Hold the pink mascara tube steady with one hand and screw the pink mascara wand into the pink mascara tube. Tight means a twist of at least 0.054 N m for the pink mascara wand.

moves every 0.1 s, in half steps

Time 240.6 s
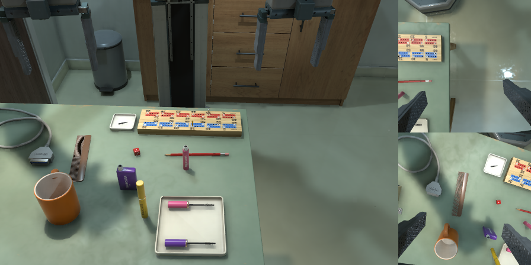C542 R428603415500600500599500514128e371548478 L554610433500600500599500514128e610554497

R500498503500500500489 L500498503
R510502496500512500500
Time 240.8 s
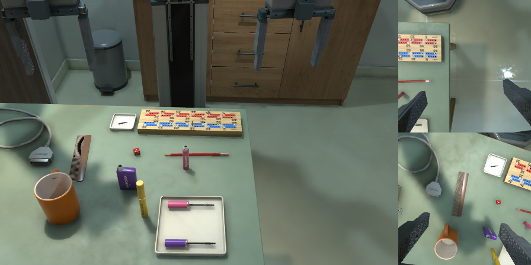C542 R428603415500600500599500513117e371548478 L554610433500600500599500514128e610554497

R526510486499530499488
R549520473497558497500
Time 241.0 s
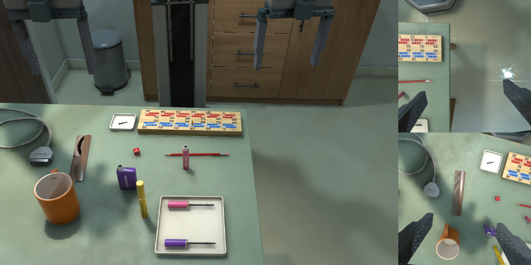C542 R430604413501600500600499503105e373548477 L553610433500600500599500514128e609554496

R569530462497584494489
R581538455499602493500
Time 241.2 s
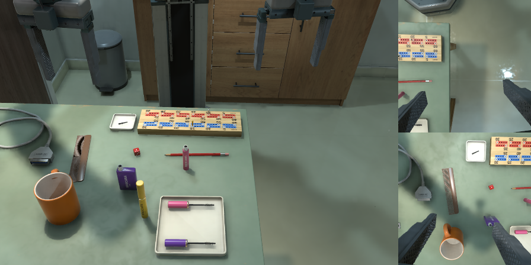C542 R437607410502600499597498476094e377549474 L554610433500600500599500514128e609554496

R584542452499610493489
R581542452500612492500
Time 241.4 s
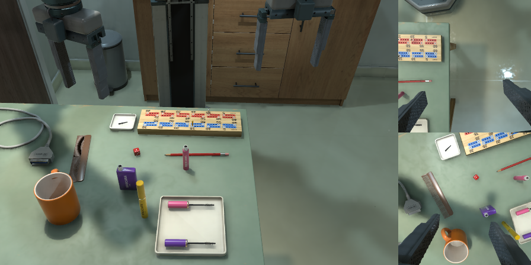C542 R444611405504600498584496445083e383551471 L554610433500600500599500514128e609554496

R579542455499614490489e573518466
R574542456500614489500e573516469
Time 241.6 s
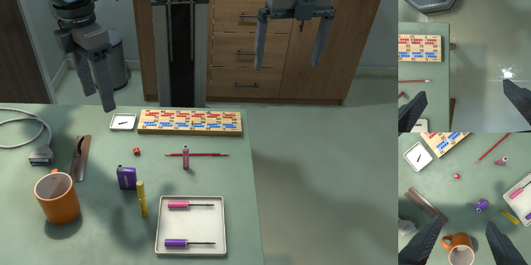C542 R451615401506600497560494420072e389553468 L554610433500600500599500514128e610554496

R571542459502614490489e570520474
R567542460503612489500
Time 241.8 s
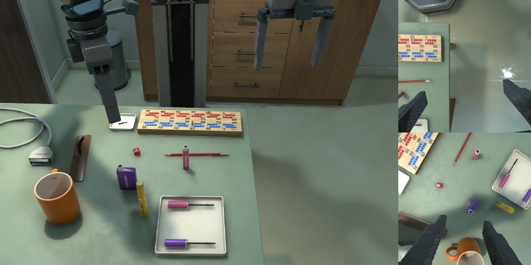C542 R457619397507600496529494404061e395554466 L554610433500600500599500514128e610554496

R566542462503612489489
R561542463504612487500
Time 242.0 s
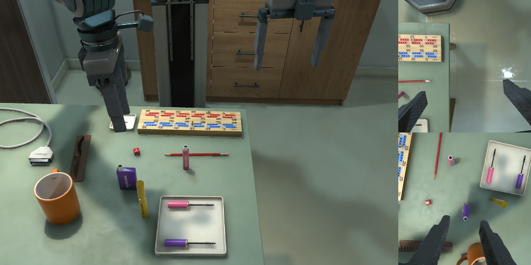C542 R463623393509599495495495400050e401556464 L554610433500600500599500514128e610554497

R559544466506612486489
R553544468506612486500
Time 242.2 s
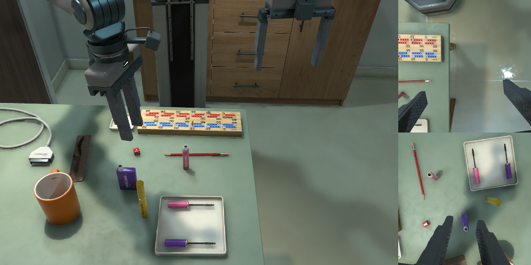C542 R468627390511599494462499408039e406558462 L554610433500600500599500514128e610554497

R551542470507612485489
R549542473507612485500
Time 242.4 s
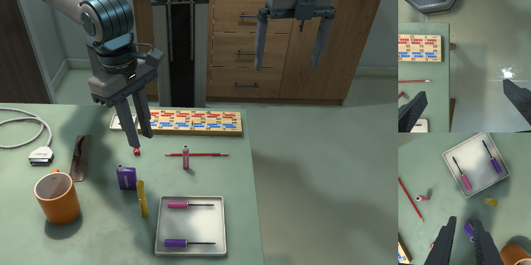C542 R472630388513599493440502420028e410561461 L554610433500600500599500514128e610554497

R544542474510612485500
R541544477512612483500
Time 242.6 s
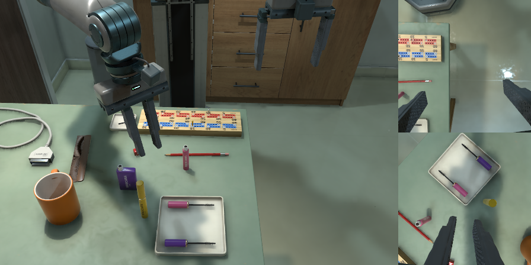C542 R477635385515598491412509453028e415563460 L554610433500600500599500514128e610554497

R537544478513612482500
R536544479513610482500
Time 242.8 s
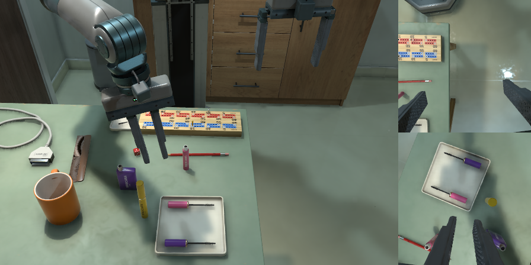C542 R480639383517598490402515485028e418566460 L554610433500600500599500514128e610554497

R533544482514610480500
R529544484514610480500
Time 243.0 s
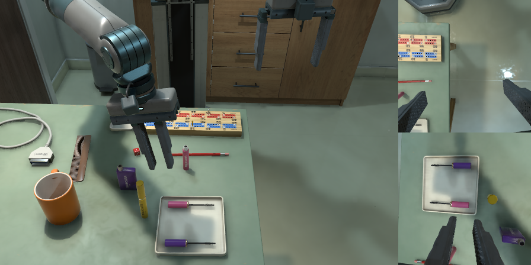C542 R483643381519598489404521519028e422569460 L554610433500600500599500514128e610554497

R526544486516610479500
R523544489517610481500
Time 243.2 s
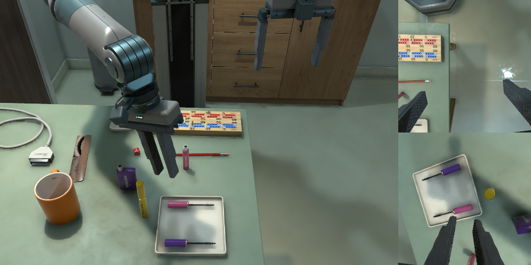C542 R485647379521597487417525550028e424572460 L554610433500600500599500514128e610554497

R519544490519610479500
R516546493520610478500
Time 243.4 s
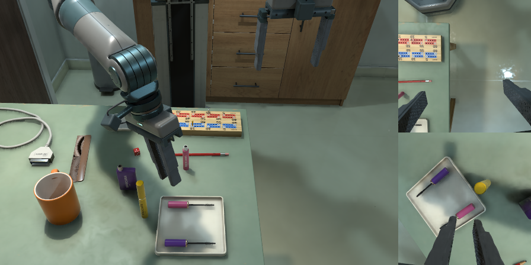C542 R487651378522596486440525576028e426574460 L554610433500600500599500514128e610554497

R513544493522610476500
R509540497520598478500
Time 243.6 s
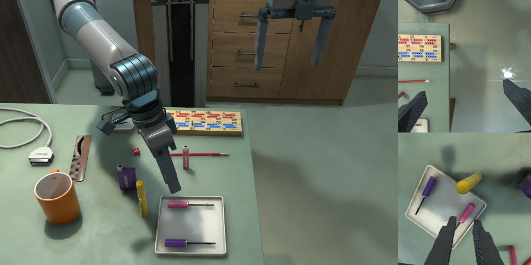C542 R488655378524596485470523593028e427577460 L554610433500600500599500514128e610554497

R506532500516578482500
R501520501512552489500
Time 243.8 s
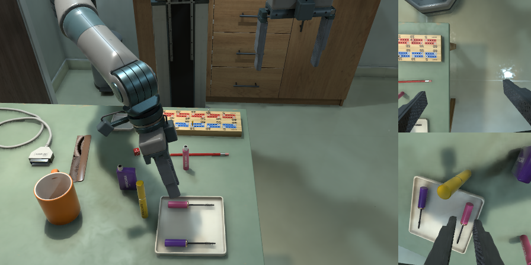C542 R489658377525595484488520597028e427579460 L554610433500600500599500514128e610554497

R500510503506526494500
hold
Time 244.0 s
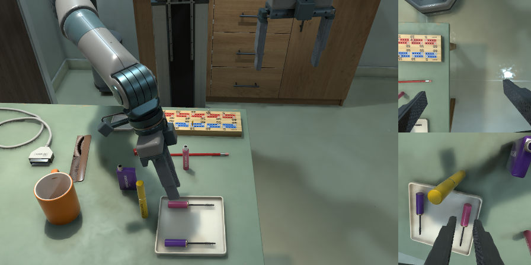C542 R489659377526595483500517599028e427580461 L554610433500600500599500514128e610554497

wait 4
R499496504
R497494506
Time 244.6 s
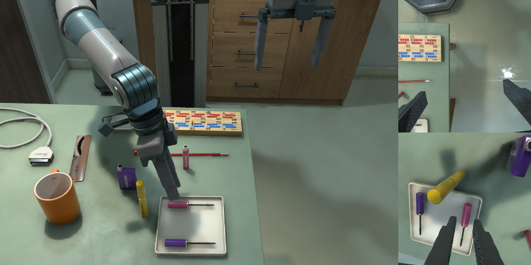C542 R489659377526595483500517598028e427580461 L554610433500600500599500514128e610554497

R497494508
hold
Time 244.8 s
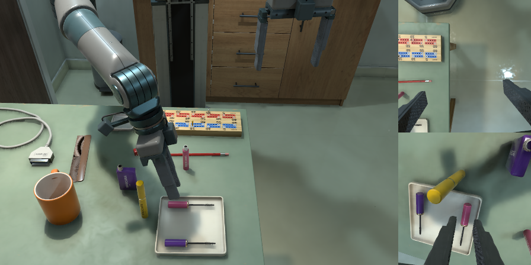C542 R489659377526595483500517598028e426580461 L554610433500600500599500514128e610554497

hold
hold
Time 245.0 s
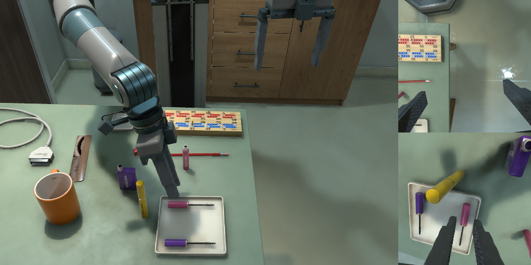C542 R489659378526595483500517598028e426580461 L554610433500600500599500514128e610554497

R500510500500502500496
R500524497
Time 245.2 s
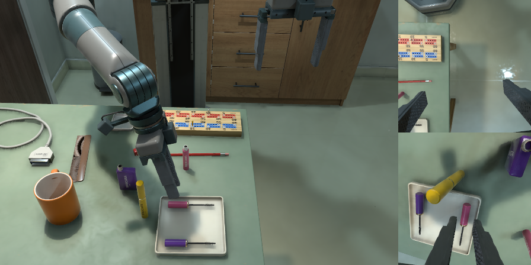C542 R489659378526595483500517598024e426580461 L554610433500600500599500514128e610554497

R504536496
R506540494
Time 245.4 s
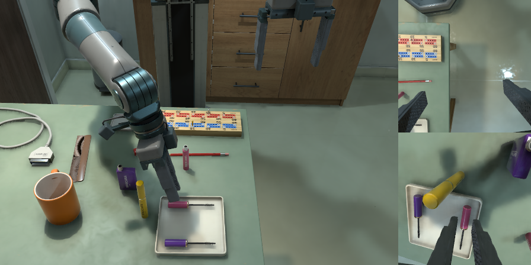C542 R489662377526595483501517599024e429582461 L554610433500600500599500514128e610554497

R509538497
R506532497
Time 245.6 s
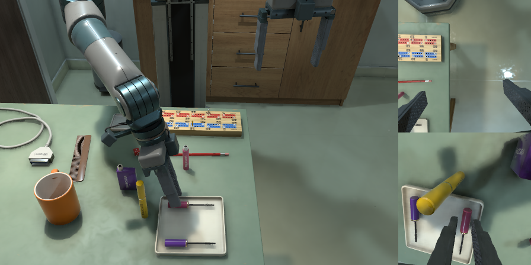C542 R490666376526595484501517599024e432584461 L554610433500600500599500514128e610554497

R506520500
R501512501
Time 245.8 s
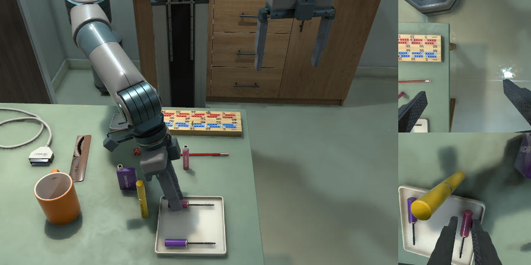C542 R491669376526595484501517599024e435586462 L554610433500600500599500514128e610554497

R500504503
hold
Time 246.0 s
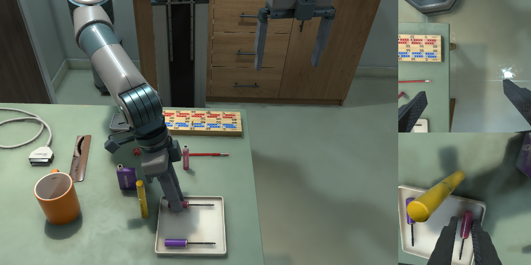C542 R491670375526595483501517599024e436587462 L554610433500600500599500514128e610554497

hold
hold
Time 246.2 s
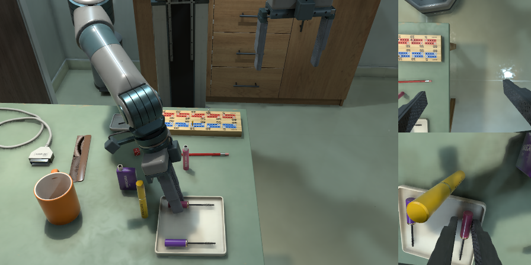C542 R491670375526595483501517599024e436587462 L554610433500600500599500514128e610554497

R499496504500500500476
hold
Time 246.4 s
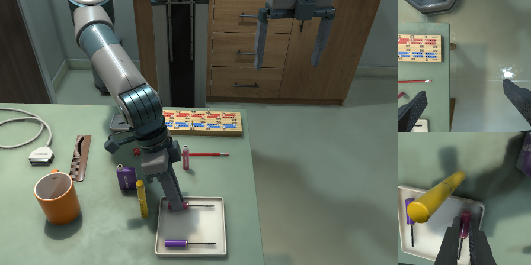C542 R491670375526595483501517599014e436587462 L554610433500600500599500514128e610554497

hold
hold
R498494507
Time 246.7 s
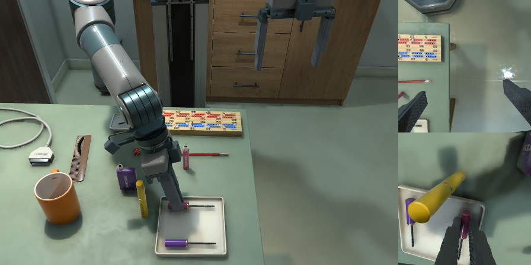C542 R491670375526595483501517599014e437587462 L554610433500600500599500514128e610554497

R497476506496498501500
R496450504491494503500
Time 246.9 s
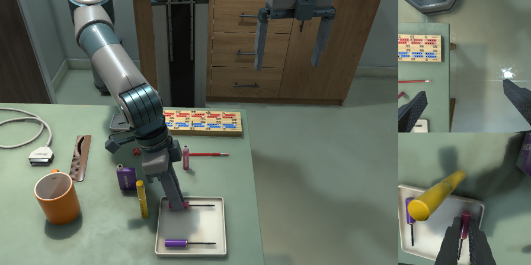C542 R491669375525595483500518598014e436586462 L554610433500600500599500514128e610554497

R492426500480480508500e444448491
R492414497467466515500
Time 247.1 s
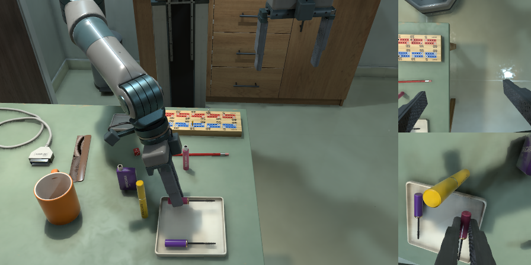C542 R491663375524595479496522597014e430582461 L554610433500600500599500514128e610554497

R493414496457456519500
R496422499454452522500
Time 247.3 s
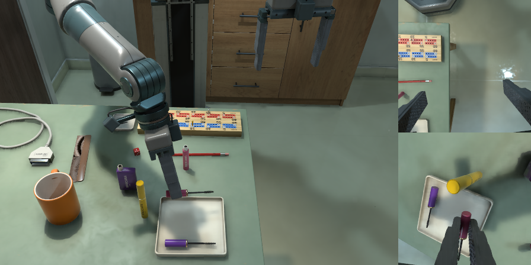C542 R490655374522593470482534592014e423575460 L554610433500600500599500514128e610554497

R499430501454452522500
R501436504454452522500 L497500500500502500484
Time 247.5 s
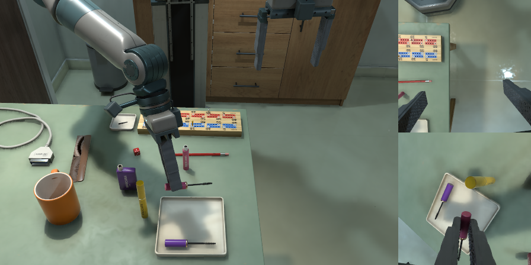C542 R490649374521589460467545583014e417570460 L554610433500600500599500514128e610554497

R503440509453452520500 L482506493494508503500
R504444513452452522500 L461516480490518507483
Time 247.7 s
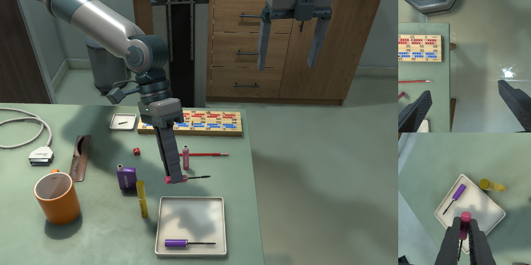C542 R490644374521584451452553570014e412566461 L553610433499600500599501512112e609555496

R505448517452452522500 L433530465481534512500
R508450520453450523500 L410542453476546518484
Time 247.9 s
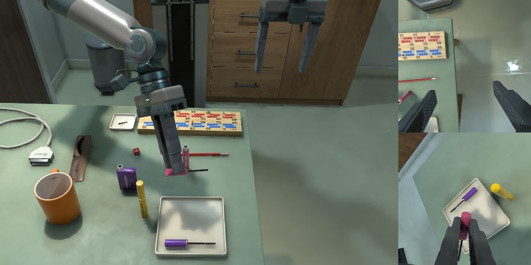C542 R490639375524578442439559553014e407563462 L548613430496600495600504504095e608557495

R509454524454450522500 L400550449470554521500
R511454528453452520500e469498505 L399554450468556522484e482558487
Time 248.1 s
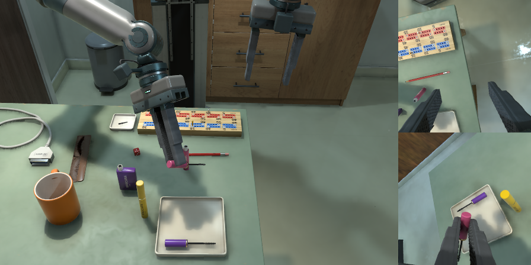C542 R491635377528571435428560535014e402561463 L540617425489599488599510487079e606561493

R512460533453452520500 L406556455467556523500
R515462538452452522500 L410556459467556523484
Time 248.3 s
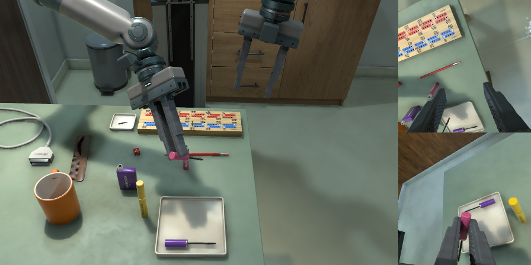C542 R492632380533563430421559515014e398561464 L531622421480596482594514470063e605566493

R512466541452450522500 L416558462467556523500
R512470547452452522500 L421558465466556522493
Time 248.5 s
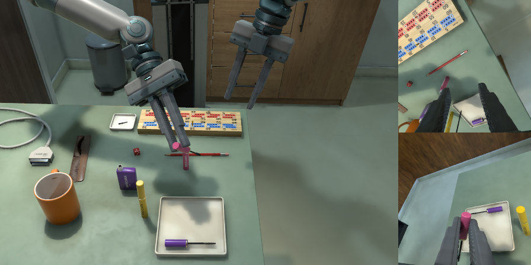C542 R493629383540555427416554495014e393562465 L524627417470593478587517453047e604573492

R512478547457456519500e442564523 L437556472470550521500e491556503
R512482544463462516500e439610531 L449548479473544518500e491562506
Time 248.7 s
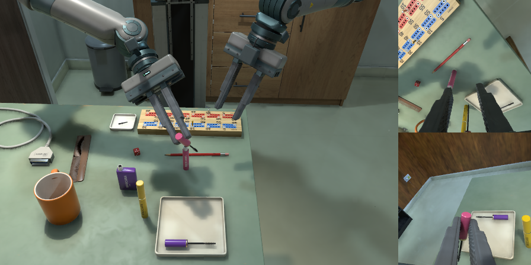C542 R494627387547548426415546476014e388566467 L517633414460588475576517438040e603579492

R508486540467466515500e443644541 L456542484476540515500
R504490541464464515500e444660554 L459548487477540517500
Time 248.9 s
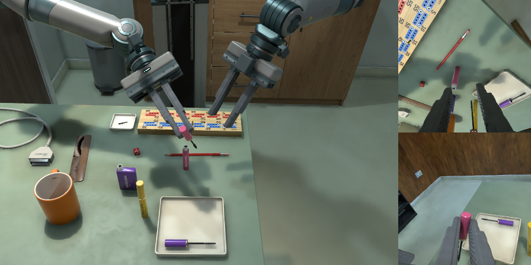C542 R496626391553543427416539463014e383577470 L514637412453585474567515428040e602583493

R501490547462462515500e448646561 L458552488476544518500
R499496557457458516500e454626564 L461562491471548519500
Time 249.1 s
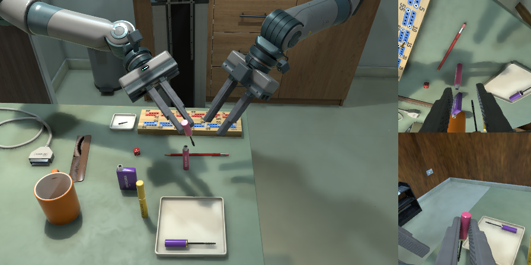C542 R496625393557540428418532453014e378590475 L511640411448582475560514421040e601589494

R499502565453456518500e455598563 L462566492470552521500
R497510566456458518500e458568554 L470564495471550519500
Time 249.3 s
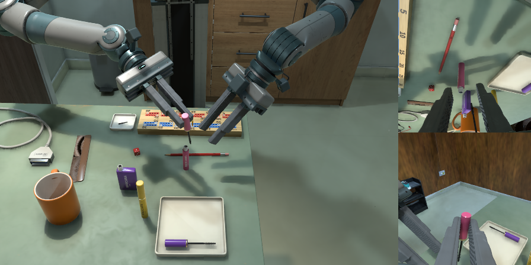C542 R496625400566532432425518436014e374599481 L506647410437575478542509410040e599596494

R498516561464466515500e467548543 L476554498476542518500
R496516545476476509500e478528529 L484536501481528512500
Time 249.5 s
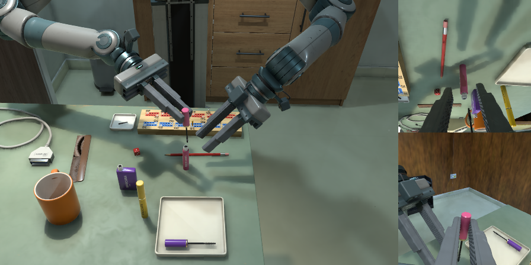C542 R495627405572528436433506426014e370604485 L504653410431570482528504404040e595603495

Re490514515 L491518503
R500504511
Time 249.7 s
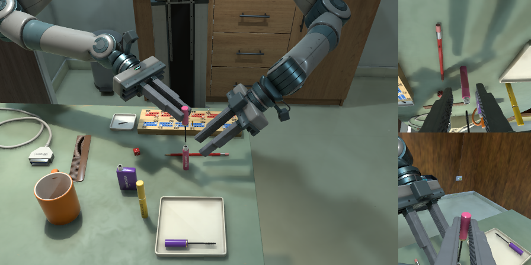C542 R495628408575526439436501423014e368605488 L503655410428567483523500403040e594606495

hold
L503498503500500500500
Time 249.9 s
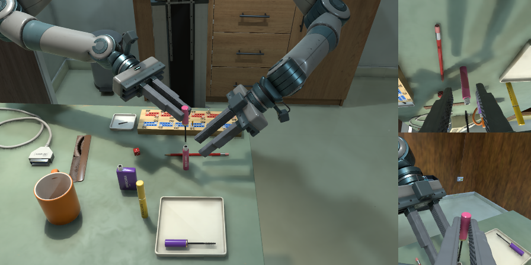C542 R495628408575526439437500422014e368606488 L503655410427567483523500403040e594606496

hold
hold
hold
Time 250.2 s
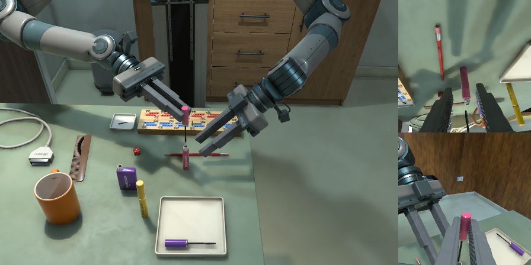C542 R495628408575526439437500423014e368606488 L503655410427567483522500403040e594606496

hold
R504498501 L501496504
L501494504
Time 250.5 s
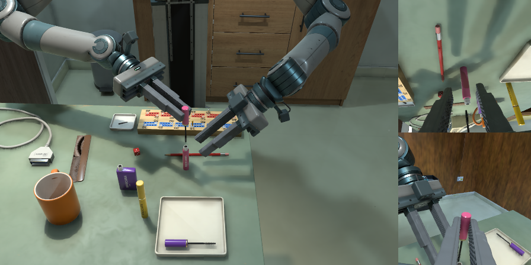C542 R495628408575526439437500423014e369606488 L503655410427567483522500403040e594606496

hold
hold
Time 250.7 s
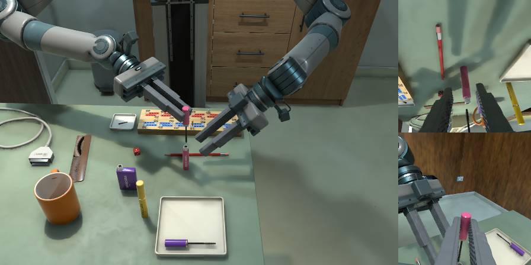C542 R495628408575526439437500423014e369606488 L503655410427567483523500403040e594606496

hold
R501498501 L487512498500500500490
R500500500e504506499 L473524495
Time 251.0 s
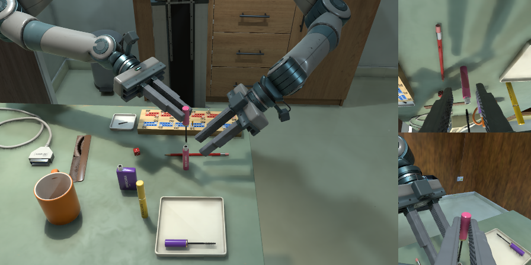C542 R495628408575526439437500423014e369606488 L503655410427567483523500403031e594606495

Re506510500 L458538491
L451542489
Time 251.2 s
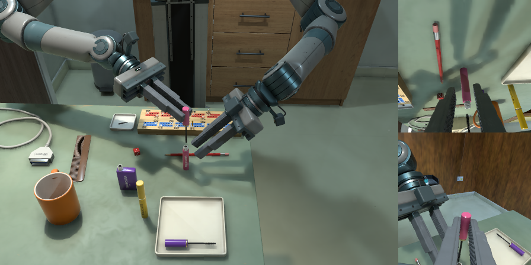C542 R495628408575526439437500423014e369607488 L499659409427567484522500403030e590608494

R500500500e506512503 L455538491
R500500500e506514503 L465532495
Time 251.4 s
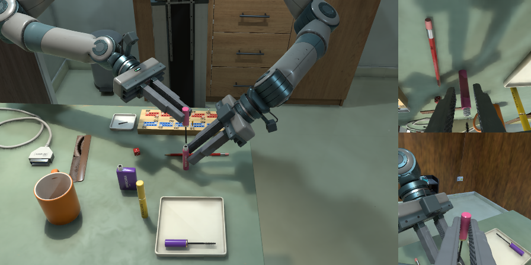C542 R495628408575526439437500423014e369607488 L496662408427567484522501403030e585609493

R500500500499500501500e506514503 L476522498
Re506512503 L486514500
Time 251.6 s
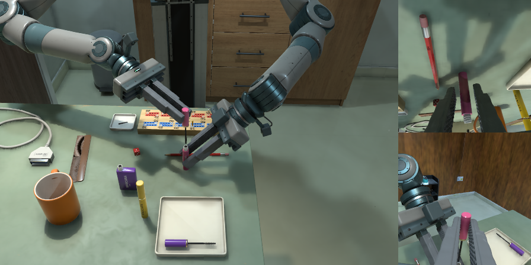C542 R495629407575526439437500422014e369609489 L492665407427567484522500403030e583611493

R501500501
hold
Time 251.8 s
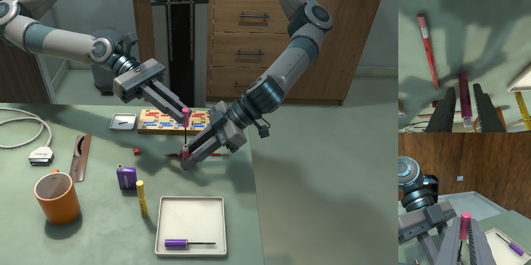C542 R495629407575526439437500422014e370610489 L491666407427567484522500403030e582611493

hold
L500496503499500499470
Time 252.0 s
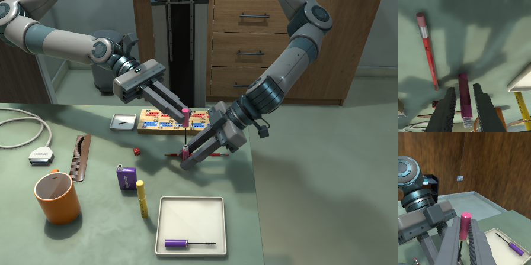C542 R495629407575526439437500422014e370610489 L491666407427567484522500403030e582611493

hold
hold
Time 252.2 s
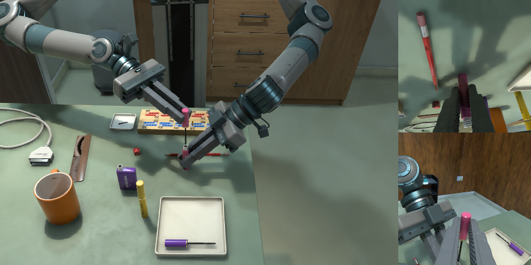C542 R495629407575526439437500423014e370610489 L491666407428567483522500403015e582611492

L501498501
hold
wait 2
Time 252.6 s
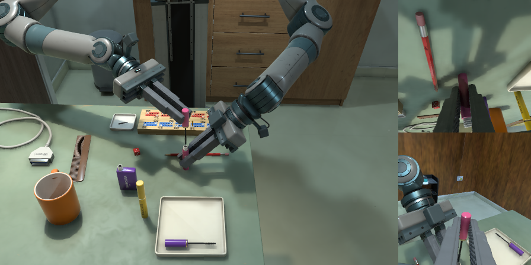C542 R495629407575526439437500423014e370610489 L491666407428567483522500403015e582611492

R500500503
R499502504499500499500e503514506
R497508503e504522510
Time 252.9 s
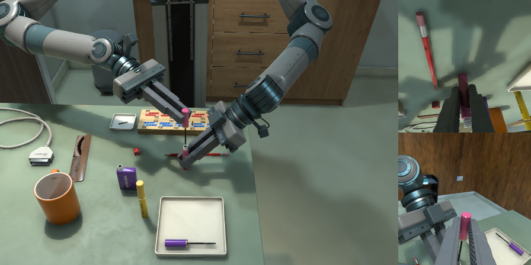C542 R495629407575526439437500423014e370610489 L491666407428567483522500403015e582611492

R499512504e507526510
R500522503e511532512
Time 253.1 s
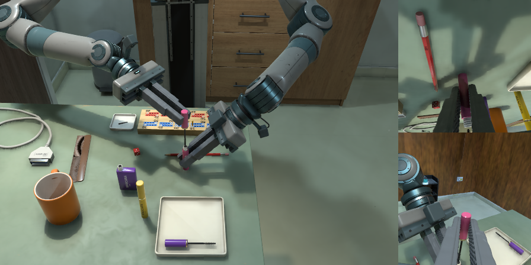C542 R495630407575525439437500422014e370613491 L491666407428567483522500403015e582611492

R503532503e514540514
R501546501e517548520
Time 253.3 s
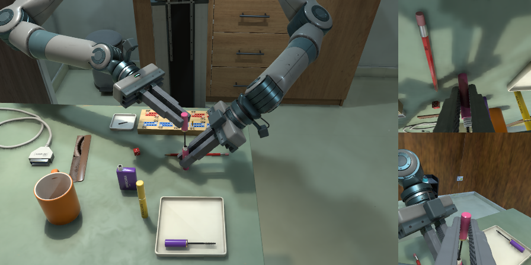C542 R494633407575525439437500422014e371616492 L491666407428567483522500403015e582611492

R503554503e519552523
R501554501e521552524
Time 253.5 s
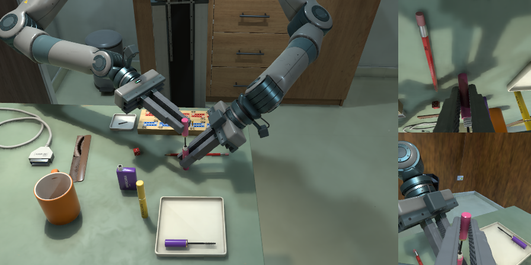C542 R495638407575525439437500422014e372620494 L491666407428567483522500403015e582611492

R501548501e519548523
R503538503e518538519
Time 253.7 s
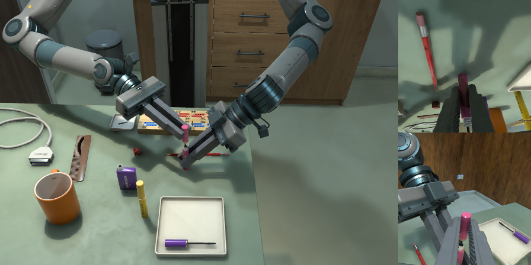C542 R495643407575525439437500422014e374625496 L491666407428567483522500403015e582611492

R500528503e514528514
R500520503e511518509
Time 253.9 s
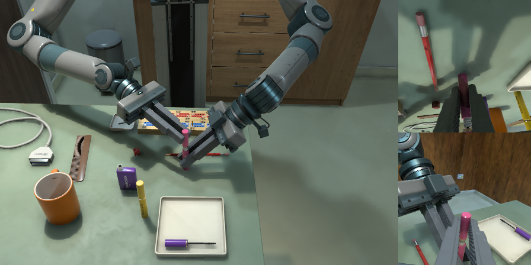C542 R495645407575525439437500422014e375627498 L491666407428567483522500403015e582611492

R500514503e508514506
Re507508502
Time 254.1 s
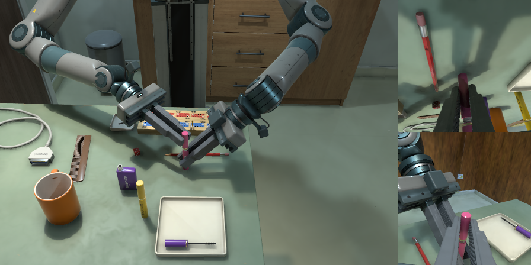C542 R495647407575525439437500422014e375629499 L491666407428567483522500403015e582611492

R501500501
hold
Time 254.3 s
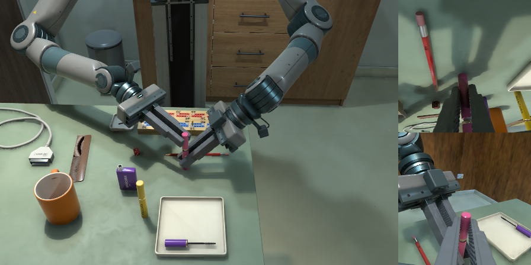C542 R495647407575525439437500422014e375629499 L491666407428567483522500403015e582611492

hold
R500498503500500500516
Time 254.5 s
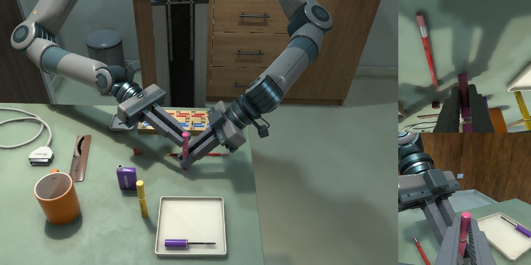C542 R495647407575525439437500422014e376630499 L491666407428567483522500403015e582611492

hold
hold
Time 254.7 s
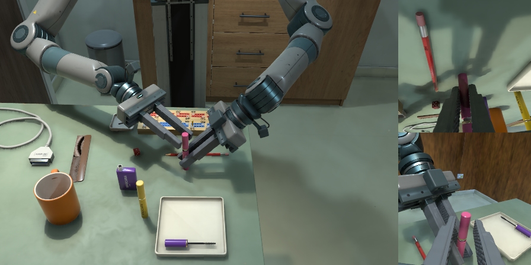C542 R495648407575525439437500422030e375629499 L491666407428567483522500403015e582611492

hold
R503498503500500503500
R501498501511496514500e499466470
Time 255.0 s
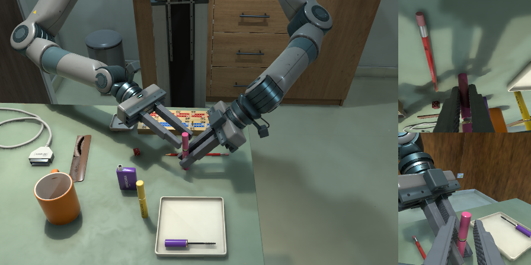C542 R495648407575526439437500422030e375629499 L491666407428567483522500403015e582611492

R500498503521492527500
R499496501528482540500e497394419
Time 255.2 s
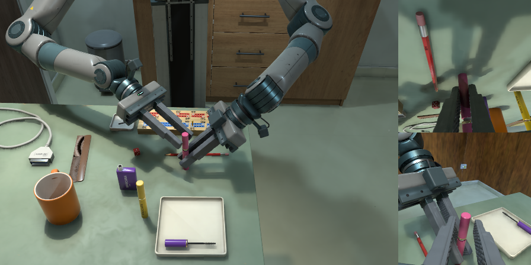C542 R495648407574536443439500421030e375625496 L491666407428567483522500403015e582611492

R499498504529474544500e507378412
R499496504530466546500e526392417
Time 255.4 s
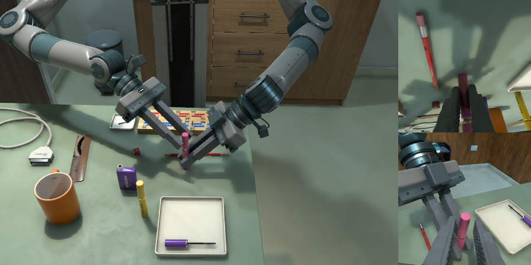C542 R494648407572551453446499416030e375615488 L491666407428567483522500403015e582611492

R498496507529456550500e550402419
R500496508526442556500
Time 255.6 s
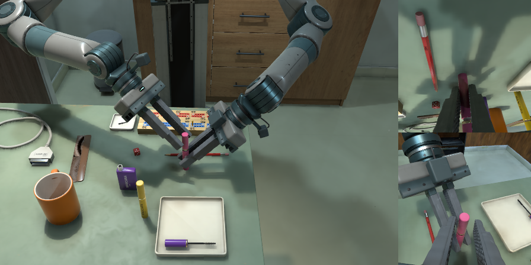C542 R494648407568565467457499410030e378607482 L491666407428567483522500403015e582611492

R503492509522426557500
R503492506515416555500
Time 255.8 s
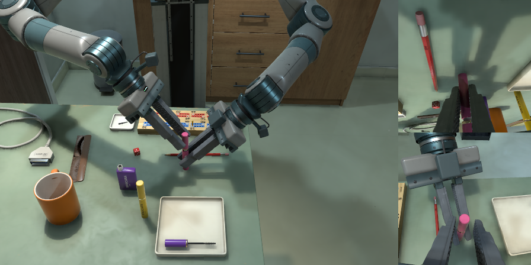C542 R494648407561578486479499402030e385598474 L491666407428567483522500403015e582611492

R504492507506408552500
R503492506499404548500
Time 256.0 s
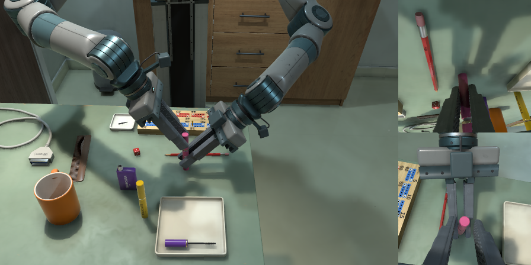C542 R494648407550586503507499400030e397592468 L491666407428567483522500403015e582611492

R501494507492402544500
R500496506487400538500
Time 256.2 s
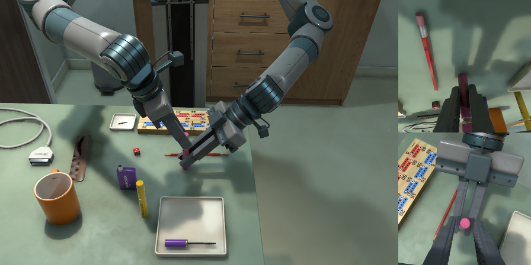C542 R494647407537592514537499407030e410586463 L491666407428567483522500403015e582611492

R500498506484400532500
R500498503480398528500
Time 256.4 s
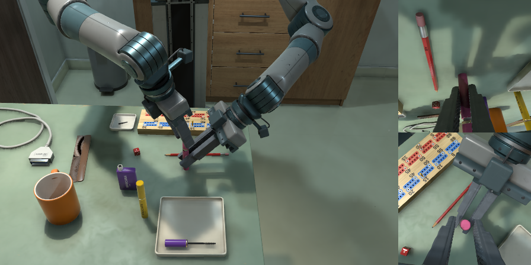C542 R494647408524595518563499422030e420582461 L491666407428567483522500403015e582611492

R499500501477398522500
R499500501477396517500
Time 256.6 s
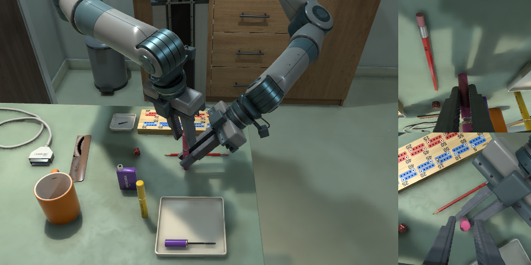C542 R494647408512598517584499446030e428579460 L492666407428567483522500403015e582611492

R500500503477396511500
R500498503479396507500
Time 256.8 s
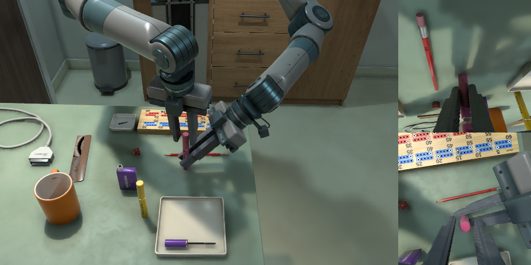C542 R494647408504599513597499475030e431577460 L492666407428567483522500403015e582611492

R500498503479396504500
R500498503482394501500
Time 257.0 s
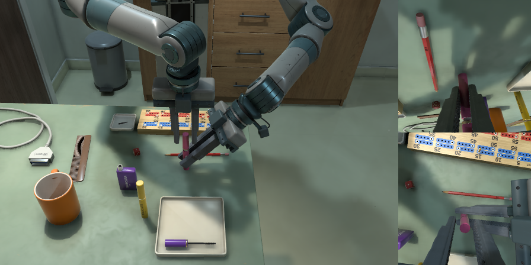C542 R494647408500600508600500506030e431576460 L492666407428567483522500403015e582611492

R500498503484402498500
R500498503487416496500
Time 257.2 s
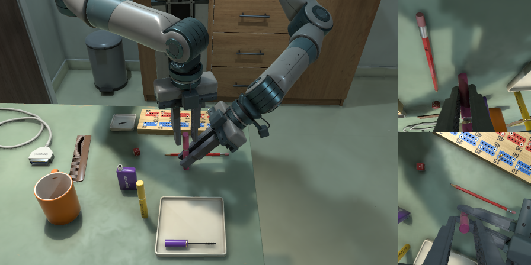C542 R495647408499600503593500536030e430575460 L492666407428567483522500403015e582611492

R497498503492440497500
hold
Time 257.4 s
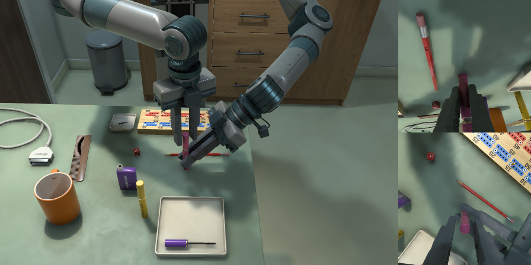C542 R494647408500600500586500551030e427575460 L491666407428567483522500403015e582611492

R500498503499488499500
hold
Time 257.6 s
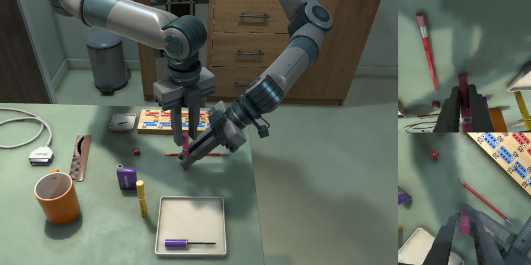C542 R494647408500600500584500554030e427575460 L491666407428567483522500403015e582611492

hold
R499498504500500500500
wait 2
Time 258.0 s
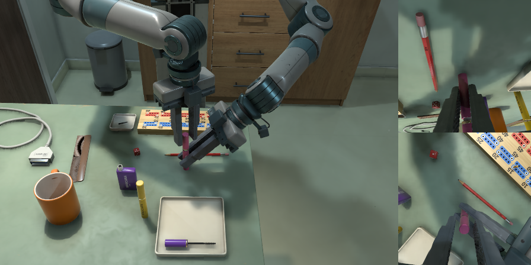C542 R494647408500600500584500554030e426575460 L491666407428567483522500403015e582611492

R499498501500500500497
hold
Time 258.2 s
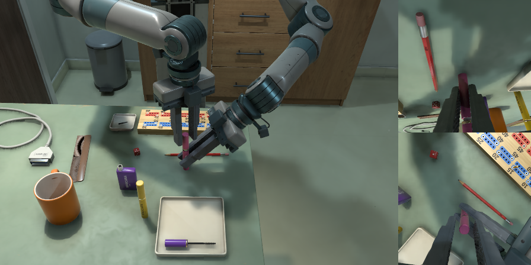C542 R494647408500600500584500554028e426575460 L491666407428567483522500403015e582611492

R500498503500500500497
R500498503
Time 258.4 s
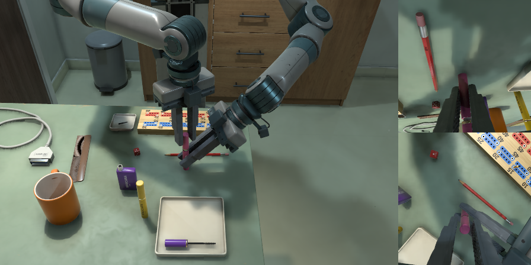C542 R494647408500600500584500554025e426575460 L491666407428567483522500403015e582611492

R500498503500500500497
hold
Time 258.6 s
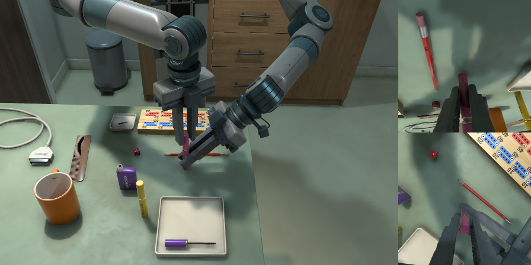C542 R494647408500600500584500554022e427575460 L491666407428567483522500403015e582611492

R500498503500500500497
hold
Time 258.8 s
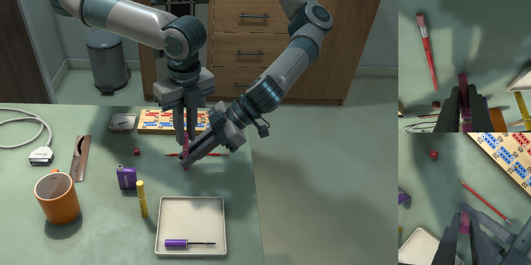C542 R494647408500600500584500554019e427575460 L491666407428567483522500403015e582611492

R500498503500500500497
hold
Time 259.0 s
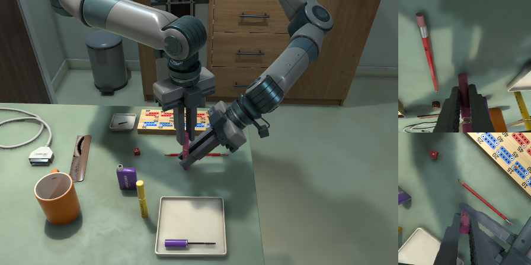C542 R494647408500600500584500554016e427575460 L491666407428567483522500403015e582611492

R499498501500500500497
hold
R499498501500524500497
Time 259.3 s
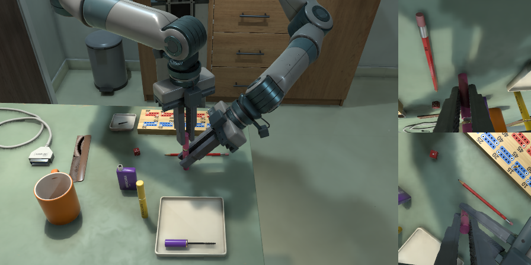C542 R494647408500600500584500554015e427575460 L491666407428567483522500403015e582611492

R500498503500570500500
R500498503499610501500
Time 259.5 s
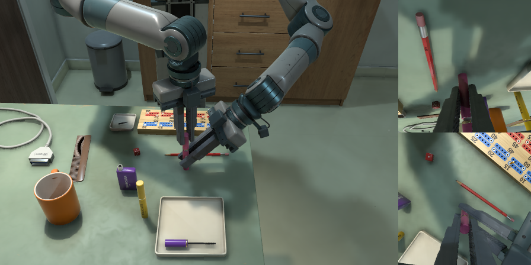C542 R494647408500600500591500541015e427575460 L491666407428567483522500403015e582611492

R500498503499630501500
R500498503500636500500
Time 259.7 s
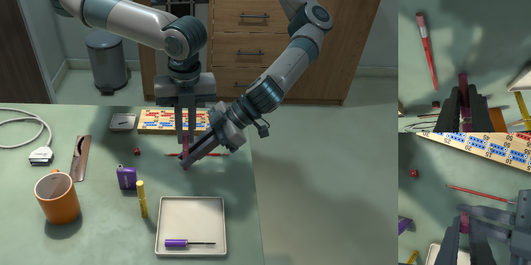C542 R494647408500600500600500503015e427575460 L491666407428567483522500403015e582611492

R500498503500636500500 L500498503500500500500
R499498501500638500500
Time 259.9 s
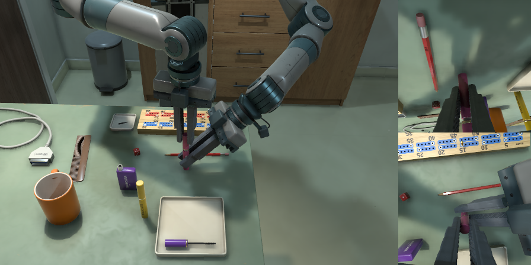C542 R494647408500600500593500462015e427576460 L492666407428567483522500403015e582611492

R499498501499638501500
R500498503499638501500
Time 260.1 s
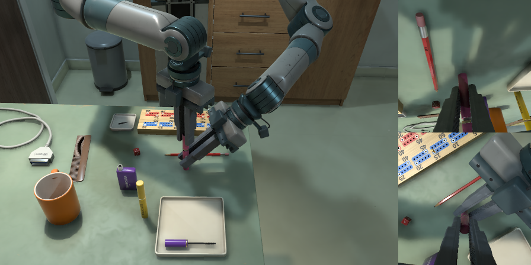C542 R494647408500600501569500428015e427576460 L491666407428567483522500403015e582611492

R500498503499636501500
R500498503500636500500
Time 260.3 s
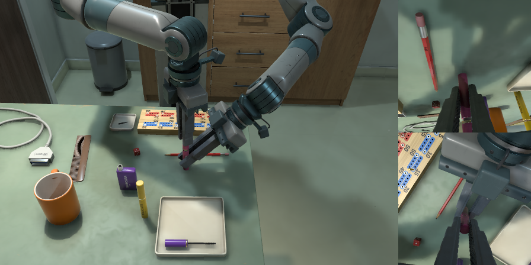C542 R494647408500600500534500406015e427577460 L491666407427567483522500403015e582611493

R499498504500638500500
R497498503500638500500
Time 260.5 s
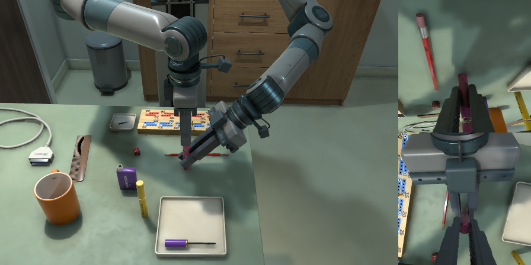C542 R495647408500600501493501400015e427577460 L492666407427567484522500403015e582611492

R497498503499638501500
R499498501499638501500
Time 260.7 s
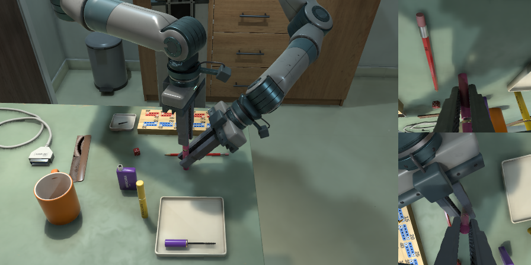C542 R494648408500600501453501412015e427578460 L491666407428567484522500403015e582611492

R500498503499638501500
R500498503500638500500
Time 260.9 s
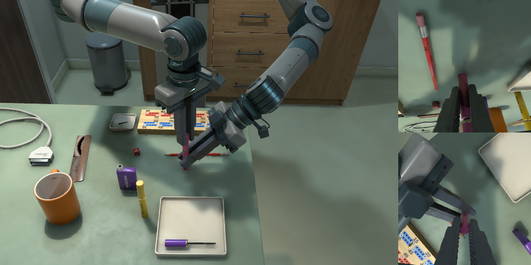C542 R494648408500600500421500438015e427579460 L491666407428567483522500403015e582611492

R500498503500636500500
R499498501500636500500
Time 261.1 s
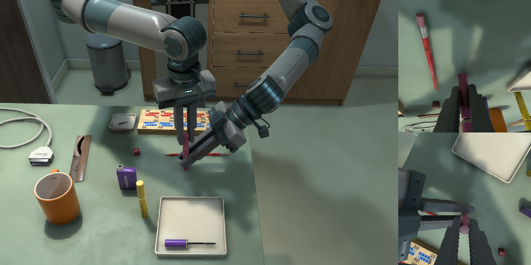C542 R494648408500600500403500475015e427579461 L492666407428567484522500403015e582611492

R499498501500638500500
R499498501500638500500e508504500
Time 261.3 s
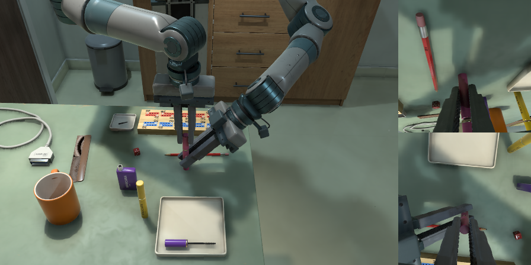C542 R494648408500600500401500516015e427580461 L491666407428567484522500403015e582611492

R500498503500638500500
R500498503500638500500
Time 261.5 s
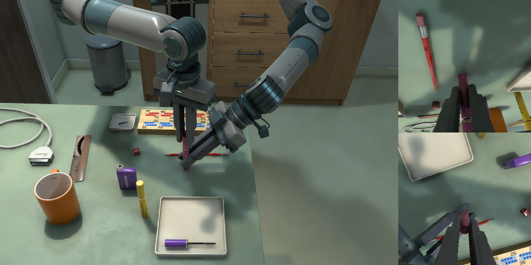C542 R494648408501600500417500555015e427580461 L491666407428567484522500403015e582611492

R500498503500638500500
R500498503500638500500
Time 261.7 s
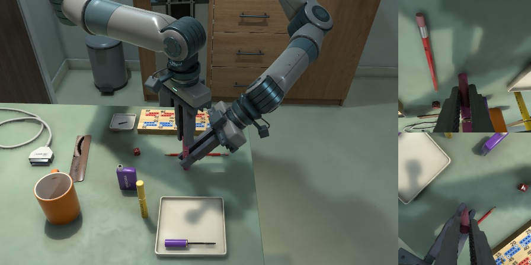C542 R494648408501600500438500578015e427581461 L491666407428567483522500403015e582611492

R500498503500636500500
R499498501500612500500 L500496503
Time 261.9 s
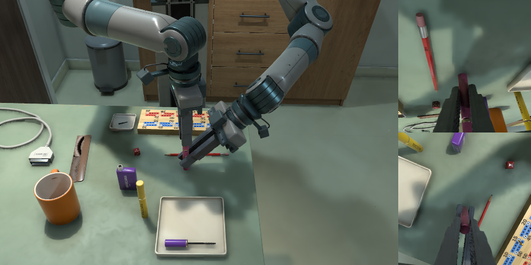C542 R494648408500600500485500599015e427582461 L491666407428567483522500403015e582611492

R500498503500568500500
hold
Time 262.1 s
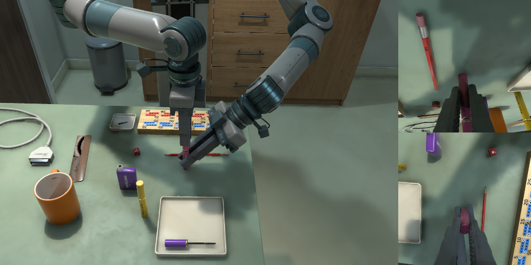C542 R494648408500600500512500599015e427583461 L492666407428567483522500403015e582611492

hold
hold
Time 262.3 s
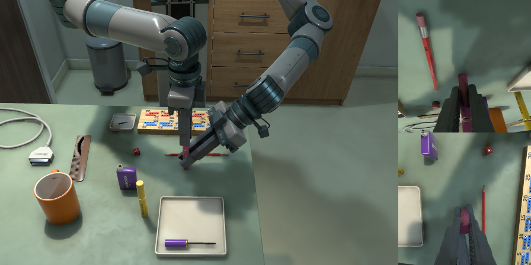C542 R494648408500600500515500599015e427583461 L492666407428567483522500403015e582611492

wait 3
R497500503
hold
hold
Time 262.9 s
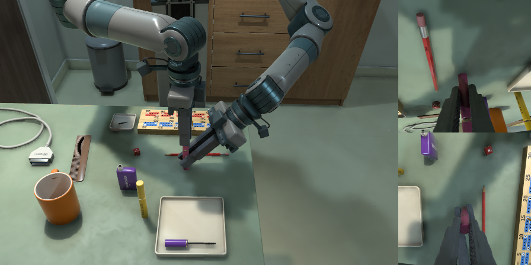C542 R494648408500600500515500599015e427583461 L491666407428567483522500403015e582611492

R497498503500500500511
hold
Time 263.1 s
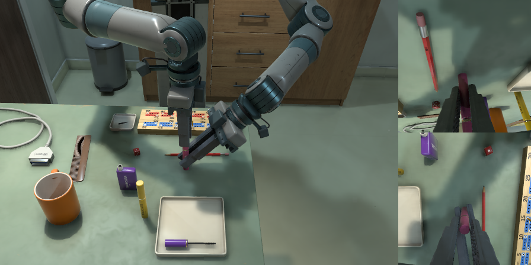C542 R494648408500600500515500599026e427583461 L491666407428567483522500403015e582611492

hold
hold
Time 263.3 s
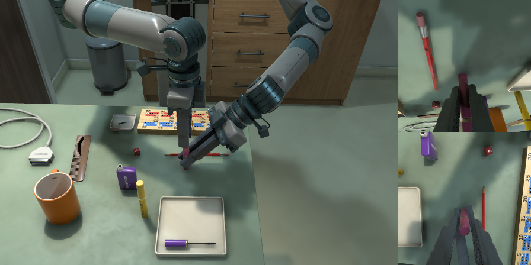C542 R494648408500600500515500599026e427583461 L492666407428567483522500403015e582611492

R500498503500476500500
R500498503500432500500
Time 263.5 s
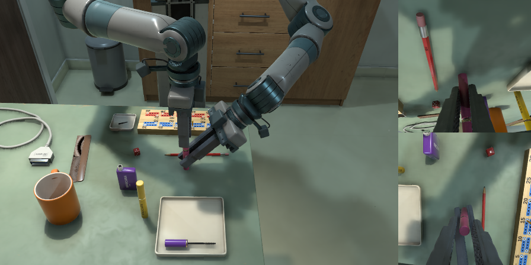C542 R494648408500600500507500600026e427583461 L492666407428567483522500403015e582611493

R500498503500392500500
R500498503500370500500
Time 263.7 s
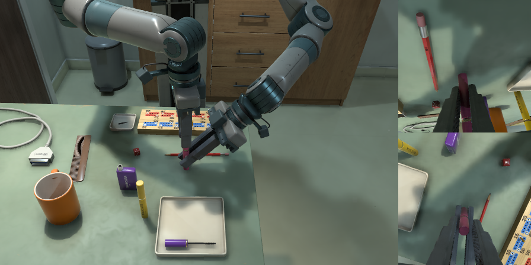C542 R494648408500600500472500596026e427582461 L492666407428567483522500403015e582611493

R499496501500364500500
R500496500499362499500
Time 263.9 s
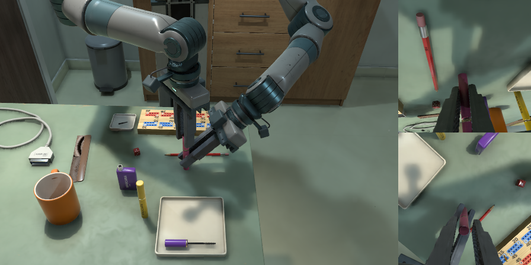C542 R494648408500600500444500583026e427581461 L492666407428567483522500403015e582611493

R500496503499362499500
R500498503500362500500
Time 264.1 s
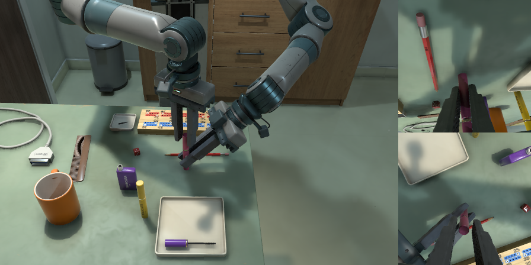C542 R494648408500600500410500544026e427580461 L492666407428567483522500403015e582611493

R500498503500362500500
R499498501500364500500
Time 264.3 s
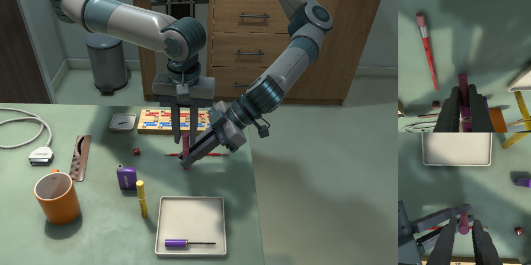C542 R494648408500600500400500503026e427579460 L492666407428567483522500403015e582611493

R500498503500364500500
R500496503500362500500
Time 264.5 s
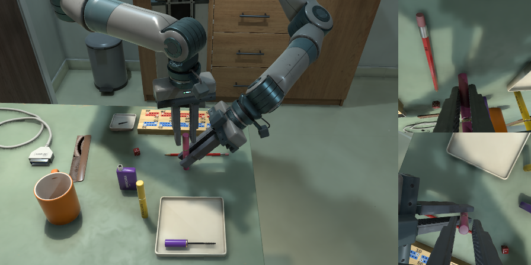C542 R494648408500600500404500473026e427578460 L492666407428567483522500403015e582611493

R500496503500362500500
R499498501500362500500
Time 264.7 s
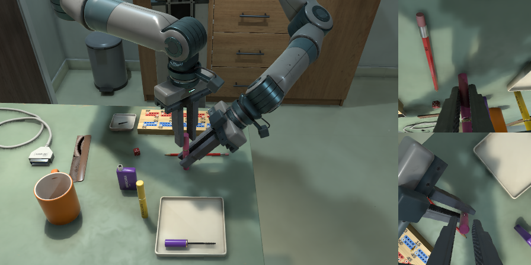C542 R494648408500600500430500428026e427578460 L492666407428567483522500403015e582611493

R499498501501362499500
R499498504501362499500
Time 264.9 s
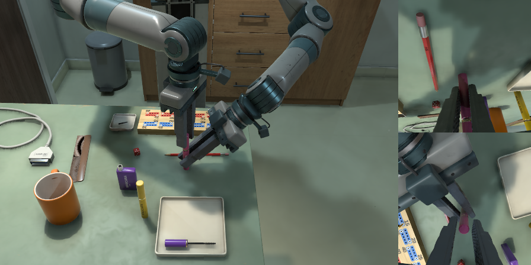C542 R494648408500600500466500406026e427577460 L492666407428567483522500403015e582611493

R499498504500364500500
R500498503500364500500
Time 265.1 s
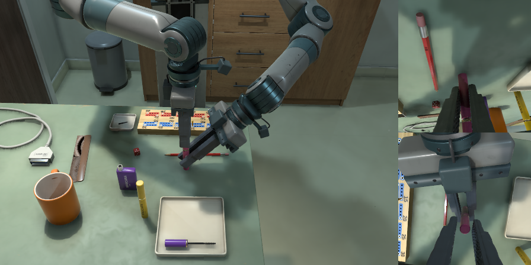C542 R494648408500600500506500400026e427576460 L491666407428567483522500403015e582611493

R499498501500364500500
R499496501500362500500
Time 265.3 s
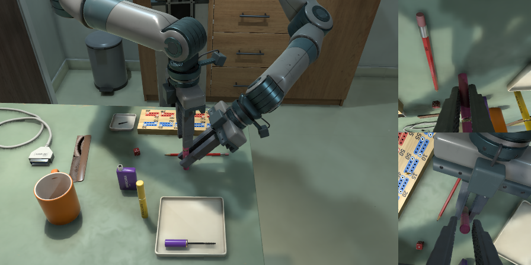C542 R494648408500600500546500411026e427576460 L492666407428567483522500403015e582611493

R500496503500362500500
R500498503500362500500
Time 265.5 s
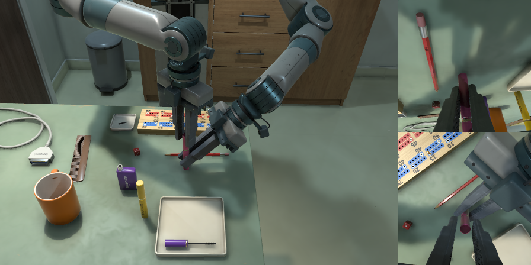C542 R494648408500600500578500438026e427575460 L492666407428567483522500403015e582611493

R500498503500388500500
R500498503500432500500
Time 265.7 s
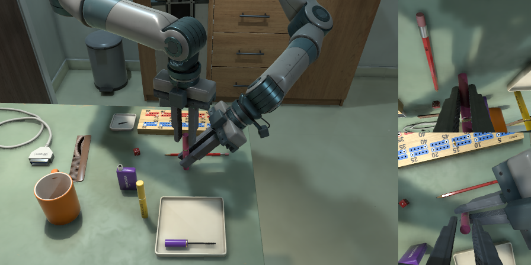C542 R494648408500600500594500467026e427575460 L492666407428567483522500403015e582611493

hold
hold
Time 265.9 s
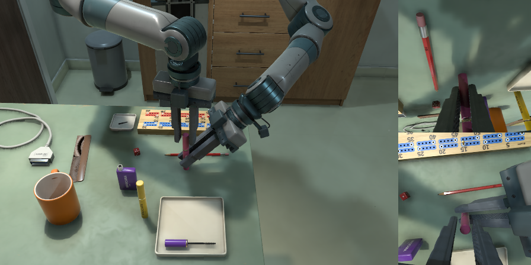C542 R494648408500600500596500474026e426575460 L492666407428567483522500403015e582611493

R499498501500500500497
R499498501500500500500
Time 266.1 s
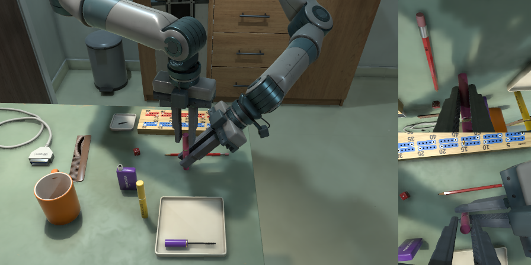C542 R494648408500600500596500473023e427575460 L492666407428567483522500403015e582611493

R500498503500500500497
hold
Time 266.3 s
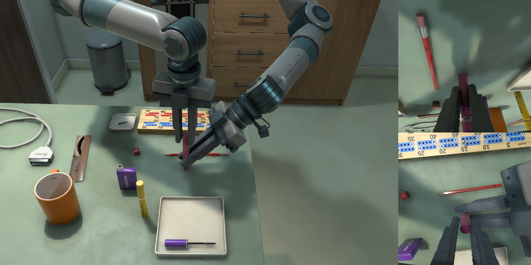C542 R494648408500600500596500474020e427575460 L492666407428567483522500403015e582611493

R500498503500500500497
hold
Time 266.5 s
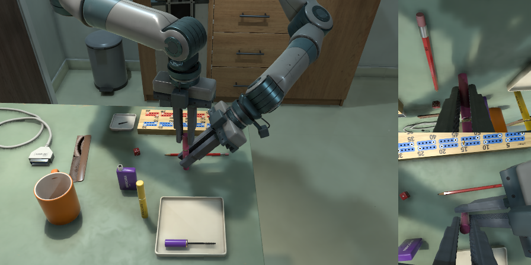C542 R494648408500600500596500474017e427575460 L491666407428567483522500403015e582611493

R497498503500500500497
hold
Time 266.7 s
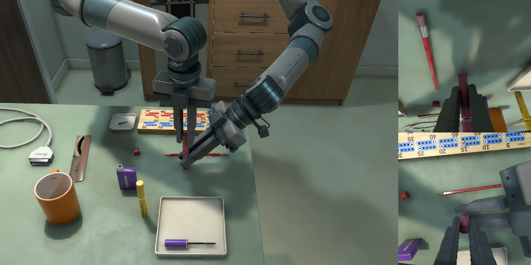C542 R494648408500600500596500474015e427575460 L491666407428567483522500403015e582611492

R497498503500500500497
hold
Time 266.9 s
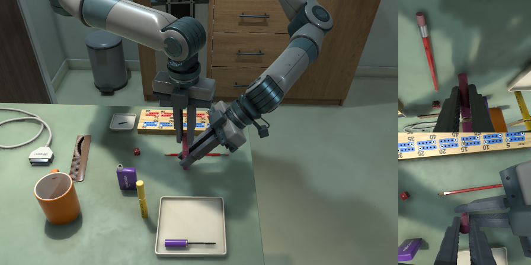C542 R494648408500600500596500474015e426575460 L491666407428567483522500403015e582611492

R500498503500526500500
R500498503500570500500
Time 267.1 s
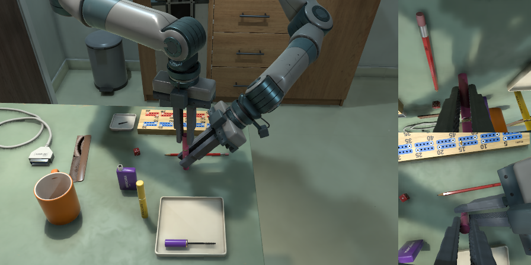C542 R494648408500600500594500466015e426575460 L491666407428567483522500403015e582611492

R499498504500608500500
R499498504500630500500
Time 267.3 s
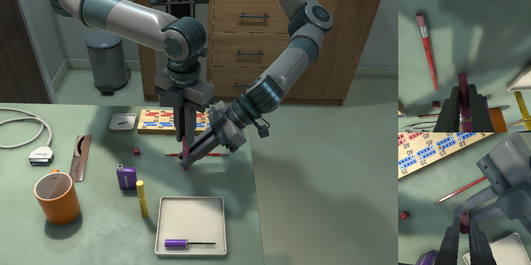C542 R494648408500600500577500436015e426575460 L491666407428567483522500403015e582611492

R499498504500636500500
R499498501500638500500
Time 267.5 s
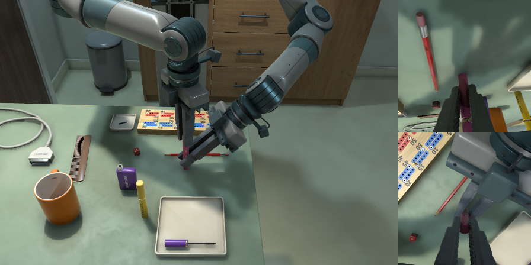C542 R494648408500600500544500410015e426576460 L491666407428567483522500403015e582611492

R499498501500638500500
R499498501500638500500
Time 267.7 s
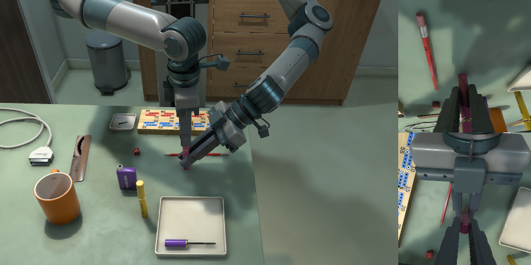C542 R494648408500600500503500400015e427576460 L491666407428567483522500403015e582611492

R499498501500636500500
R500498503500636500500
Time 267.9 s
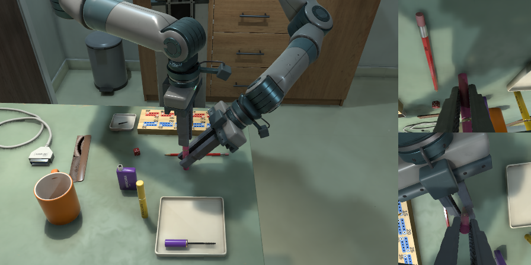C542 R494648408500600500463501407015e427577460 L491666407428567483522500403015e582611492

R499498504500638500500
R499498504499638501500
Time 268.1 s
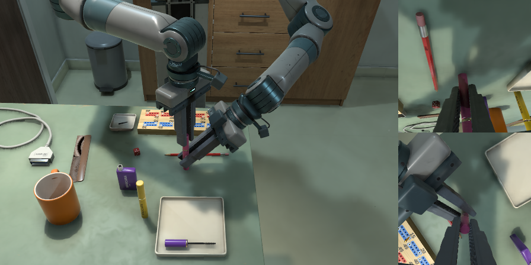C542 R494648408500600500428501430015e427577460 L491666407428567483522500403015e582611492

R499498501499638501500
R499498501500638500500
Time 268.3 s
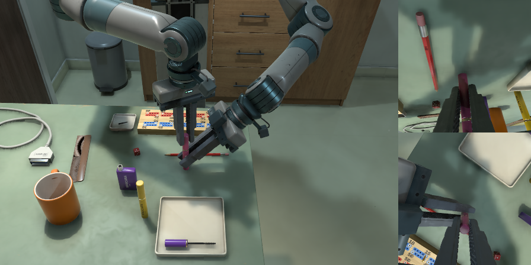C542 R494648408500600500406500465015e426578460 L491666407428567483522500403015e582611492

R499498501500638500500
R499498501500638500500
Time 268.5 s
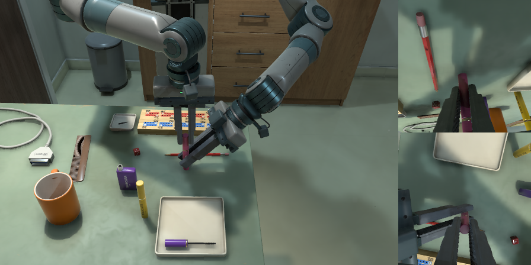C542 R494648408501600500400501507015e426578460 L491666407428567483522500403015e582611492

R499498501499636501500
R499498501499636501500
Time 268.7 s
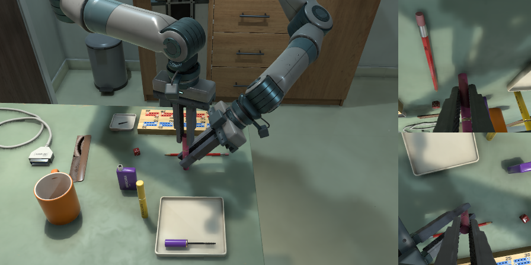C542 R494648408500600500411500546015e426579460 L491666407428567483522500403015e582611492

R499498501500638500500
R497498503500638500500
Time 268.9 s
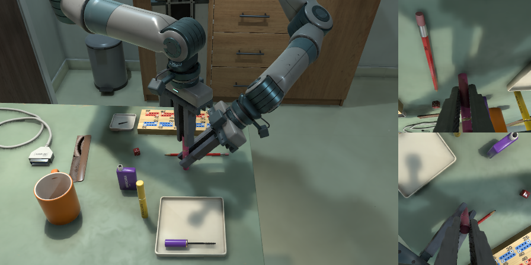C542 R494648408501600500438500578015e426580461 L491666407428567483522500403015e582611492

R497498503500638500500e510520502
R497498503499638501500
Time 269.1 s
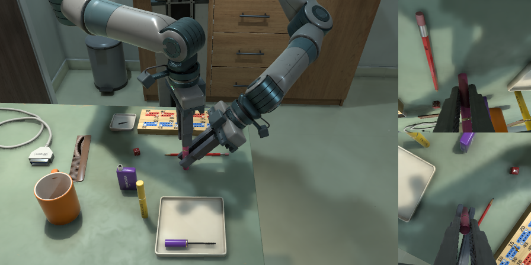C542 R494648408501600500475500597015e426581461 L491666407428567484522500402015e582610492

R500498503501612501500
R500498503500568500500
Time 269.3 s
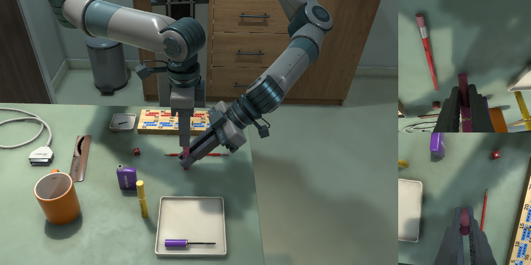C542 R494648408500600500508500600015e427583461 L492666407428567484522500402015e582611492

hold
hold
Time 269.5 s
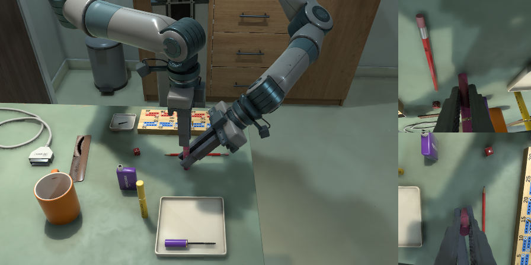C542 R494648408500600500514500599015e427583461 L492666407428567484522500402015e582611492

R500498503500502500500
hold
R501498501500502500515
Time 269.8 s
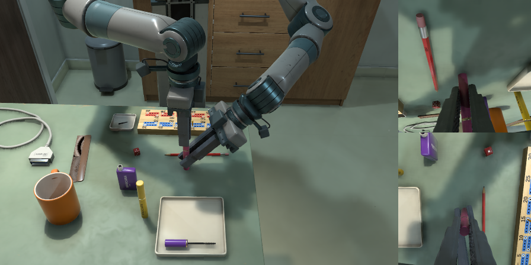C542 R494648408500600500514500599015e427583461 L492666407428567484522500402015e582611492

hold
hold
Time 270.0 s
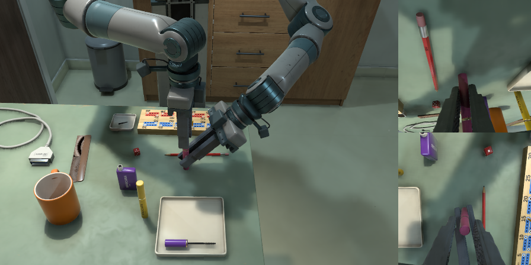C542 R494648408500600500515500599030e427583461 L491666407427567484522500403015e582611492

hold
R500492503 L500498503500500500519
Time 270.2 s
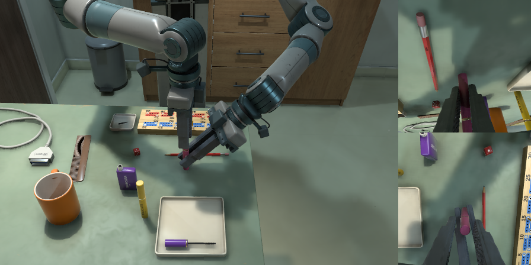C542 R494648408500600500515500599030e427583461 L491666407428567483522500403015e582611492

R500480503
R500462503 L503496503
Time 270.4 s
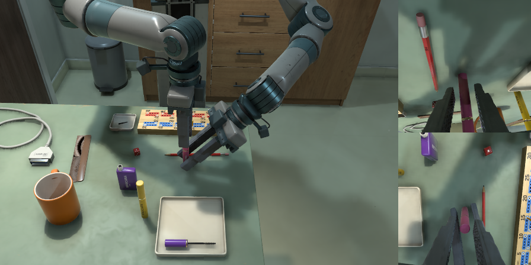C542 R494647408500600500515500599030e427582461 L492666407428567483522500403034e582611492

R499442504 L506494503
R500422503 L517484506
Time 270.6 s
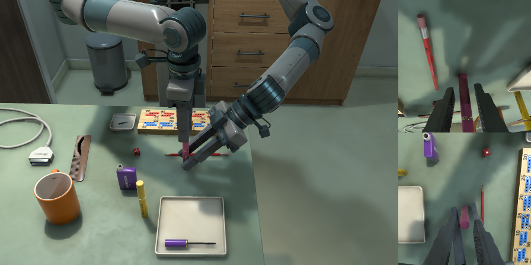C542 R494641408500600500515500599030e427580461 L492666407428567483522500403034e582611493

R499408501 L535470511
R499408501 L556454515
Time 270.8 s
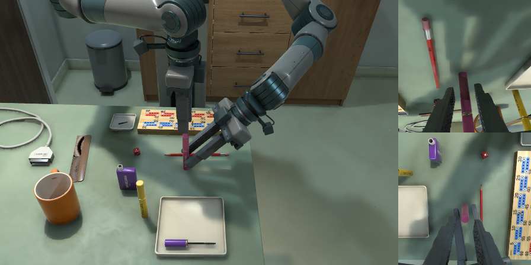C542 R494633407500600500515500599030e427576460 L495663408428567483523500403034e585610493

R500414503 L576444518
R501430504 L576444521
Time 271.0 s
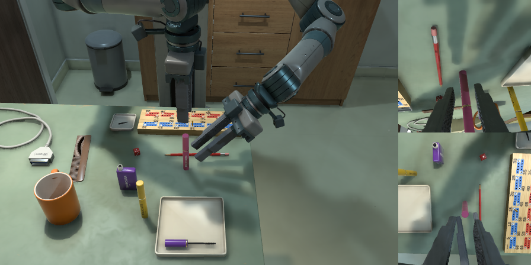C542 R494626408500600500515500599030e427572460 L502658409428567483523500403034e591608495

R500448503 L568450518
R500466503 L545464515e532480508
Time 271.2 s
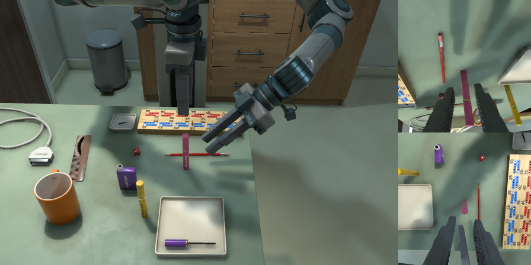C542 R494622408500600500515500599030e427569460 L508654411428567483523500403034e596607497

hold
R497492503 L507492504
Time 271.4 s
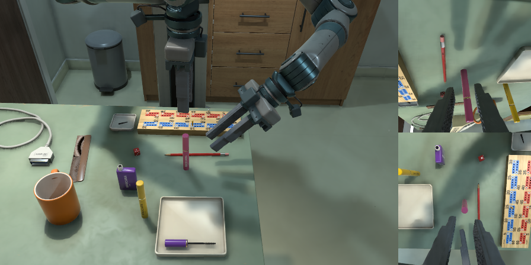C542 R494621408500600500515500599030e428568460 L510653411428567483522500403034e599605498

hold
hold
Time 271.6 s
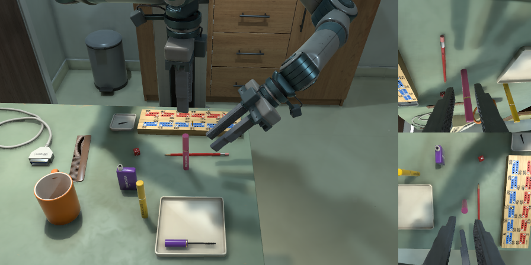C542 R494621408500600500515500599030e428568460 L510653411428567483522500403034e599605498

hold
hold
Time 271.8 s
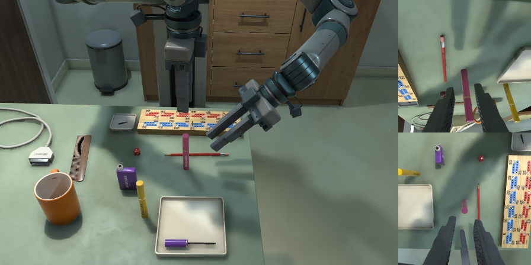C542 R494621408500600500515500599030e427567460 L510653411428567483522500403034e599605498

hold
hold
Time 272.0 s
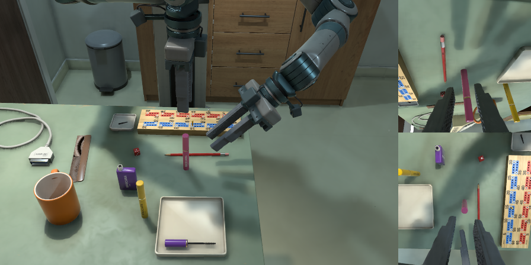C542 R494621408500600500515500599030e427567460 L510653411428567483522500403034e599605498

hold
hold
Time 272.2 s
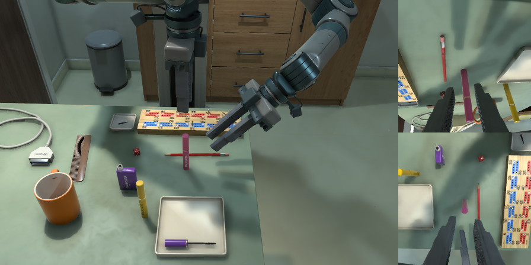C542 R494621408500600500515500599030e427567460 L510653411428567483522500403034e599605498

done
